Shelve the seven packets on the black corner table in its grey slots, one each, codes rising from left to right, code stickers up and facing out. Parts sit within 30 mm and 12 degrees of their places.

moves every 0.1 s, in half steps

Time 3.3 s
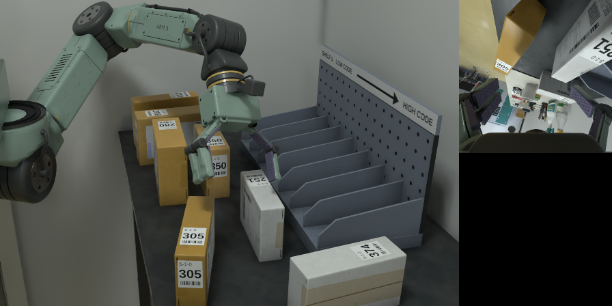C525 R505602452516575436583525550120e432568554

hold
R500496500
R500486500e500486500
R500478500e500476500
R500482500e500480500
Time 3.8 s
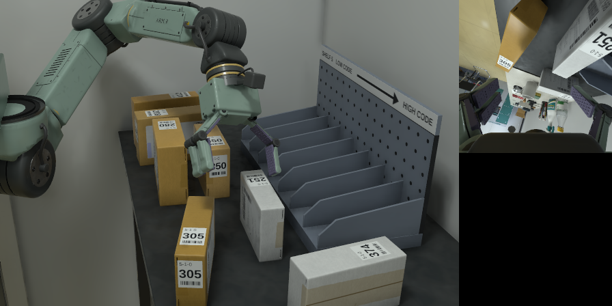C525 R505599452516575436583525550120e432565554

hold
hold
hold
R500500500 B500497505
B500490515
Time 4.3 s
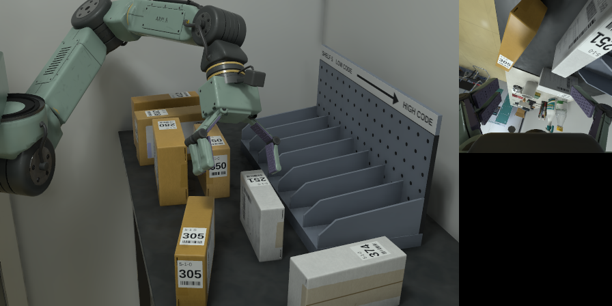C525 R506599453517575436582525551120e432565554

B501482527
B501475538
B502470547
B502466553
B503463557
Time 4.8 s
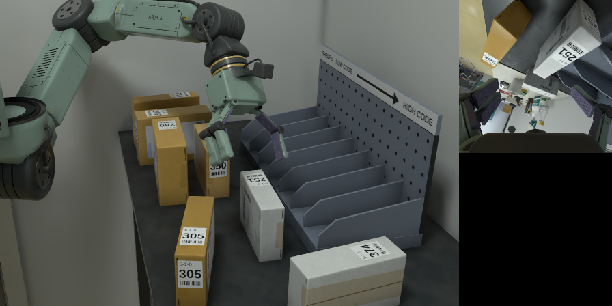C525 R511599464527575439573525564120e422565553

B503461559
B503461560
B502465556
B502467552
B502472544
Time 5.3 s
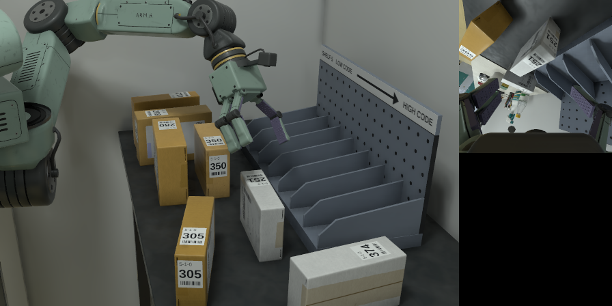C525 R516599480539575447557525578120e410565547

B502478534
B501484524
B500492513
hold
hold
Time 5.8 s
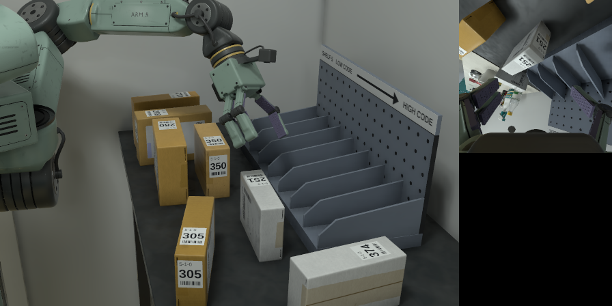C525 R516599485542575449552525581120e405565545

hold
hold
hold
hold
R488486507504504500500e498510505
R474474510512510498500e496518509
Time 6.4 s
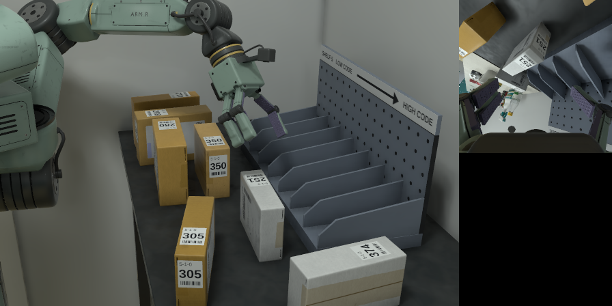C525 R515598485542576450554524581120e405565545

R452476497526520497500e491510505
R435488474538528495460e497500499
R435500449548538496460e520486496
R446512432554546498460e556474490
R459520422555552504460e598476487
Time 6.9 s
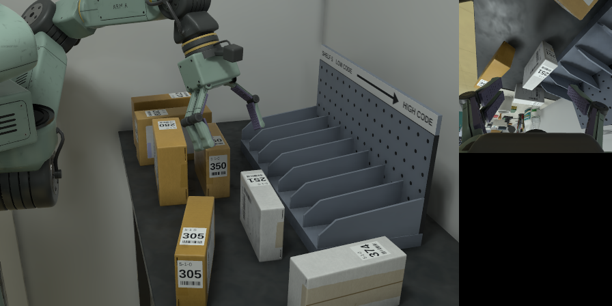C525 R501596476533589469576494565108e409564545

R465522421549556510460e635490484
R468522417541558516462e655498474
R469524412535560522500e659494453
R471522411527554524500e650500440
R471520415521546521500e621494430
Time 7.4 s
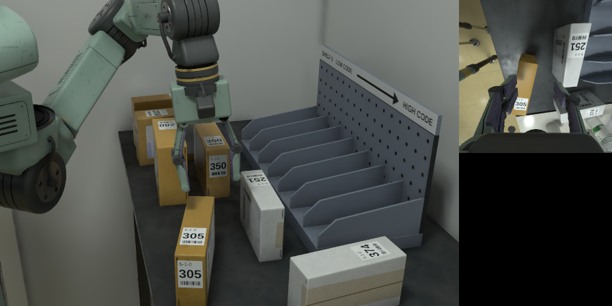C525 R492602453508599494599493513063e449563536

R476516431513532516500
R483510452507518508500
R490506474
hold
R500500500500500500500
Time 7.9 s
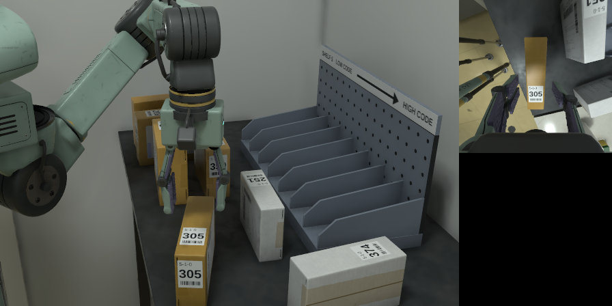C525 R488604441500600500600500496062e460560526

hold
R502502499
R502508499e509510504
R500516500e519522505
R500528500e524534507
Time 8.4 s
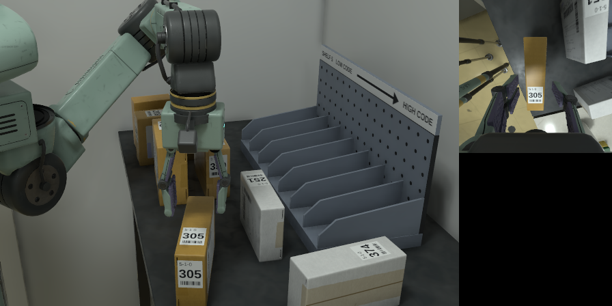C525 R489606441500600500600500496062e463562526

R500538500e520532507
R500538500
R500534500
R500528500
R500518500
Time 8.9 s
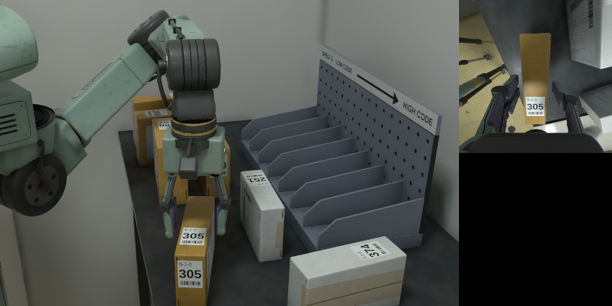C525 R489615441500600500600500496062e466567528

R500510500
hold
R500500500
R500500500500500500470
hold
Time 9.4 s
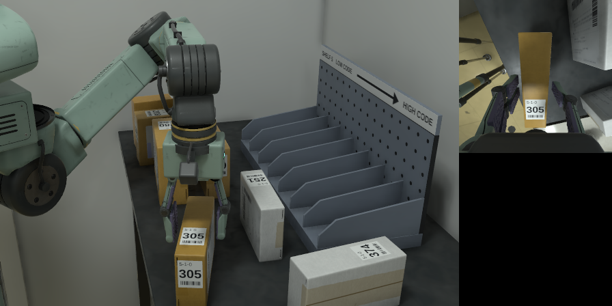C525 R489617441500600500600500496060e466568528

hold
hold
hold
hold
hold
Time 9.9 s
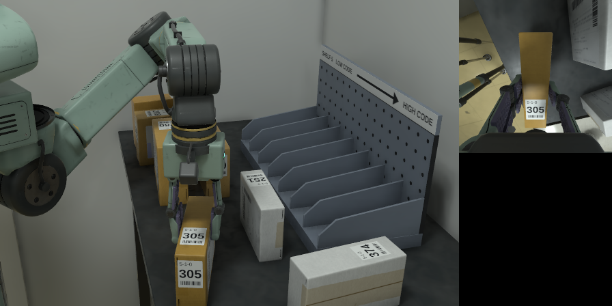C525 R489617441500600500600500496043e466568528

hold
hold
hold
R500480500
R501458502
R503432505500502500500
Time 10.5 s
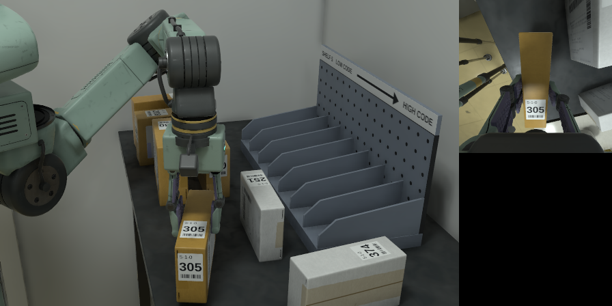C525 R489613441500600500600500496043e465566527

R506408510500508500500
R515400524500520496500
R528400542501532490500
R541416562504540482500
R551436575507544476500
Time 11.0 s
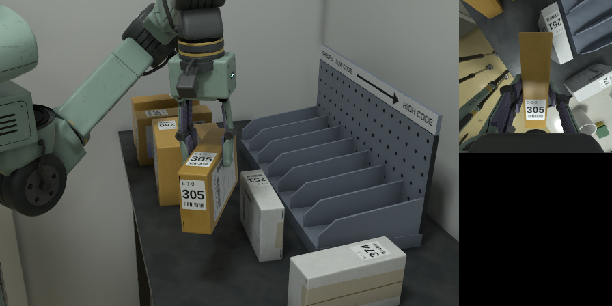C525 R494587450508600500596493474043e463565528

R557458583511548474500e467514535
R559474586513548474500e449506540
R561484590515550485500e456510536
R566496589512552498500e467510527
R566508589511552512500e476504515
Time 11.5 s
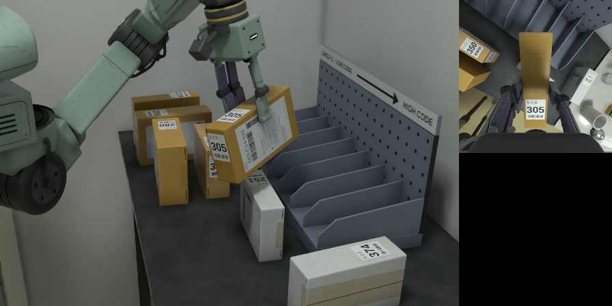C525 R510581474523597501572484432043e453568537

R562512591509552520500e496504505
R557518590505548525500e510504497
R556526593505546525500e508496493
R550534591503540519500e503498496
R540536581502532508500e500508504
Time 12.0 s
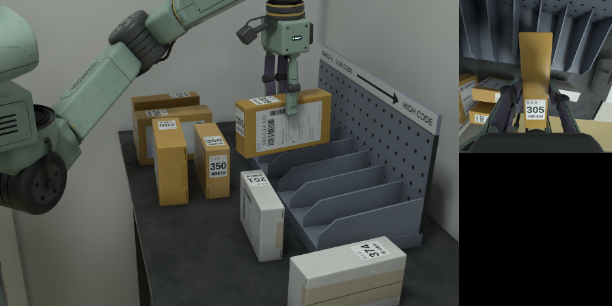C525 R525586499502600499537498407043e454569537

R529532564502522503500e502516508
R518526545501512502500e502516508
R509514520502506499500e498508505
Re497500502
R500498500
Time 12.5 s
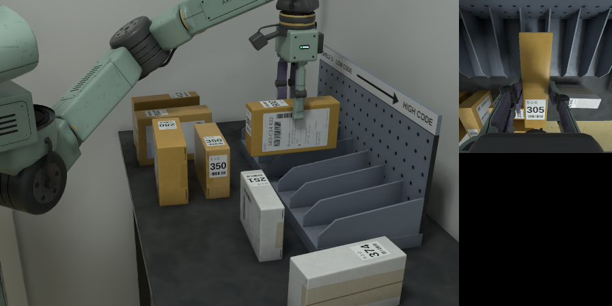C525 R529592509500600500526500404043e454572538

hold
hold
hold
R504506500
R512516500
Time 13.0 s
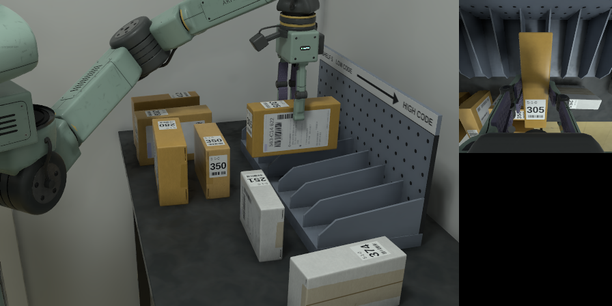C525 R530593509500600500527500404043e454572538

R518526504
R524532505
R529538507
R532540508
R534538508
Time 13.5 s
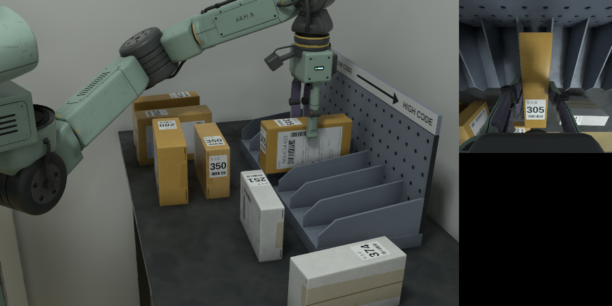C525 R538603511500600500527500404043e459577538

R534534508e517510493
R526528506
R514520504
R508518502
R503514501e497496502
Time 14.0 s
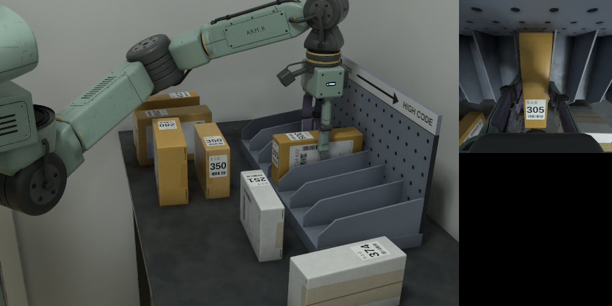C525 R543610513500600500526500404043e462580538

R500508500e496490500
hold
hold
hold
R500502500500500500510
hold
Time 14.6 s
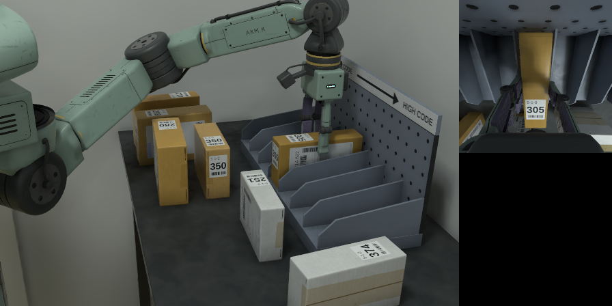C525 R543610513500600500526500404045e461579538

R500500500
hold
hold
hold
R500482500
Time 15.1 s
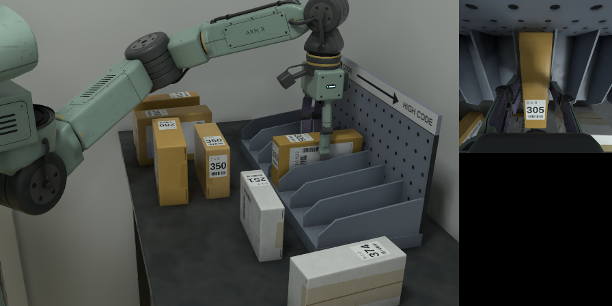C525 R543610513500600500526500404054e461579538

R500464500
R500448496
R500442488
R502456462e511472475
R503478432501498497518e512480477
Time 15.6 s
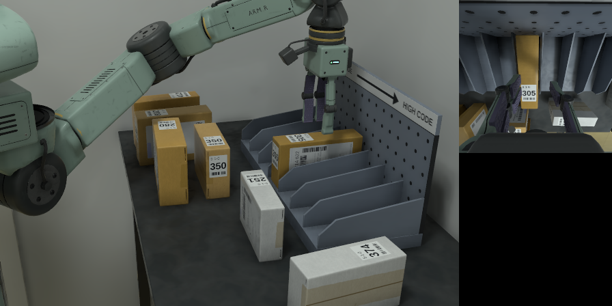C525 R543598507501600500527500404054e463573533

R507496409500496488500e511492487
R508506390499496482500e509494491
R508510386499496473500e503496496
R508512386499496469500e503498496
R508512386498496476500e517494481
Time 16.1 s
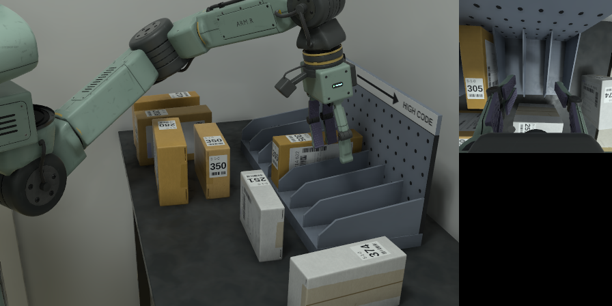C525 R545600477522598501530494405072e466571530

R507512382496494489500e536490462
R507514384497494506500e556490437
R505514385498496522500e569492414
R505514385498496529500e572496398
R504514383498496529500
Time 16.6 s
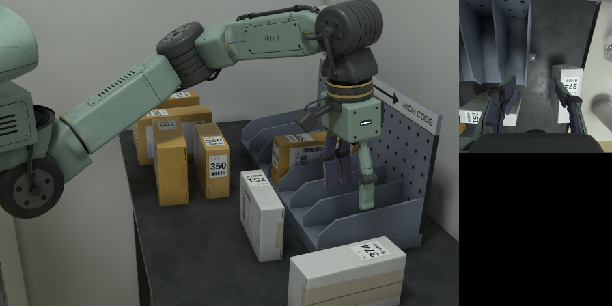C525 R548603445508600500535497407072e481569511

R504512392500496521500
R505512406501496511500
R503510427
R502506451
R501502477497500499500
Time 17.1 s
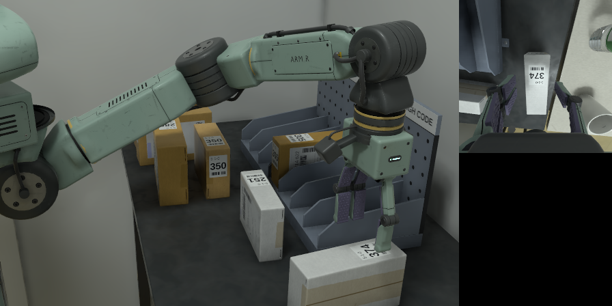C525 R549606425500600501537501407072e492571490

hold
R500500500
hold
R500502500
R500508500
R500516500e500500504
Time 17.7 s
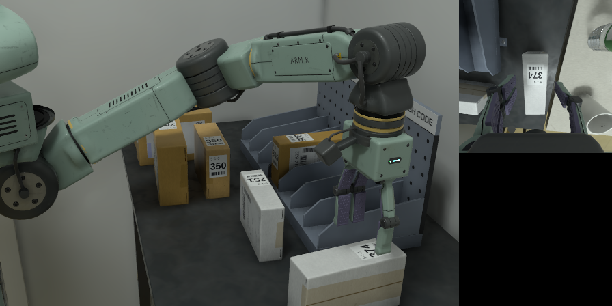C525 R549607425500600500537500407071e492571491

R500528500e501502506
R501536502
R500538500
R500534500
R500526500
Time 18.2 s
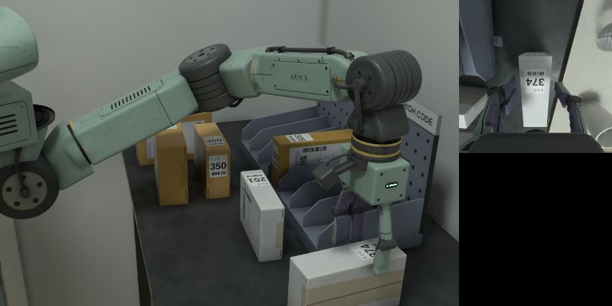C525 R549616425500600500537500407072e493574493

R500518500
R500512500
hold
hold
R500498500500500500470
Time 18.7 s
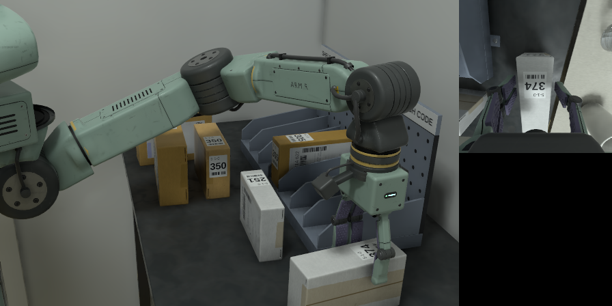C525 R549618425500600500537500407072e493576494

hold
R500500500
hold
hold
hold
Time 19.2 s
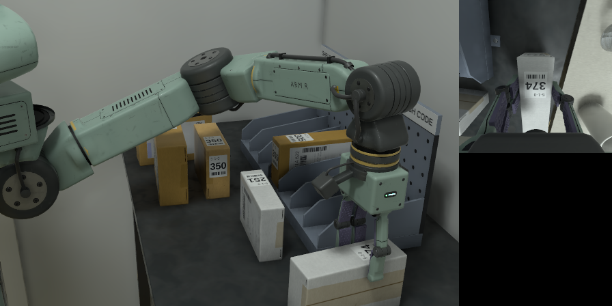C525 R549618425500600500537500407054e493576494

hold
hold
hold
hold
R500482500500502500500
R500462500500510500500
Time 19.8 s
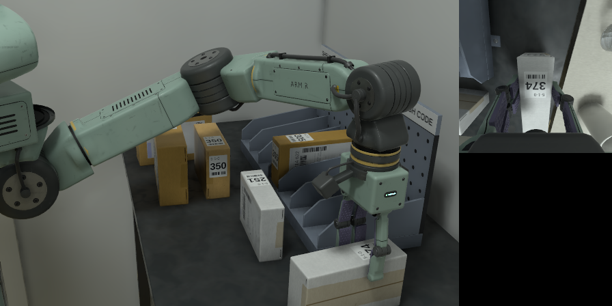C525 R549617425500600500537500407053e493575494

R499442503499532498500
R498430505501552497500e491474489
R499430510502568495500e488472495
R497438515501574490500e488480507
R497446524502576487500e487488521
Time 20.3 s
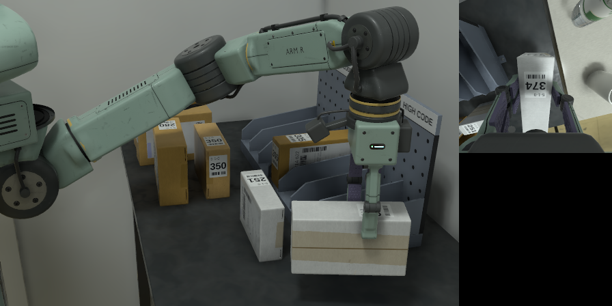C525 R548600427505600500487500401053e491570493

R496454530505576488500e485490527
R495460532507576487500e485492531
R497466536507576487500e484498534
R496474539509576491500e485502536
R494480542511574491500e487504535
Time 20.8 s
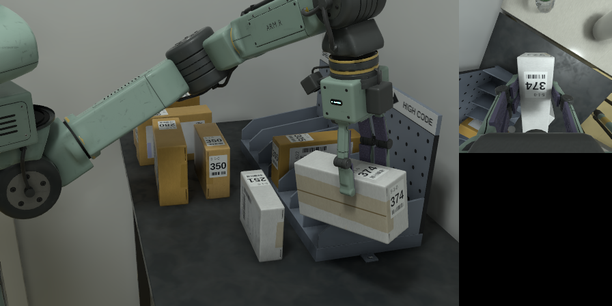C525 R547590437516599498425511435053e487569502

R494484542512574493500e487508535
R493490545514578497500e490512531
R493496545514576501500e492516527
R493502545515576503500e495516524
R492504548515576506500e496514521
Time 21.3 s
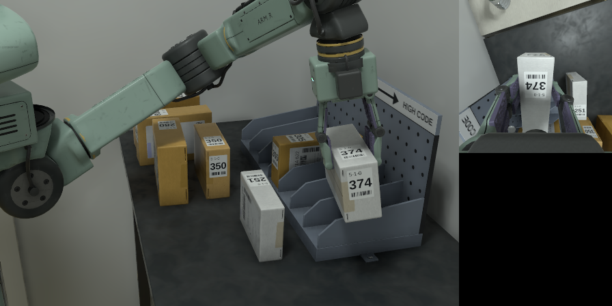C525 R545588449517599498401517502053e484572510

R492504548513576511500e486496519
R491504550511578512500e485494518
R490504549510576510500e483492519
R491506553509576511500e480496522
R490506556506574510500e483500523
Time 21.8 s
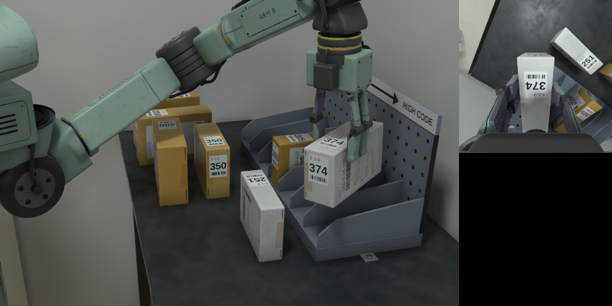C525 R543590462505600499427504568053e480572516

R488508561505572509500e479500528
R489506559503564505500e474496531
R490504549502548503500e475496525
R493502536503532501500e481500520
R496502518502516499500e491502512
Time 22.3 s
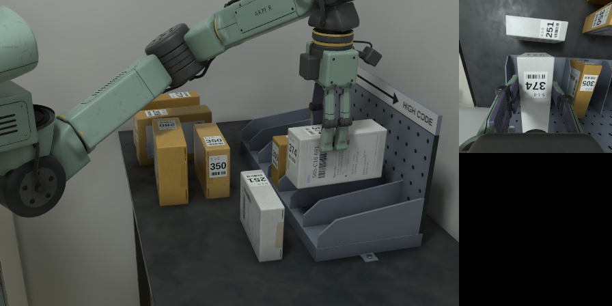C525 R540592476500600500471500596053e474572523

R498500505500506500500e496500505
R500498500
hold
R500498500
R501504502
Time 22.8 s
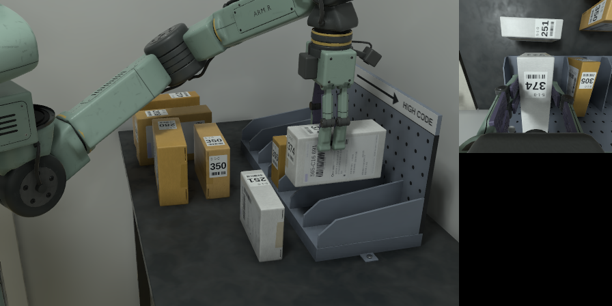C525 R540592477500600500474500596053e474572523

R505514504
R507524505
R511534503
R513542502e502518508
R514544501e495506507
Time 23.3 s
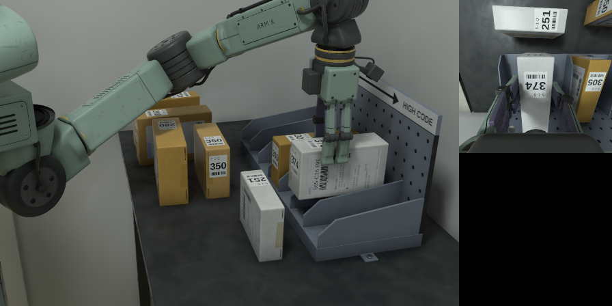C525 R542600478500600500473500596053e474576525

R517540502e494500506
R517534502e497502504
R513528502e499504503
R507522501
R503516501
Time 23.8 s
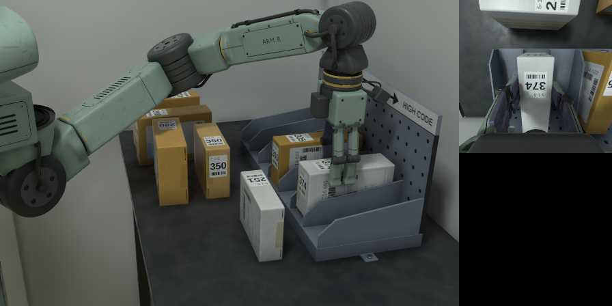C525 R546610479500600500473500596053e474577526

R500514500
hold
hold
hold
R501502502500500500510
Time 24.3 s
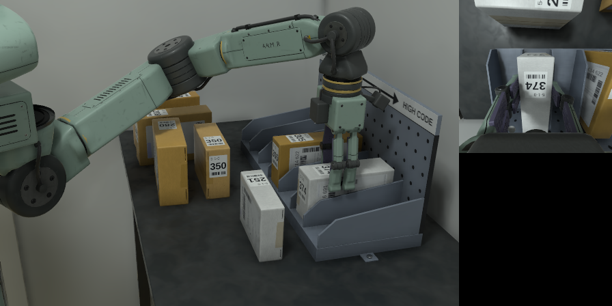C525 R546612479500600500473500596053e474578526

hold
hold
hold
hold
hold
R500480500
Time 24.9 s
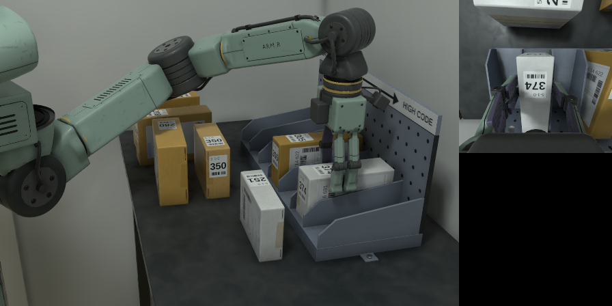C525 R546611479500600500473500596064e474578526

R499458498499498498500
R492442498496486497500
R482438496494468494500e476462502
R467458493492448486500
R453480489490436478494
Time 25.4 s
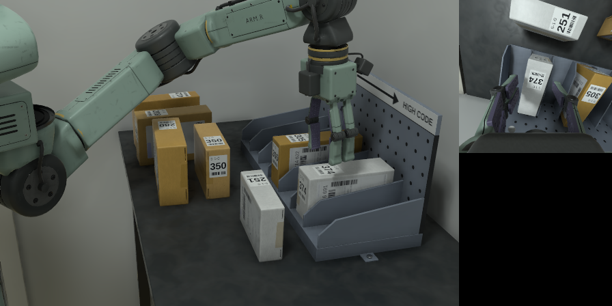C525 R541599477509600497447507584064e469571527

R450498489486430476500e426488552
R452506488482428480500e438504548
R452508488474428494500e460528543
R453508489465432508500e469530535
R453510489462434521500e472522527
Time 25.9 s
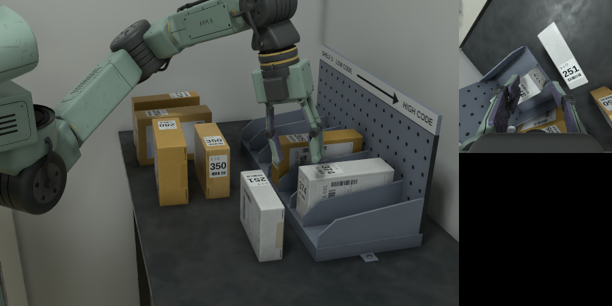C525 R527600474521597486408524530058e454574539

R454508487462442530500e475516521
R451508486464446534500e472514520
R452510488469450531500e468510520
R456508490479458523500e469510519
R466506492485472515500e474508515
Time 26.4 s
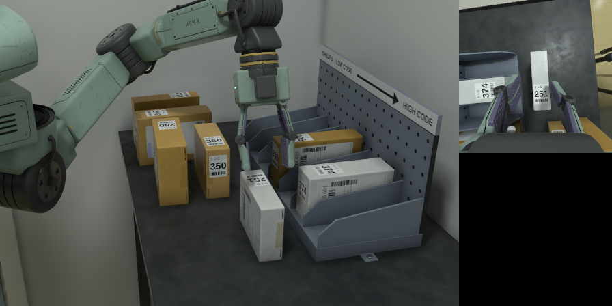C525 R516602471509594467401504483058e446577545

R481504495493486508500
hold
R500500500
hold
R500502500
R500508500
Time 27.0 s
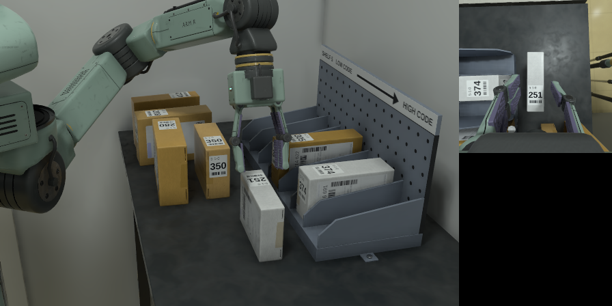C525 R513602470508593465403500477058e444577546

R501518497
R502532495
R502540492
R501542493e500514504
R501538493e498512505
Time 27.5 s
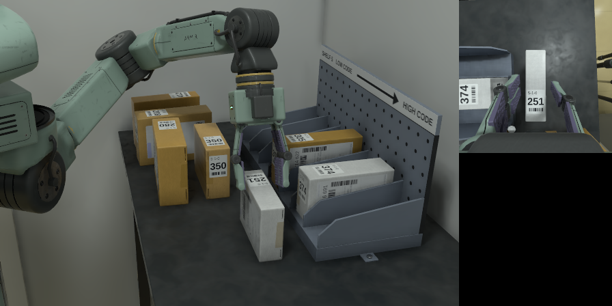C525 R514611469508593465403500477058e444581547

R500528496e500512504
R503522496e501506502
R501512497e501506502
Re500500500
hold
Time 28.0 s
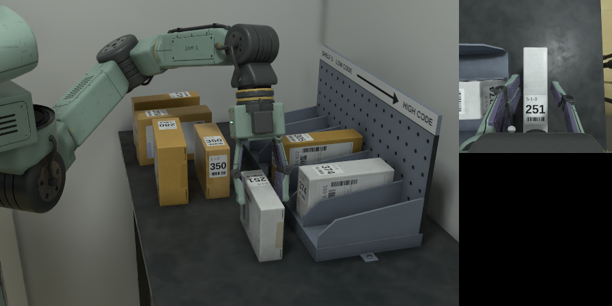C525 R514616468508593465403500477058e444583548

R500498500500500500470
hold
R500500500
hold
hold
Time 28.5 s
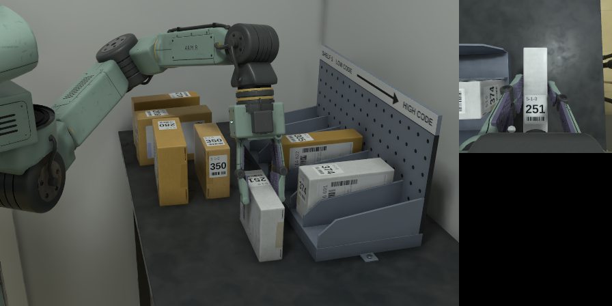C525 R514616468508593465403500477040e444583548

hold
hold
hold
hold
hold
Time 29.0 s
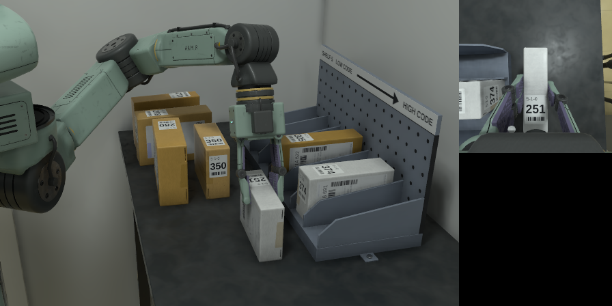C525 R514616468508593465403500477039e444583548

R500482500
R499460503500498500500
R496432509503492501500
R495414519505482502500e493462488
R489406538508466502500e480456488
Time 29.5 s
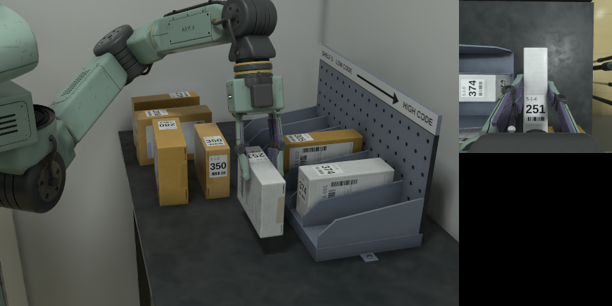C525 R513605469509594467404500473039e444577546

R486410558513454502500e463450491
R485422572515446498500e459460495
R487434580516440496500e450462496
R493448586514438492500e437458494
R498458591511438491500e437464494
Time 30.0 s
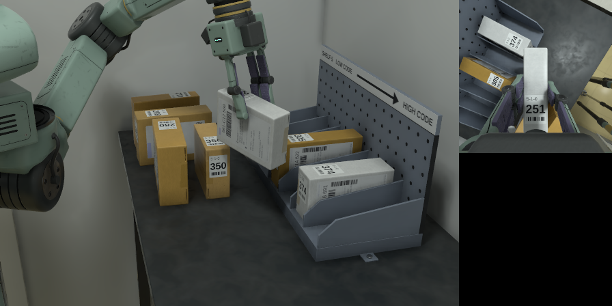C525 R510583489524596488431508428039e431565544

R503468597507436492500e456492504
R510480600501438493500e468506509
R516494603493438495500e465504508
R520506601488440495500e468502504
R525522598488442495500e476508506
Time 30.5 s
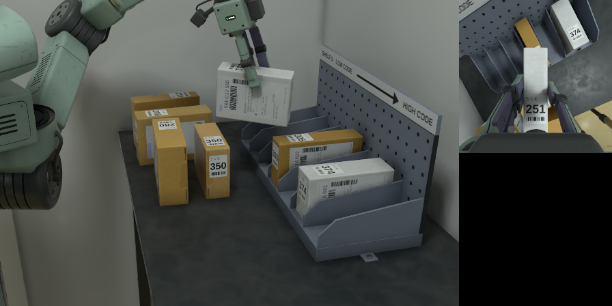C525 R512578517531595502483508402039e420565545

R529538594490446494500e483514510
R531546588492452493500e490524515
R529546578494462494500e505544522
R523540558497474495500e509544520
R516530537498486497500
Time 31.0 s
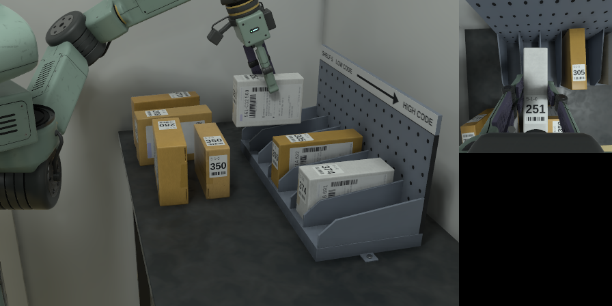C525 R519589539534594508523500403039e419573549

R508514518499494498500
hold
hold
hold
R503506501
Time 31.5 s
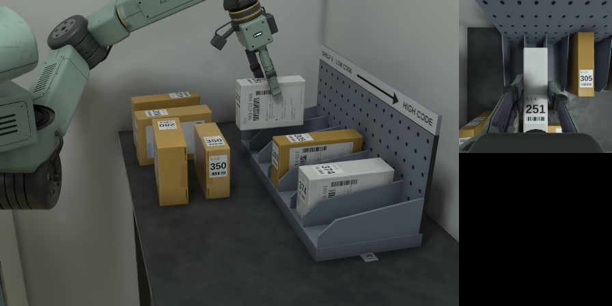C525 R520591541534593509526500403039e420574550

R509514504
R517526506
R524534507
R529538507
R533540507
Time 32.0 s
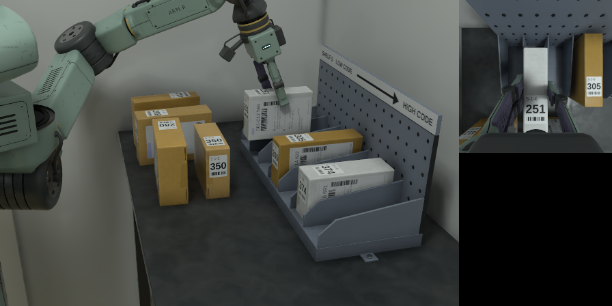C525 R526599543534594509526499403039e423578551

R536538507e522512502
R533532509
R523524508
R515522503
R508518502
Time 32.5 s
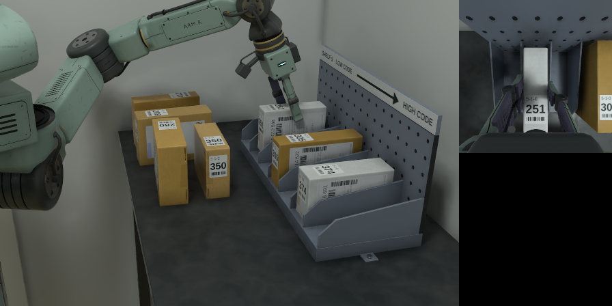C525 R533607545534594509526499403039e428581552

R503514501
R500508500
hold
hold
R500502500500500500510
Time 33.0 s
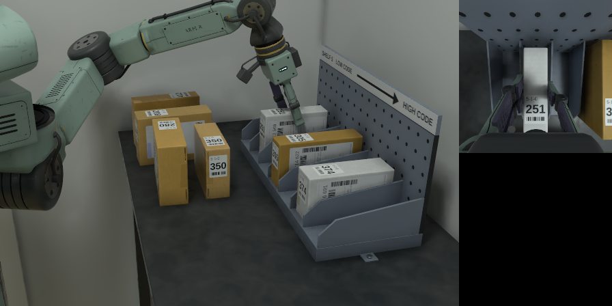C525 R534609545535593509526500403039e428583552

hold
R500500500
hold
hold
hold
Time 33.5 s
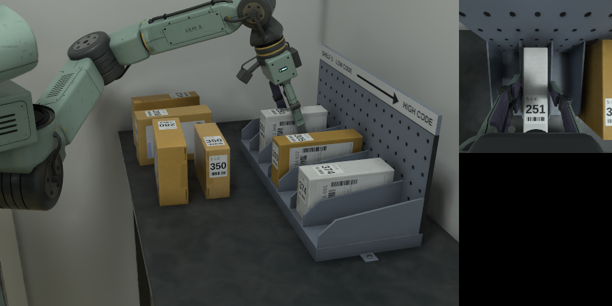C525 R534609545535593509526500403049e428583552

R497480499
R495460498
R489442497e499470489
R479438500e491466489
R454454503e462478498
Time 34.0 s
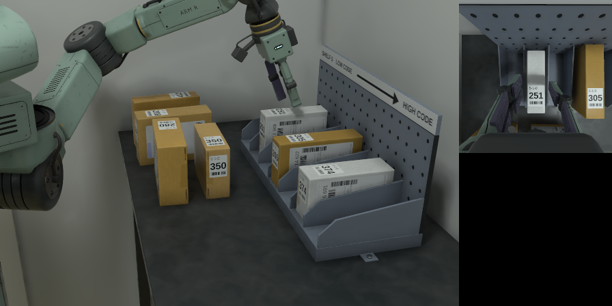C525 R530597545535593509526500403049e427577550

R426478507502498499521
R401494511512496500500
R381502513519494501500
R376506512515496498500e376512495
R376510512509496495500
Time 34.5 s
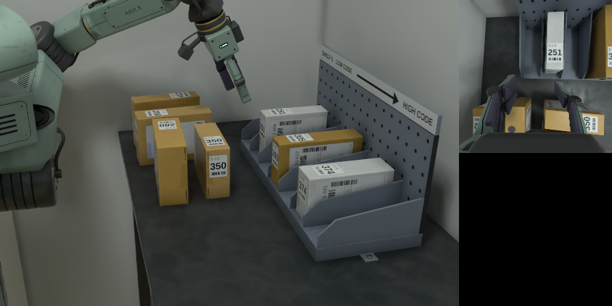C525 R501596547536591521530510405070e402578550

R374512513496500489500
R378510511486502483500
R384510509488502486500e385578474
R392510507493502492500
R419508506
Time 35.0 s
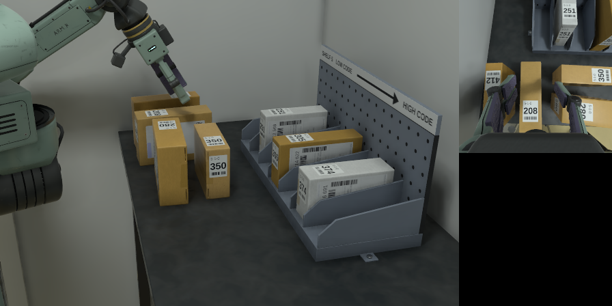C525 R469598549547587515529501404070e369597545

R446508505
R474506503
R493502499
hold
hold
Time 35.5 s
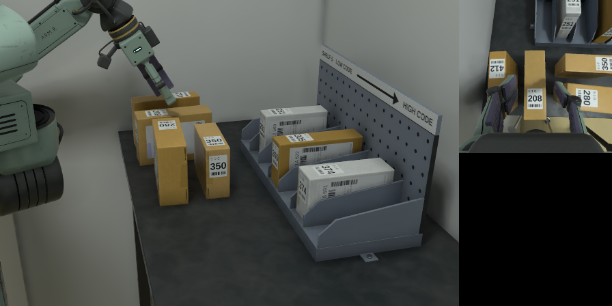C525 R464599549547587514529500404070e364601542

R501508502
R504520503
R508534502
R511544503e497522499
R511544503500498500500e495524498
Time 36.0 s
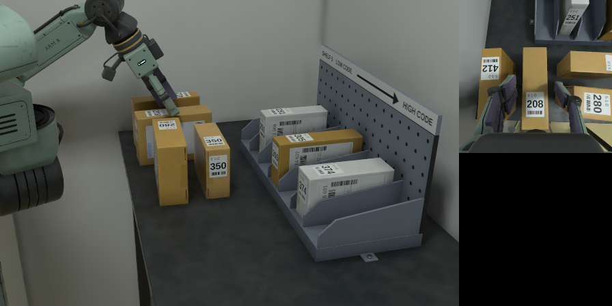C525 R466607550546587514529500404070e364605542

R508540502e500522500
R508530502e501520502
R505522502e497514499
Re496504497
R500502500
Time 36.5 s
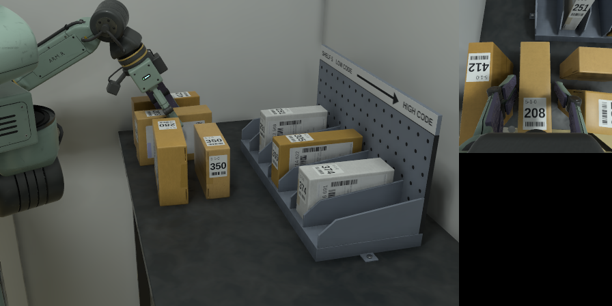C525 R468613551546587515530500405070e363609542

hold
R500500500500500500470
hold
hold
hold
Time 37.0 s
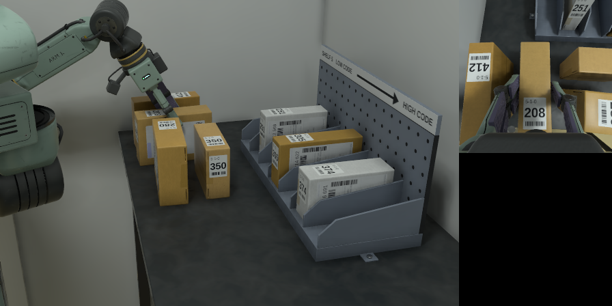C525 R468613551546587515530500405052e363609542

hold
hold
hold
hold
hold
hold
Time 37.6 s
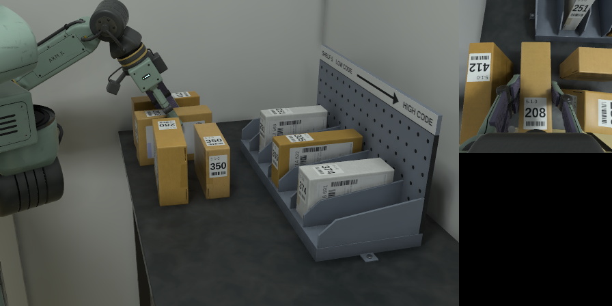C525 R468613551546587515530500405051e363609542

R502480499
R507456501
R526432506502500503500
R551418510507500508500e564408524
R578414514510500510500e584394524
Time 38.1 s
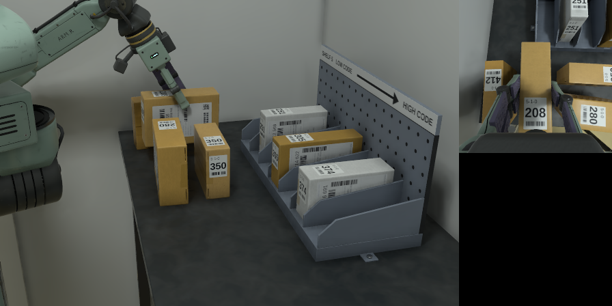C525 R474600552543589516530503405051e372596546

R593422515508500507500e598406519
R605446513500502496500e595448518
R615464509490506487500e591482520
R617486508491504489500e589490517
R608500509e584490511
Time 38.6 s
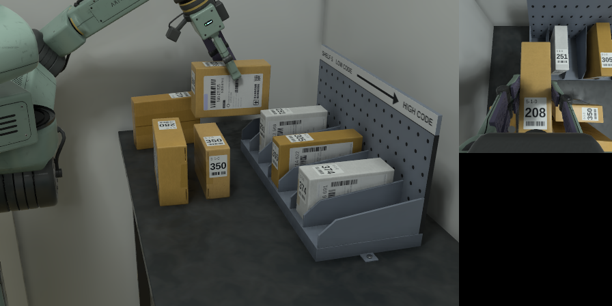C525 R502587555545588513527500404051e399581551

R584506508e565492505
R556504506501500497500e542496502
R527502503e519500501
hold
R500500500
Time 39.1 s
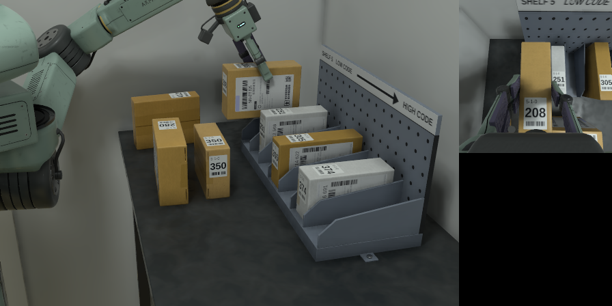C525 R516588557546588513527500404051e410580552

hold
R500502500
R504506503
R509514504
R516524505
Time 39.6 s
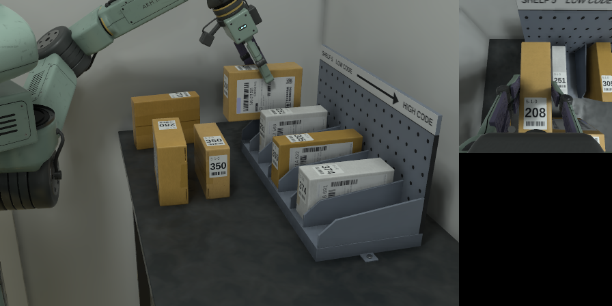C525 R517590557546588513527500404051e410581552

R524532505
R529538507
R533540509e516516505
R533536509e520512503
R532530508e520512503
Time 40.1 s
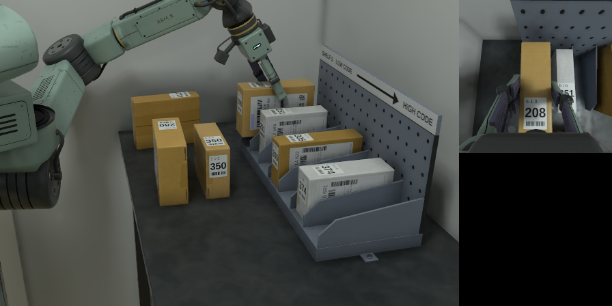C525 R525600560546588513527500404051e415585554

R525526504e517510502
R515522503
R506518503
R503512501
R500506500
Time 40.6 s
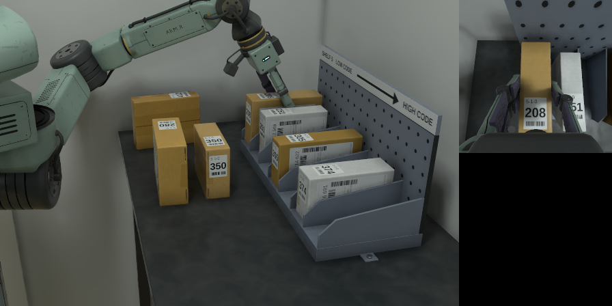C525 R529606561546588513527500404051e418588555

hold
hold
hold
R500502500500500500510
R500502500500500500508
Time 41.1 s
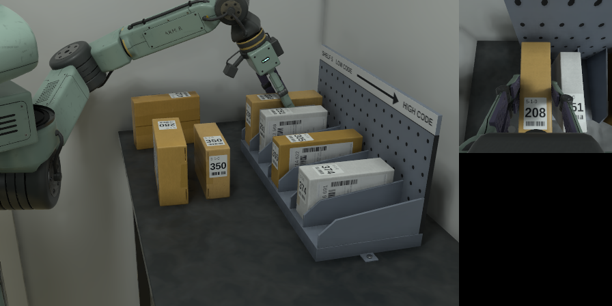C525 R529607561547587513527500404052e417589555

hold
hold
hold
hold
R497482499
R492460498
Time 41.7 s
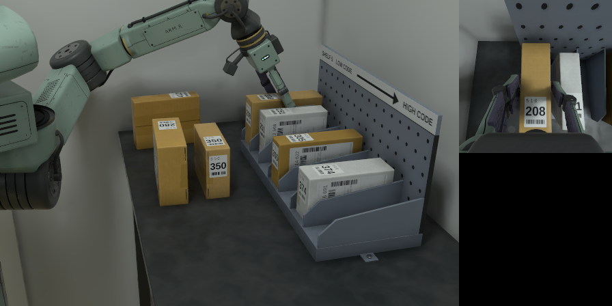C525 R529604560547587513527500404060e417588555

R488442495501502502500
R481434490502508503500e500460488
R464450476507518508500e485466490
R446470461514530513514e474478494
R433488450521542518500e466488496
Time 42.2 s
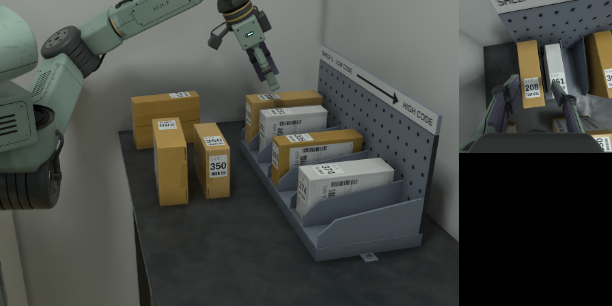C525 R519592554542590513510509401061e415580552

R426498445528552521500e461490496
R426506445529558523500e461494496
R429508446527560524500e469496497
R430510447522562527500e477500499
R431510447514564529500e476490495
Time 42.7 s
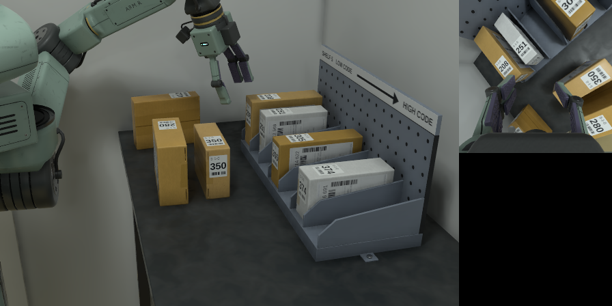C525 R499593539530594515453528416074e405579551

R432510448502564529500e475486491
R431510447493566529500e475486491
R429512446485566527500e473490492
R428512444483564523500e467490491
R428510444485558518500e473504497
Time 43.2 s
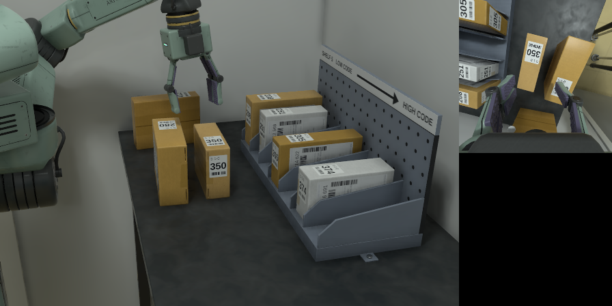C525 R481596524511599494409508458074e397576549

R431510447487550514500e473506497
R444510458490536510500e467496491
R460506469494520506500e476494490
R479502482497510504500e489500497
Re500500500
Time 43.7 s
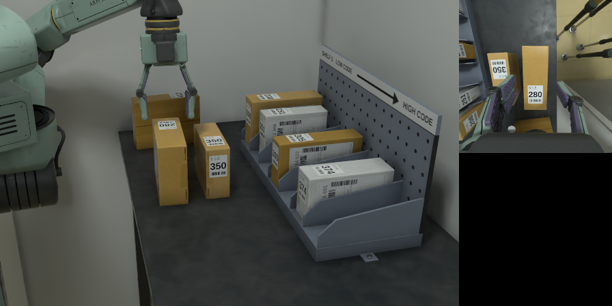C525 R470597515503599487402500481074e390576547

R500502500498500501500
hold
hold
R500508500
R502516499
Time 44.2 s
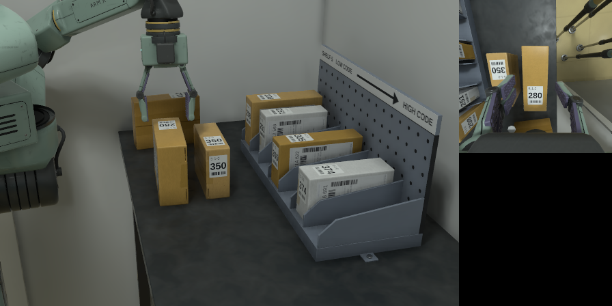C525 R470598515503599487402500481074e390576547

R502528499
R501538497
R499538498e490516503
R501532497e492512502
R499526498e495512503
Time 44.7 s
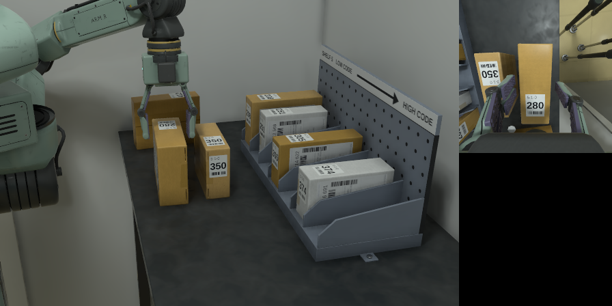C525 R470608514503599486402500481074e389581549

R502520499e497508502
R500510500
hold
hold
R500500500500500500470
hold
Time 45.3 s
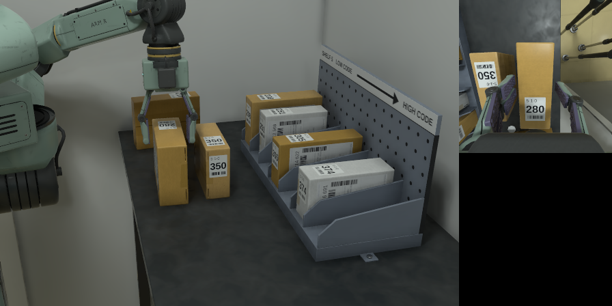C525 R470609514503599487402500481074e388582549

hold
hold
hold
hold
hold
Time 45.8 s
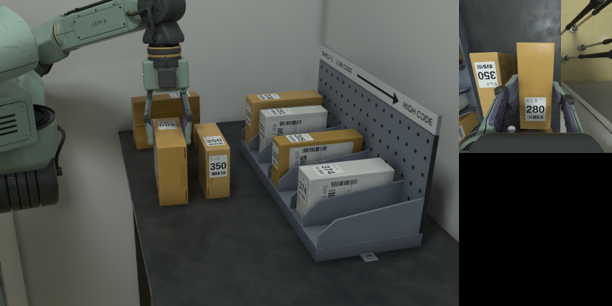C525 R470609514503599487402500481056e388582549

hold
hold
hold
R500482500
R500460500
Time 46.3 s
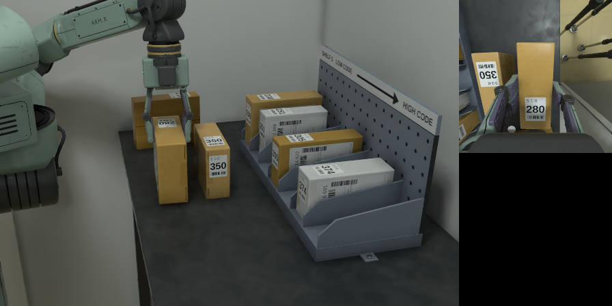C525 R470607514502599486402500481055e389581549

R502432499
R504408500e517450486
R510392501500498500500e524436477
R518390499502490499500e528432473
R535408501507468496500e522426465
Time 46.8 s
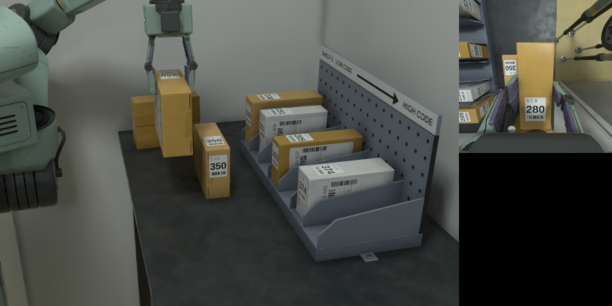C525 R473581514504599488403501474055e395567544

R550434504511448491500e521438468
R558464506515438485500e522464481
R564486508516436480500e522486495
R565496510512434477500e525494500
R563496511506432478500e536504507
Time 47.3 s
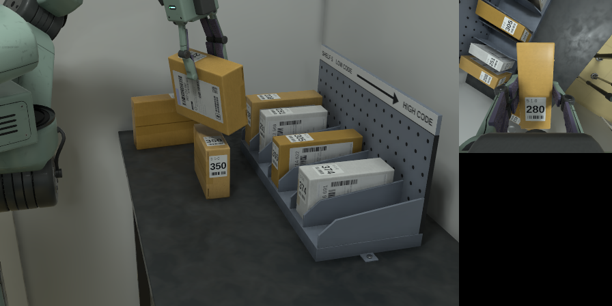C525 R490574517521597508436520425055e401558540

R563494511496430484500e550502507
R565494510486430492500e562498505
R563494511482432501500e576500501
R564496512479434507500e582498496
R570502514477434508500e583502493
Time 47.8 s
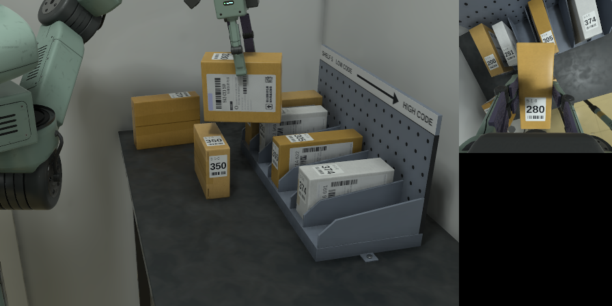C525 R507573520516599506496507400055e420557540

R573510517482438505500e578508493
R574530518489454501500e563512495
R567546518497472499500
R546546513
R527536508501496497500
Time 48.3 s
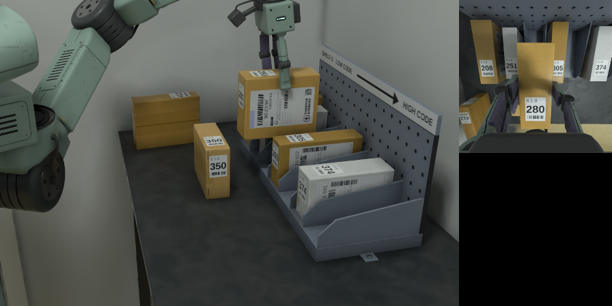C525 R524583524513599504526500404055e436561539

R511518503
hold
hold
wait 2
R505504502
R511512503
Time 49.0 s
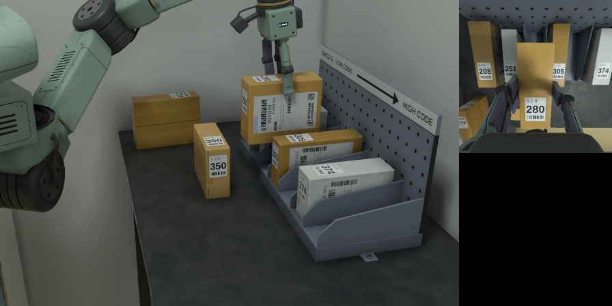C525 R525585525514599504527500404055e437562540

R516524505
R524532505
R529536507e519514501
R533538509e521512500
R534534508e525514500
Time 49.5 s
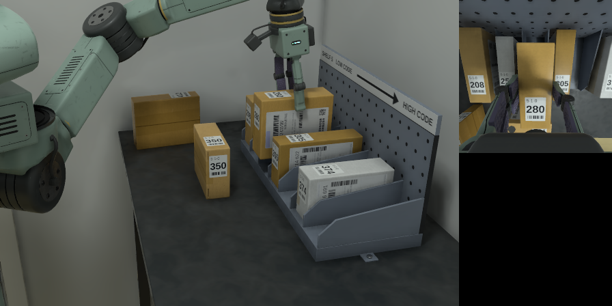C525 R532595527513599504527500404055e441566541

R533530507e527516499
R524526507e518514499
R514520504e510510501
R505516502500500500500e504506503
R503512501
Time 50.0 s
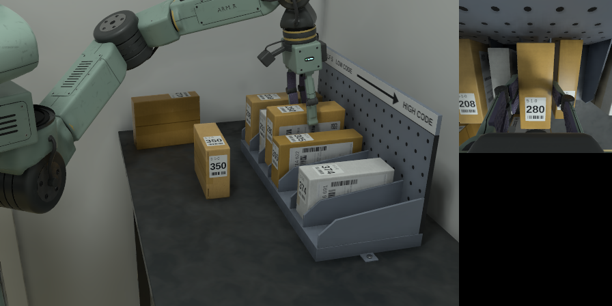C525 R538602528513599504527500404055e445570542

hold
R500500500
hold
hold
R500498500
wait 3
R500500500500500500510
R500500500500500500506
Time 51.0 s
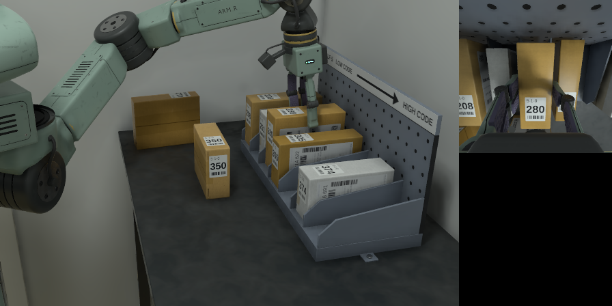C525 R538603528513599504527500404056e446570542

hold
hold
hold
hold
R498482501
R497464499
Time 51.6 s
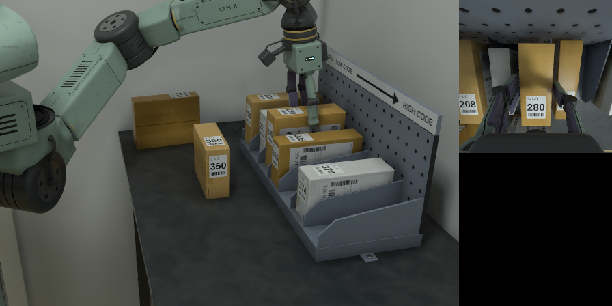C525 R538600529513599504527500404062e446570541

R494446497500496500500
R486438496500490500500
R468454495501476497500
R448478492502460492504e451492515
R435496490503446485500e427504529
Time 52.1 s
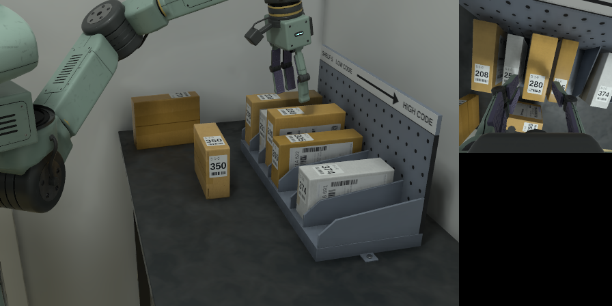C525 R529589527517598508548499412063e441565541

R434508488501438477500e421520535
R436514488499434473500e422518529
R439516488496432480500e425500514
R438518487493430492500e447484500
R437522485493428504500e481494499
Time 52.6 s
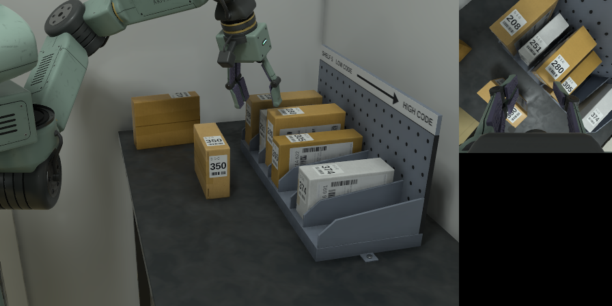C525 R512593523523595521590487459066e421566545

R437522485494430515500e501488493
R437524485496432521500e502472483
R434522484500436521500e492462477
R434522484503444514500e489480488
R445518487504458507500e493506504
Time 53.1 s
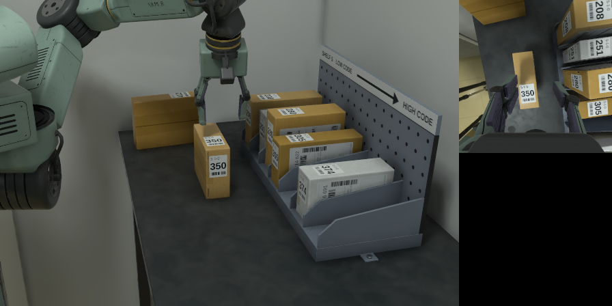C525 R494599519496596527599499516066e418560542

R461514492502474503500e490510508
R481508495e493504504
hold
R500500500500500500500
hold
R500502500
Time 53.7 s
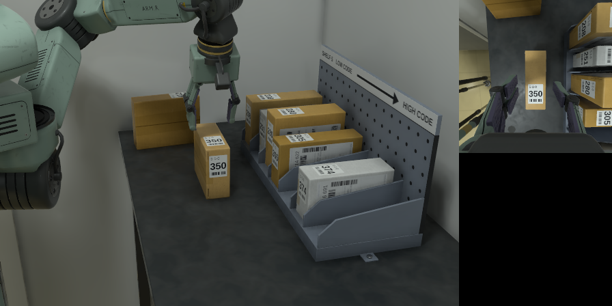C525 R491601518494596527597500524066e417561543

R500508500
R499518503
R498530505
R498538505
R498540505
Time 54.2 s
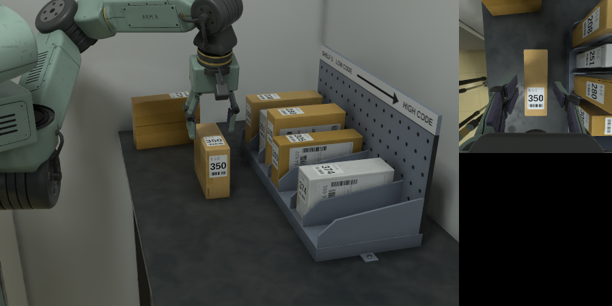C525 R490607519494596527597500524066e416564545

R500536504
R499530503
R499520503
R499510503
R500502500
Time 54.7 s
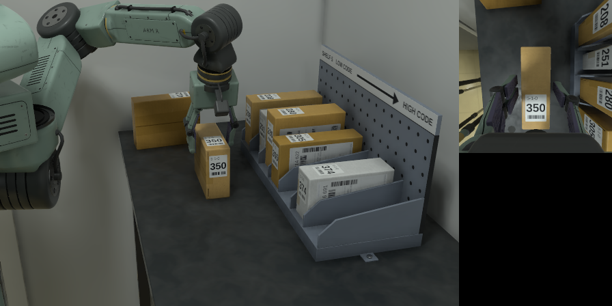C525 R490614520494596527597500524066e416567547

hold
R499500498500500500470
R500500500
hold
hold
hold
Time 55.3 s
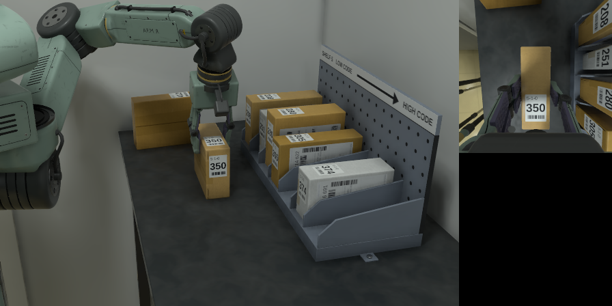C525 R490614519494596527597500524048e416567547

hold
hold
hold
hold
hold
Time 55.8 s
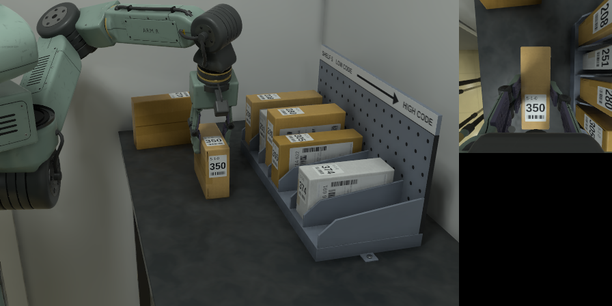C525 R490614519494596527597500524047e416567547

R500480500
R501456497498504501500
R504430491497520499500
R506412483495538496500e501488493
R513408470494552490500e503494496
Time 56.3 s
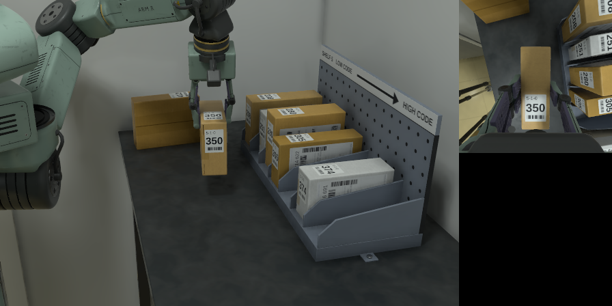C525 R492597517501597524600498504047e416565545

R521414456495562482500
R528430448498566480500
R536438441503568480500
R546446438507570487500
R555454442510570497500
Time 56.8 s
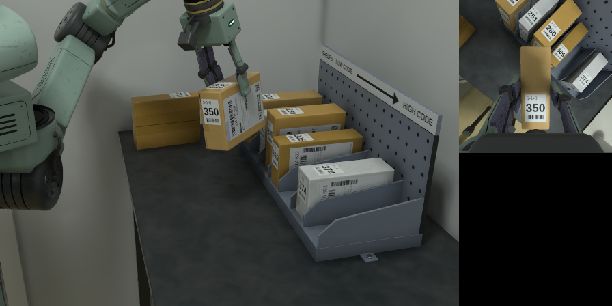C525 R502579502528595516581485443047e425567546

R568464449511568508500
R576474456510566513500e590484464
R589490462510564513500
R594512471509558509500
R586544486508546502500
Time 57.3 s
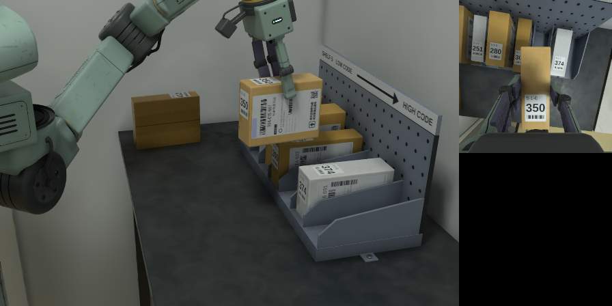C525 R524577491525597508536499407047e450566537

R569566501503530498500
R545562507501516497500
R527548508e506526510
R510526506e497508506
R501506502
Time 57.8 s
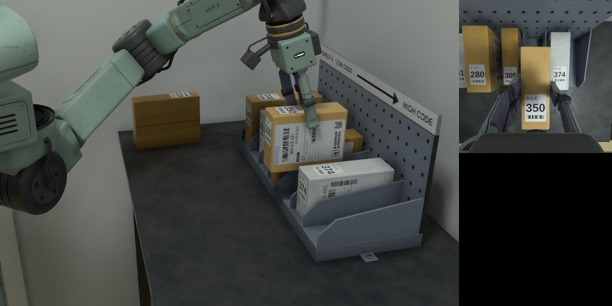C525 R533589493526596506526499403047e455574539

hold
hold
R504506503
R509514504
R518526504
R524532505
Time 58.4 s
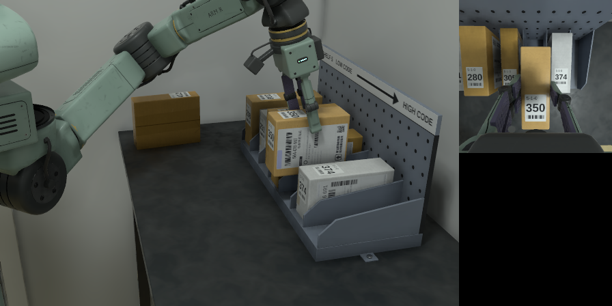C525 R536593494526596506526499403047e456575539

R529538507
R533540509
R535538510
R534530508502500499500
R524526505
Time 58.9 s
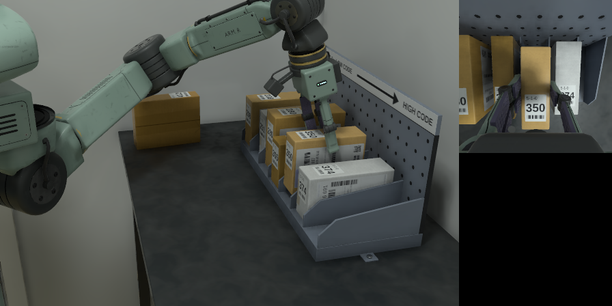C525 R544603496526596507526500403047e461581539

R514522504
R508518502e499506503
R503514501e497500502
R500506500
hold
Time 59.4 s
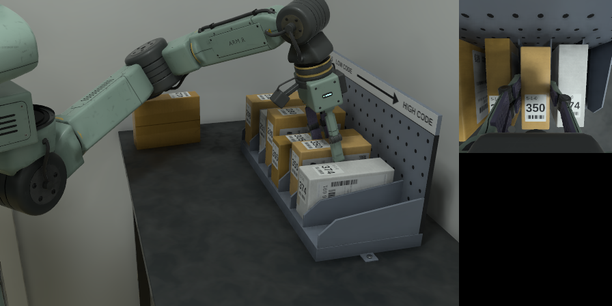C525 R546607497527596507526500404047e461583539

hold
R500502500500500500510
R500502500500500500506
hold
hold
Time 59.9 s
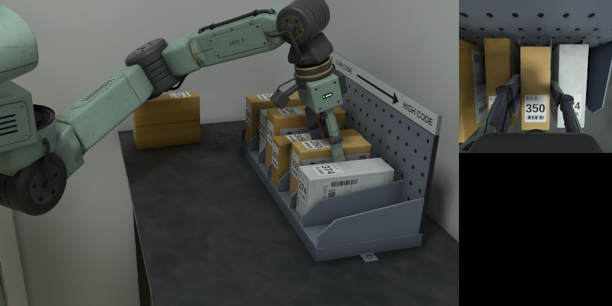C525 R546607497527596507526500403053e461583539

hold
hold
R497480499
R496458500
R491442500
R484438509
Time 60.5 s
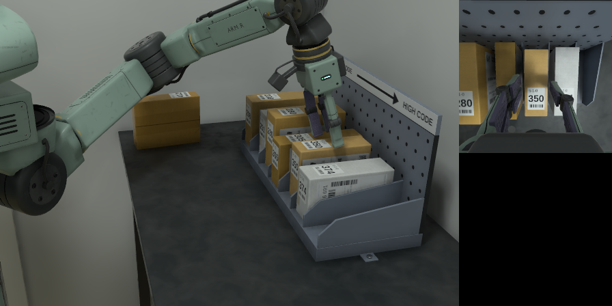C525 R545598497527596507526500403053e461579538

R464450534499498503500e469476510
R440468561499498503505e442490532
R421482580503498501500e414492543
R412494585506498499500e392488544
R411502586510496497500e385496541
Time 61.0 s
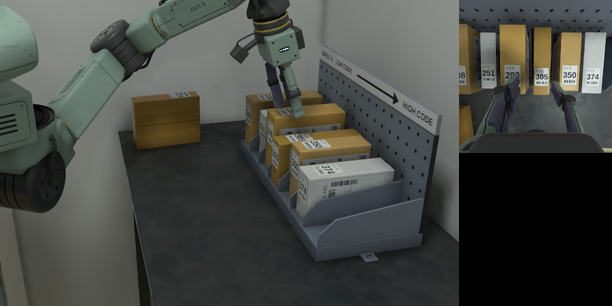C525 R526592515527596510528503404058e443575545

R410504589513496495500e388512537
R411508591512496498500e381504525
R408508590507496501500e380500514
R407510588500496509500e393500505
R409512587492496518500e409494496
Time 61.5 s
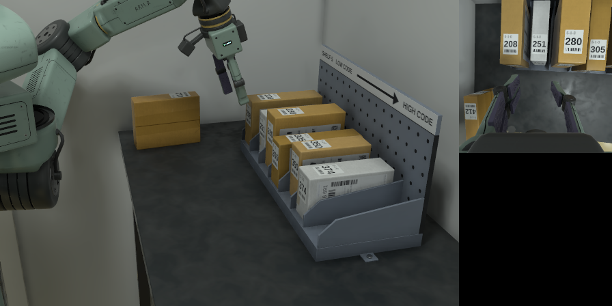C525 R501594539525595517531508405058e411577551

R411512583486496524500e433496494
R410512584481496527500e440486487
R409512587481498527500e448484485
R410512584485498522500e450478480
R416512579491498517500e454486482
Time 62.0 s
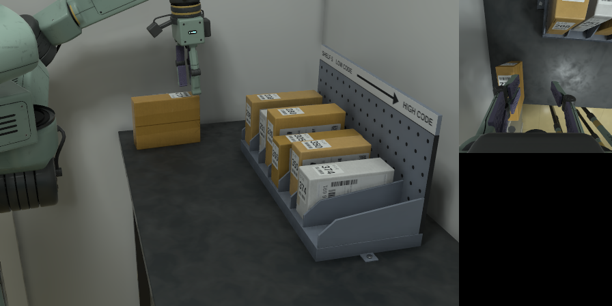C525 R476597561504600501533500406058e393574547

R423510572497498511500e463500491
R441510558e470508496
R462506539
R483502519501500502500
hold
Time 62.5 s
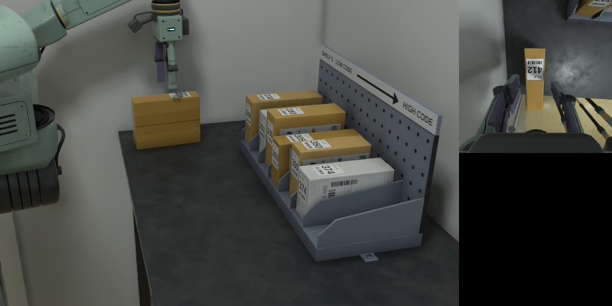C525 R464599572500600499533499406058e386575546

hold
hold
R500508500
R500518500
R501530502e488498495
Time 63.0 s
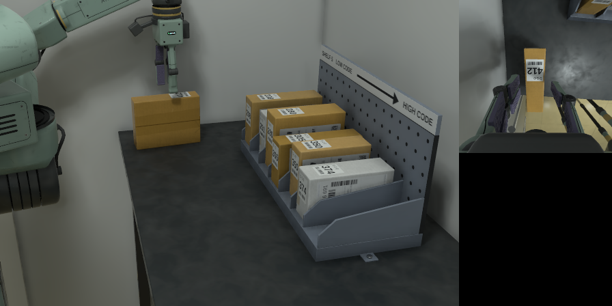C525 R464601572500600500533500406058e386576546

R501536502e483488489
R499536498e485498494
R500534500e488510500
R500526500
R500518500
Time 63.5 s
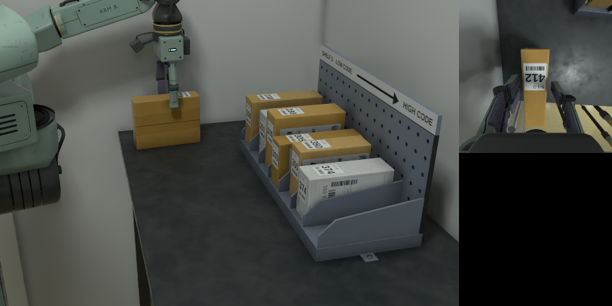C525 R464610572500600500533500406058e383576545

R500510500
hold
hold
R500500500500500500470
hold
hold
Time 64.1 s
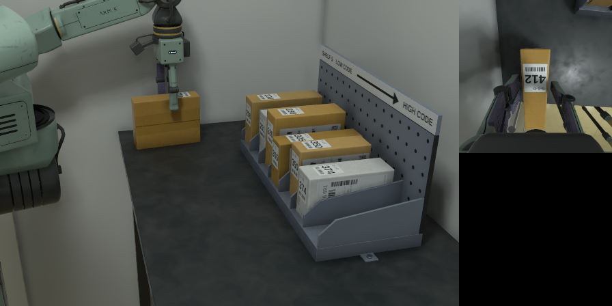C525 R464611572500600500533500406055e382577545

hold
hold
hold
hold
hold
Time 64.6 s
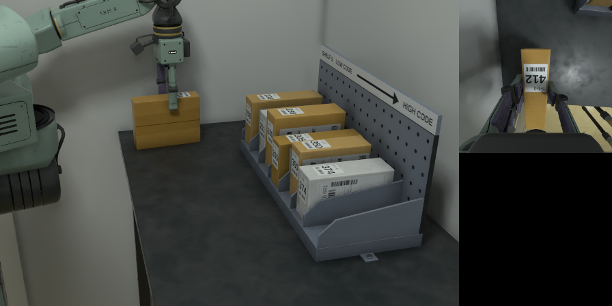C525 R464611572500600500533500406041e382577545

hold
hold
R499482498
R502464495500504500500
R510452472500514500500
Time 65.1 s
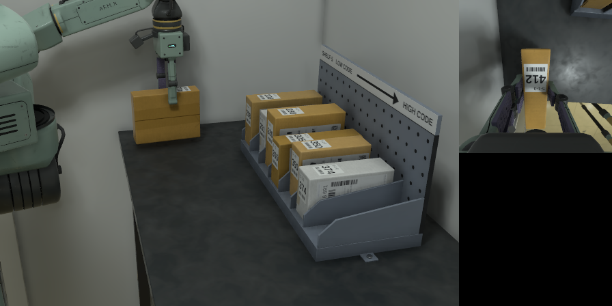C525 R464606571500600500531500405040e383576545

R518452446500526500500e512476493
R525458422502540499500e510478494
R530466406503550496500e513488499
R532474400504554495500e516498505
R533480402504558495500e523502508
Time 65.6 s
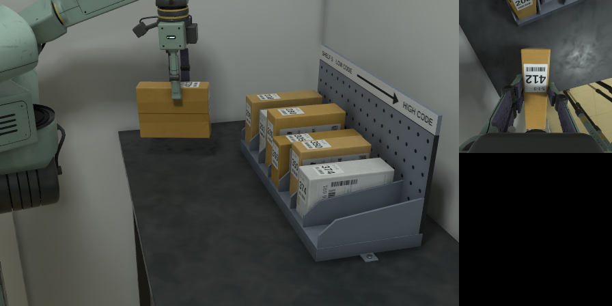C525 R472597548503600503489503401040e387572544

R531482403505564493500e525504509
R530482406507566492500e529506511
R529484408510564492500e536504512
R530486410512566493500e545500512
R531486412513566495500e551498510
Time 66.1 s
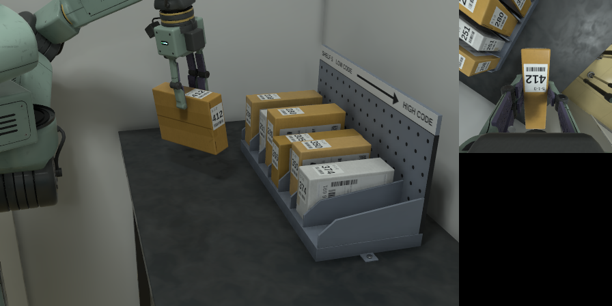C525 R481592523513599508434515427040e396572547

R529486413512568498500e559496508
R529488416512568500500e566492504
R528488414513568502500e575488499
R529486413511568503500e581486494
R529488413508568507500e589484487
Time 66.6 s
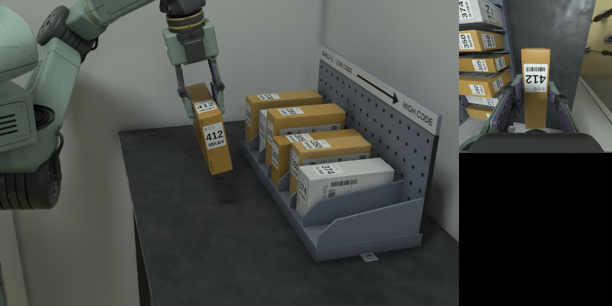C525 R489589499517598510403519483040e415569547

R528488414509566511500e595484482
R528488414507568512500e598484475
R528490411503568514500e599486468
R530490410502566515500e602490462
R531490412501564513500e598494455
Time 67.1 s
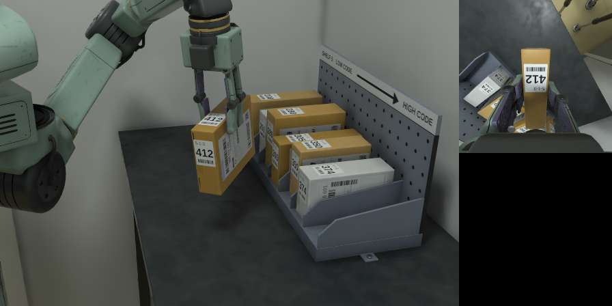C525 R497586475508599505411505545040e442565540

R533490406498566513500e599498447
R535492407497562511500e595500440
R541494409498560508500e591502433
R557496418498558505500e587508429
R574498431497554504500e576510431
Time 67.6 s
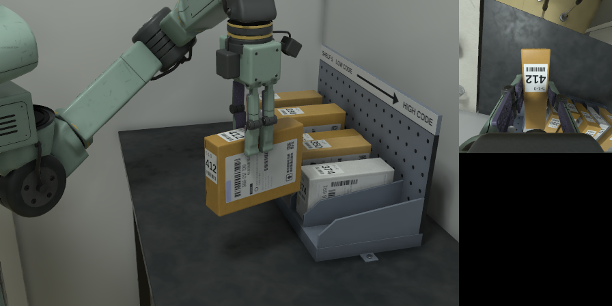C525 R510584451500600501451499587040e469565523

R593502469497548502500e553506448
R602506507497540499500e530504467
R600508536499522498500e517504481
R592508550501508497500e509502488
R566506546e504502495
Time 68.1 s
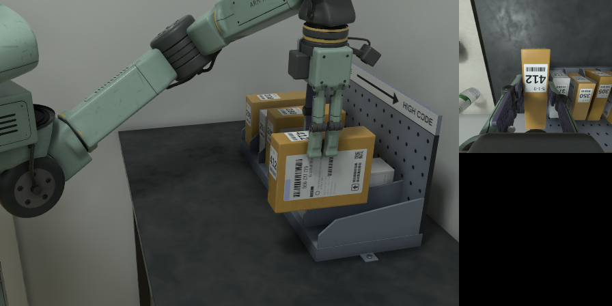C525 R535586456499600500474500597040e479566513

R543502536e502502499
R523500521e498498501
Re498498501
hold
hold
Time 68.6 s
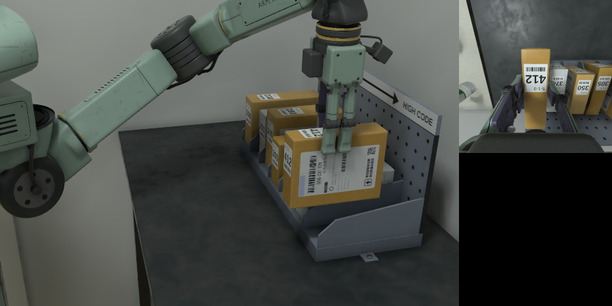C525 R539586459500600500474500596040e479566512

R505506502
R512516500
R517526502
R524532505
R530538509
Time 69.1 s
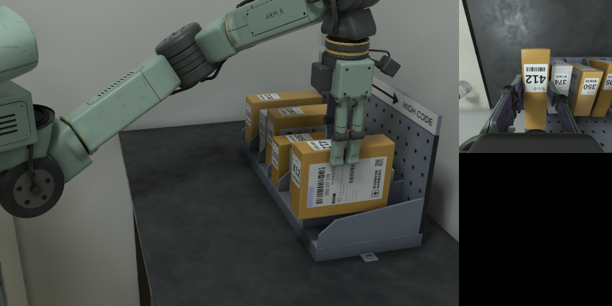C525 R544593460500600500474499596040e481569512

R534540508
R534538508e510514497
R533534509
R524526507
R515522503
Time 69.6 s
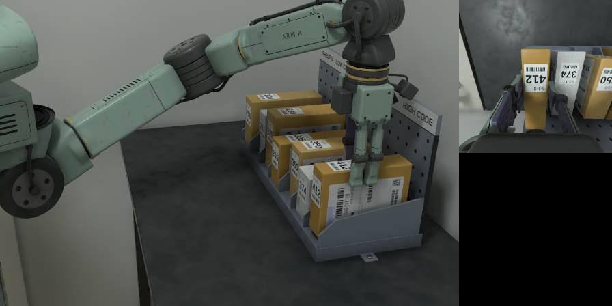C525 R552602463500600500473500596040e484574512

R508518502
R503514501
R500508500
hold
hold
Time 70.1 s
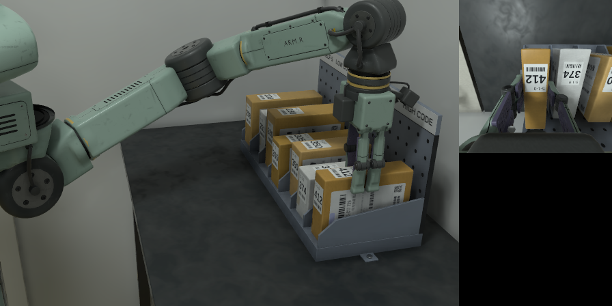C525 R553605463500600500474500596040e485576512

R500502500498500501510
R500502500500500500508
hold
hold
hold
hold
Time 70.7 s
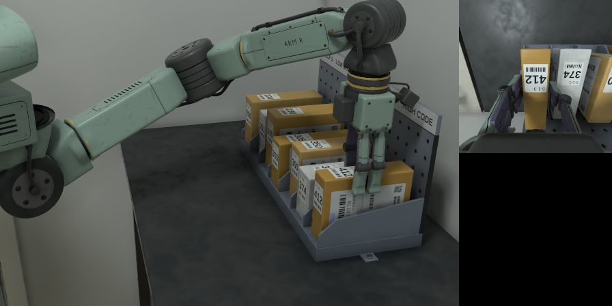C525 R553605463500600500474500596048e485576512

R500482500
R500460500
R496442497498502497500e493472488
R486436496498502492500e483464498
R463448491498500476500
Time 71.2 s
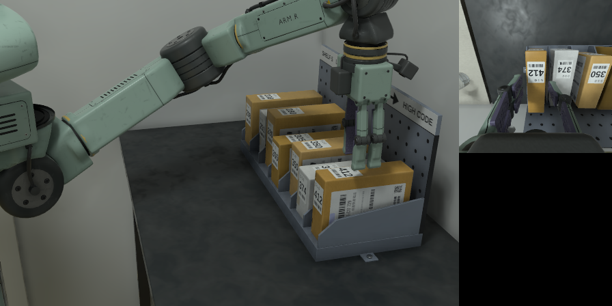C525 R551592462505600499474502597048e483571510

R438464484498498463540
R416478480495500457540
R403488474493500463540e425498576
R400492473495500478536e441494551
R406494474496500493500e461492529
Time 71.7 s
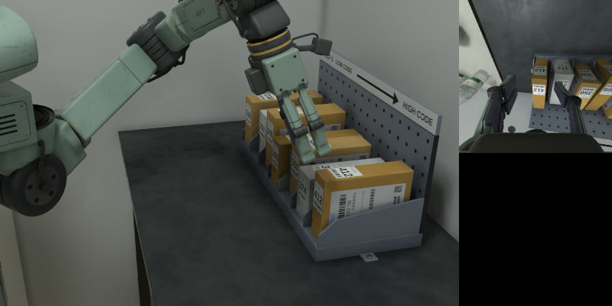C525 R526587455536593496476513596075e465568529

R427496479497500499500
R452498488497502499500
R474500494
hold
hold
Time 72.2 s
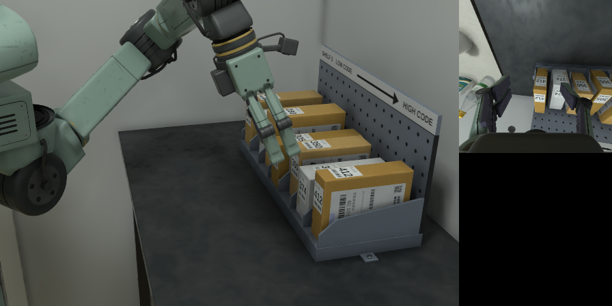C525 R518587453537593495477515596090e461567531

hold
hold
hold
hold
hold
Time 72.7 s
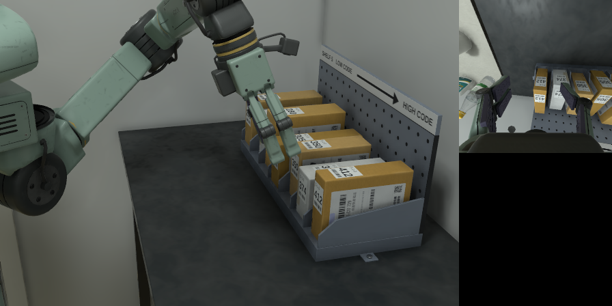C525 R518587453537593495477515596090e461567531

hold
hold
hold
hold
hold
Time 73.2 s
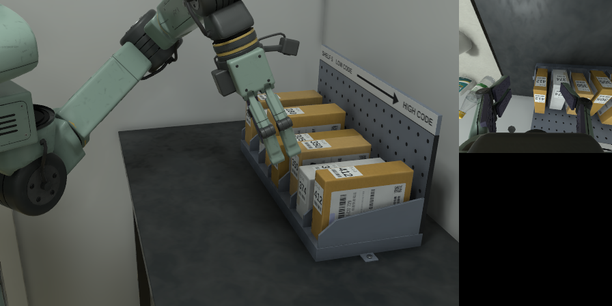C525 R518587453537593495477515596090e461567531

done
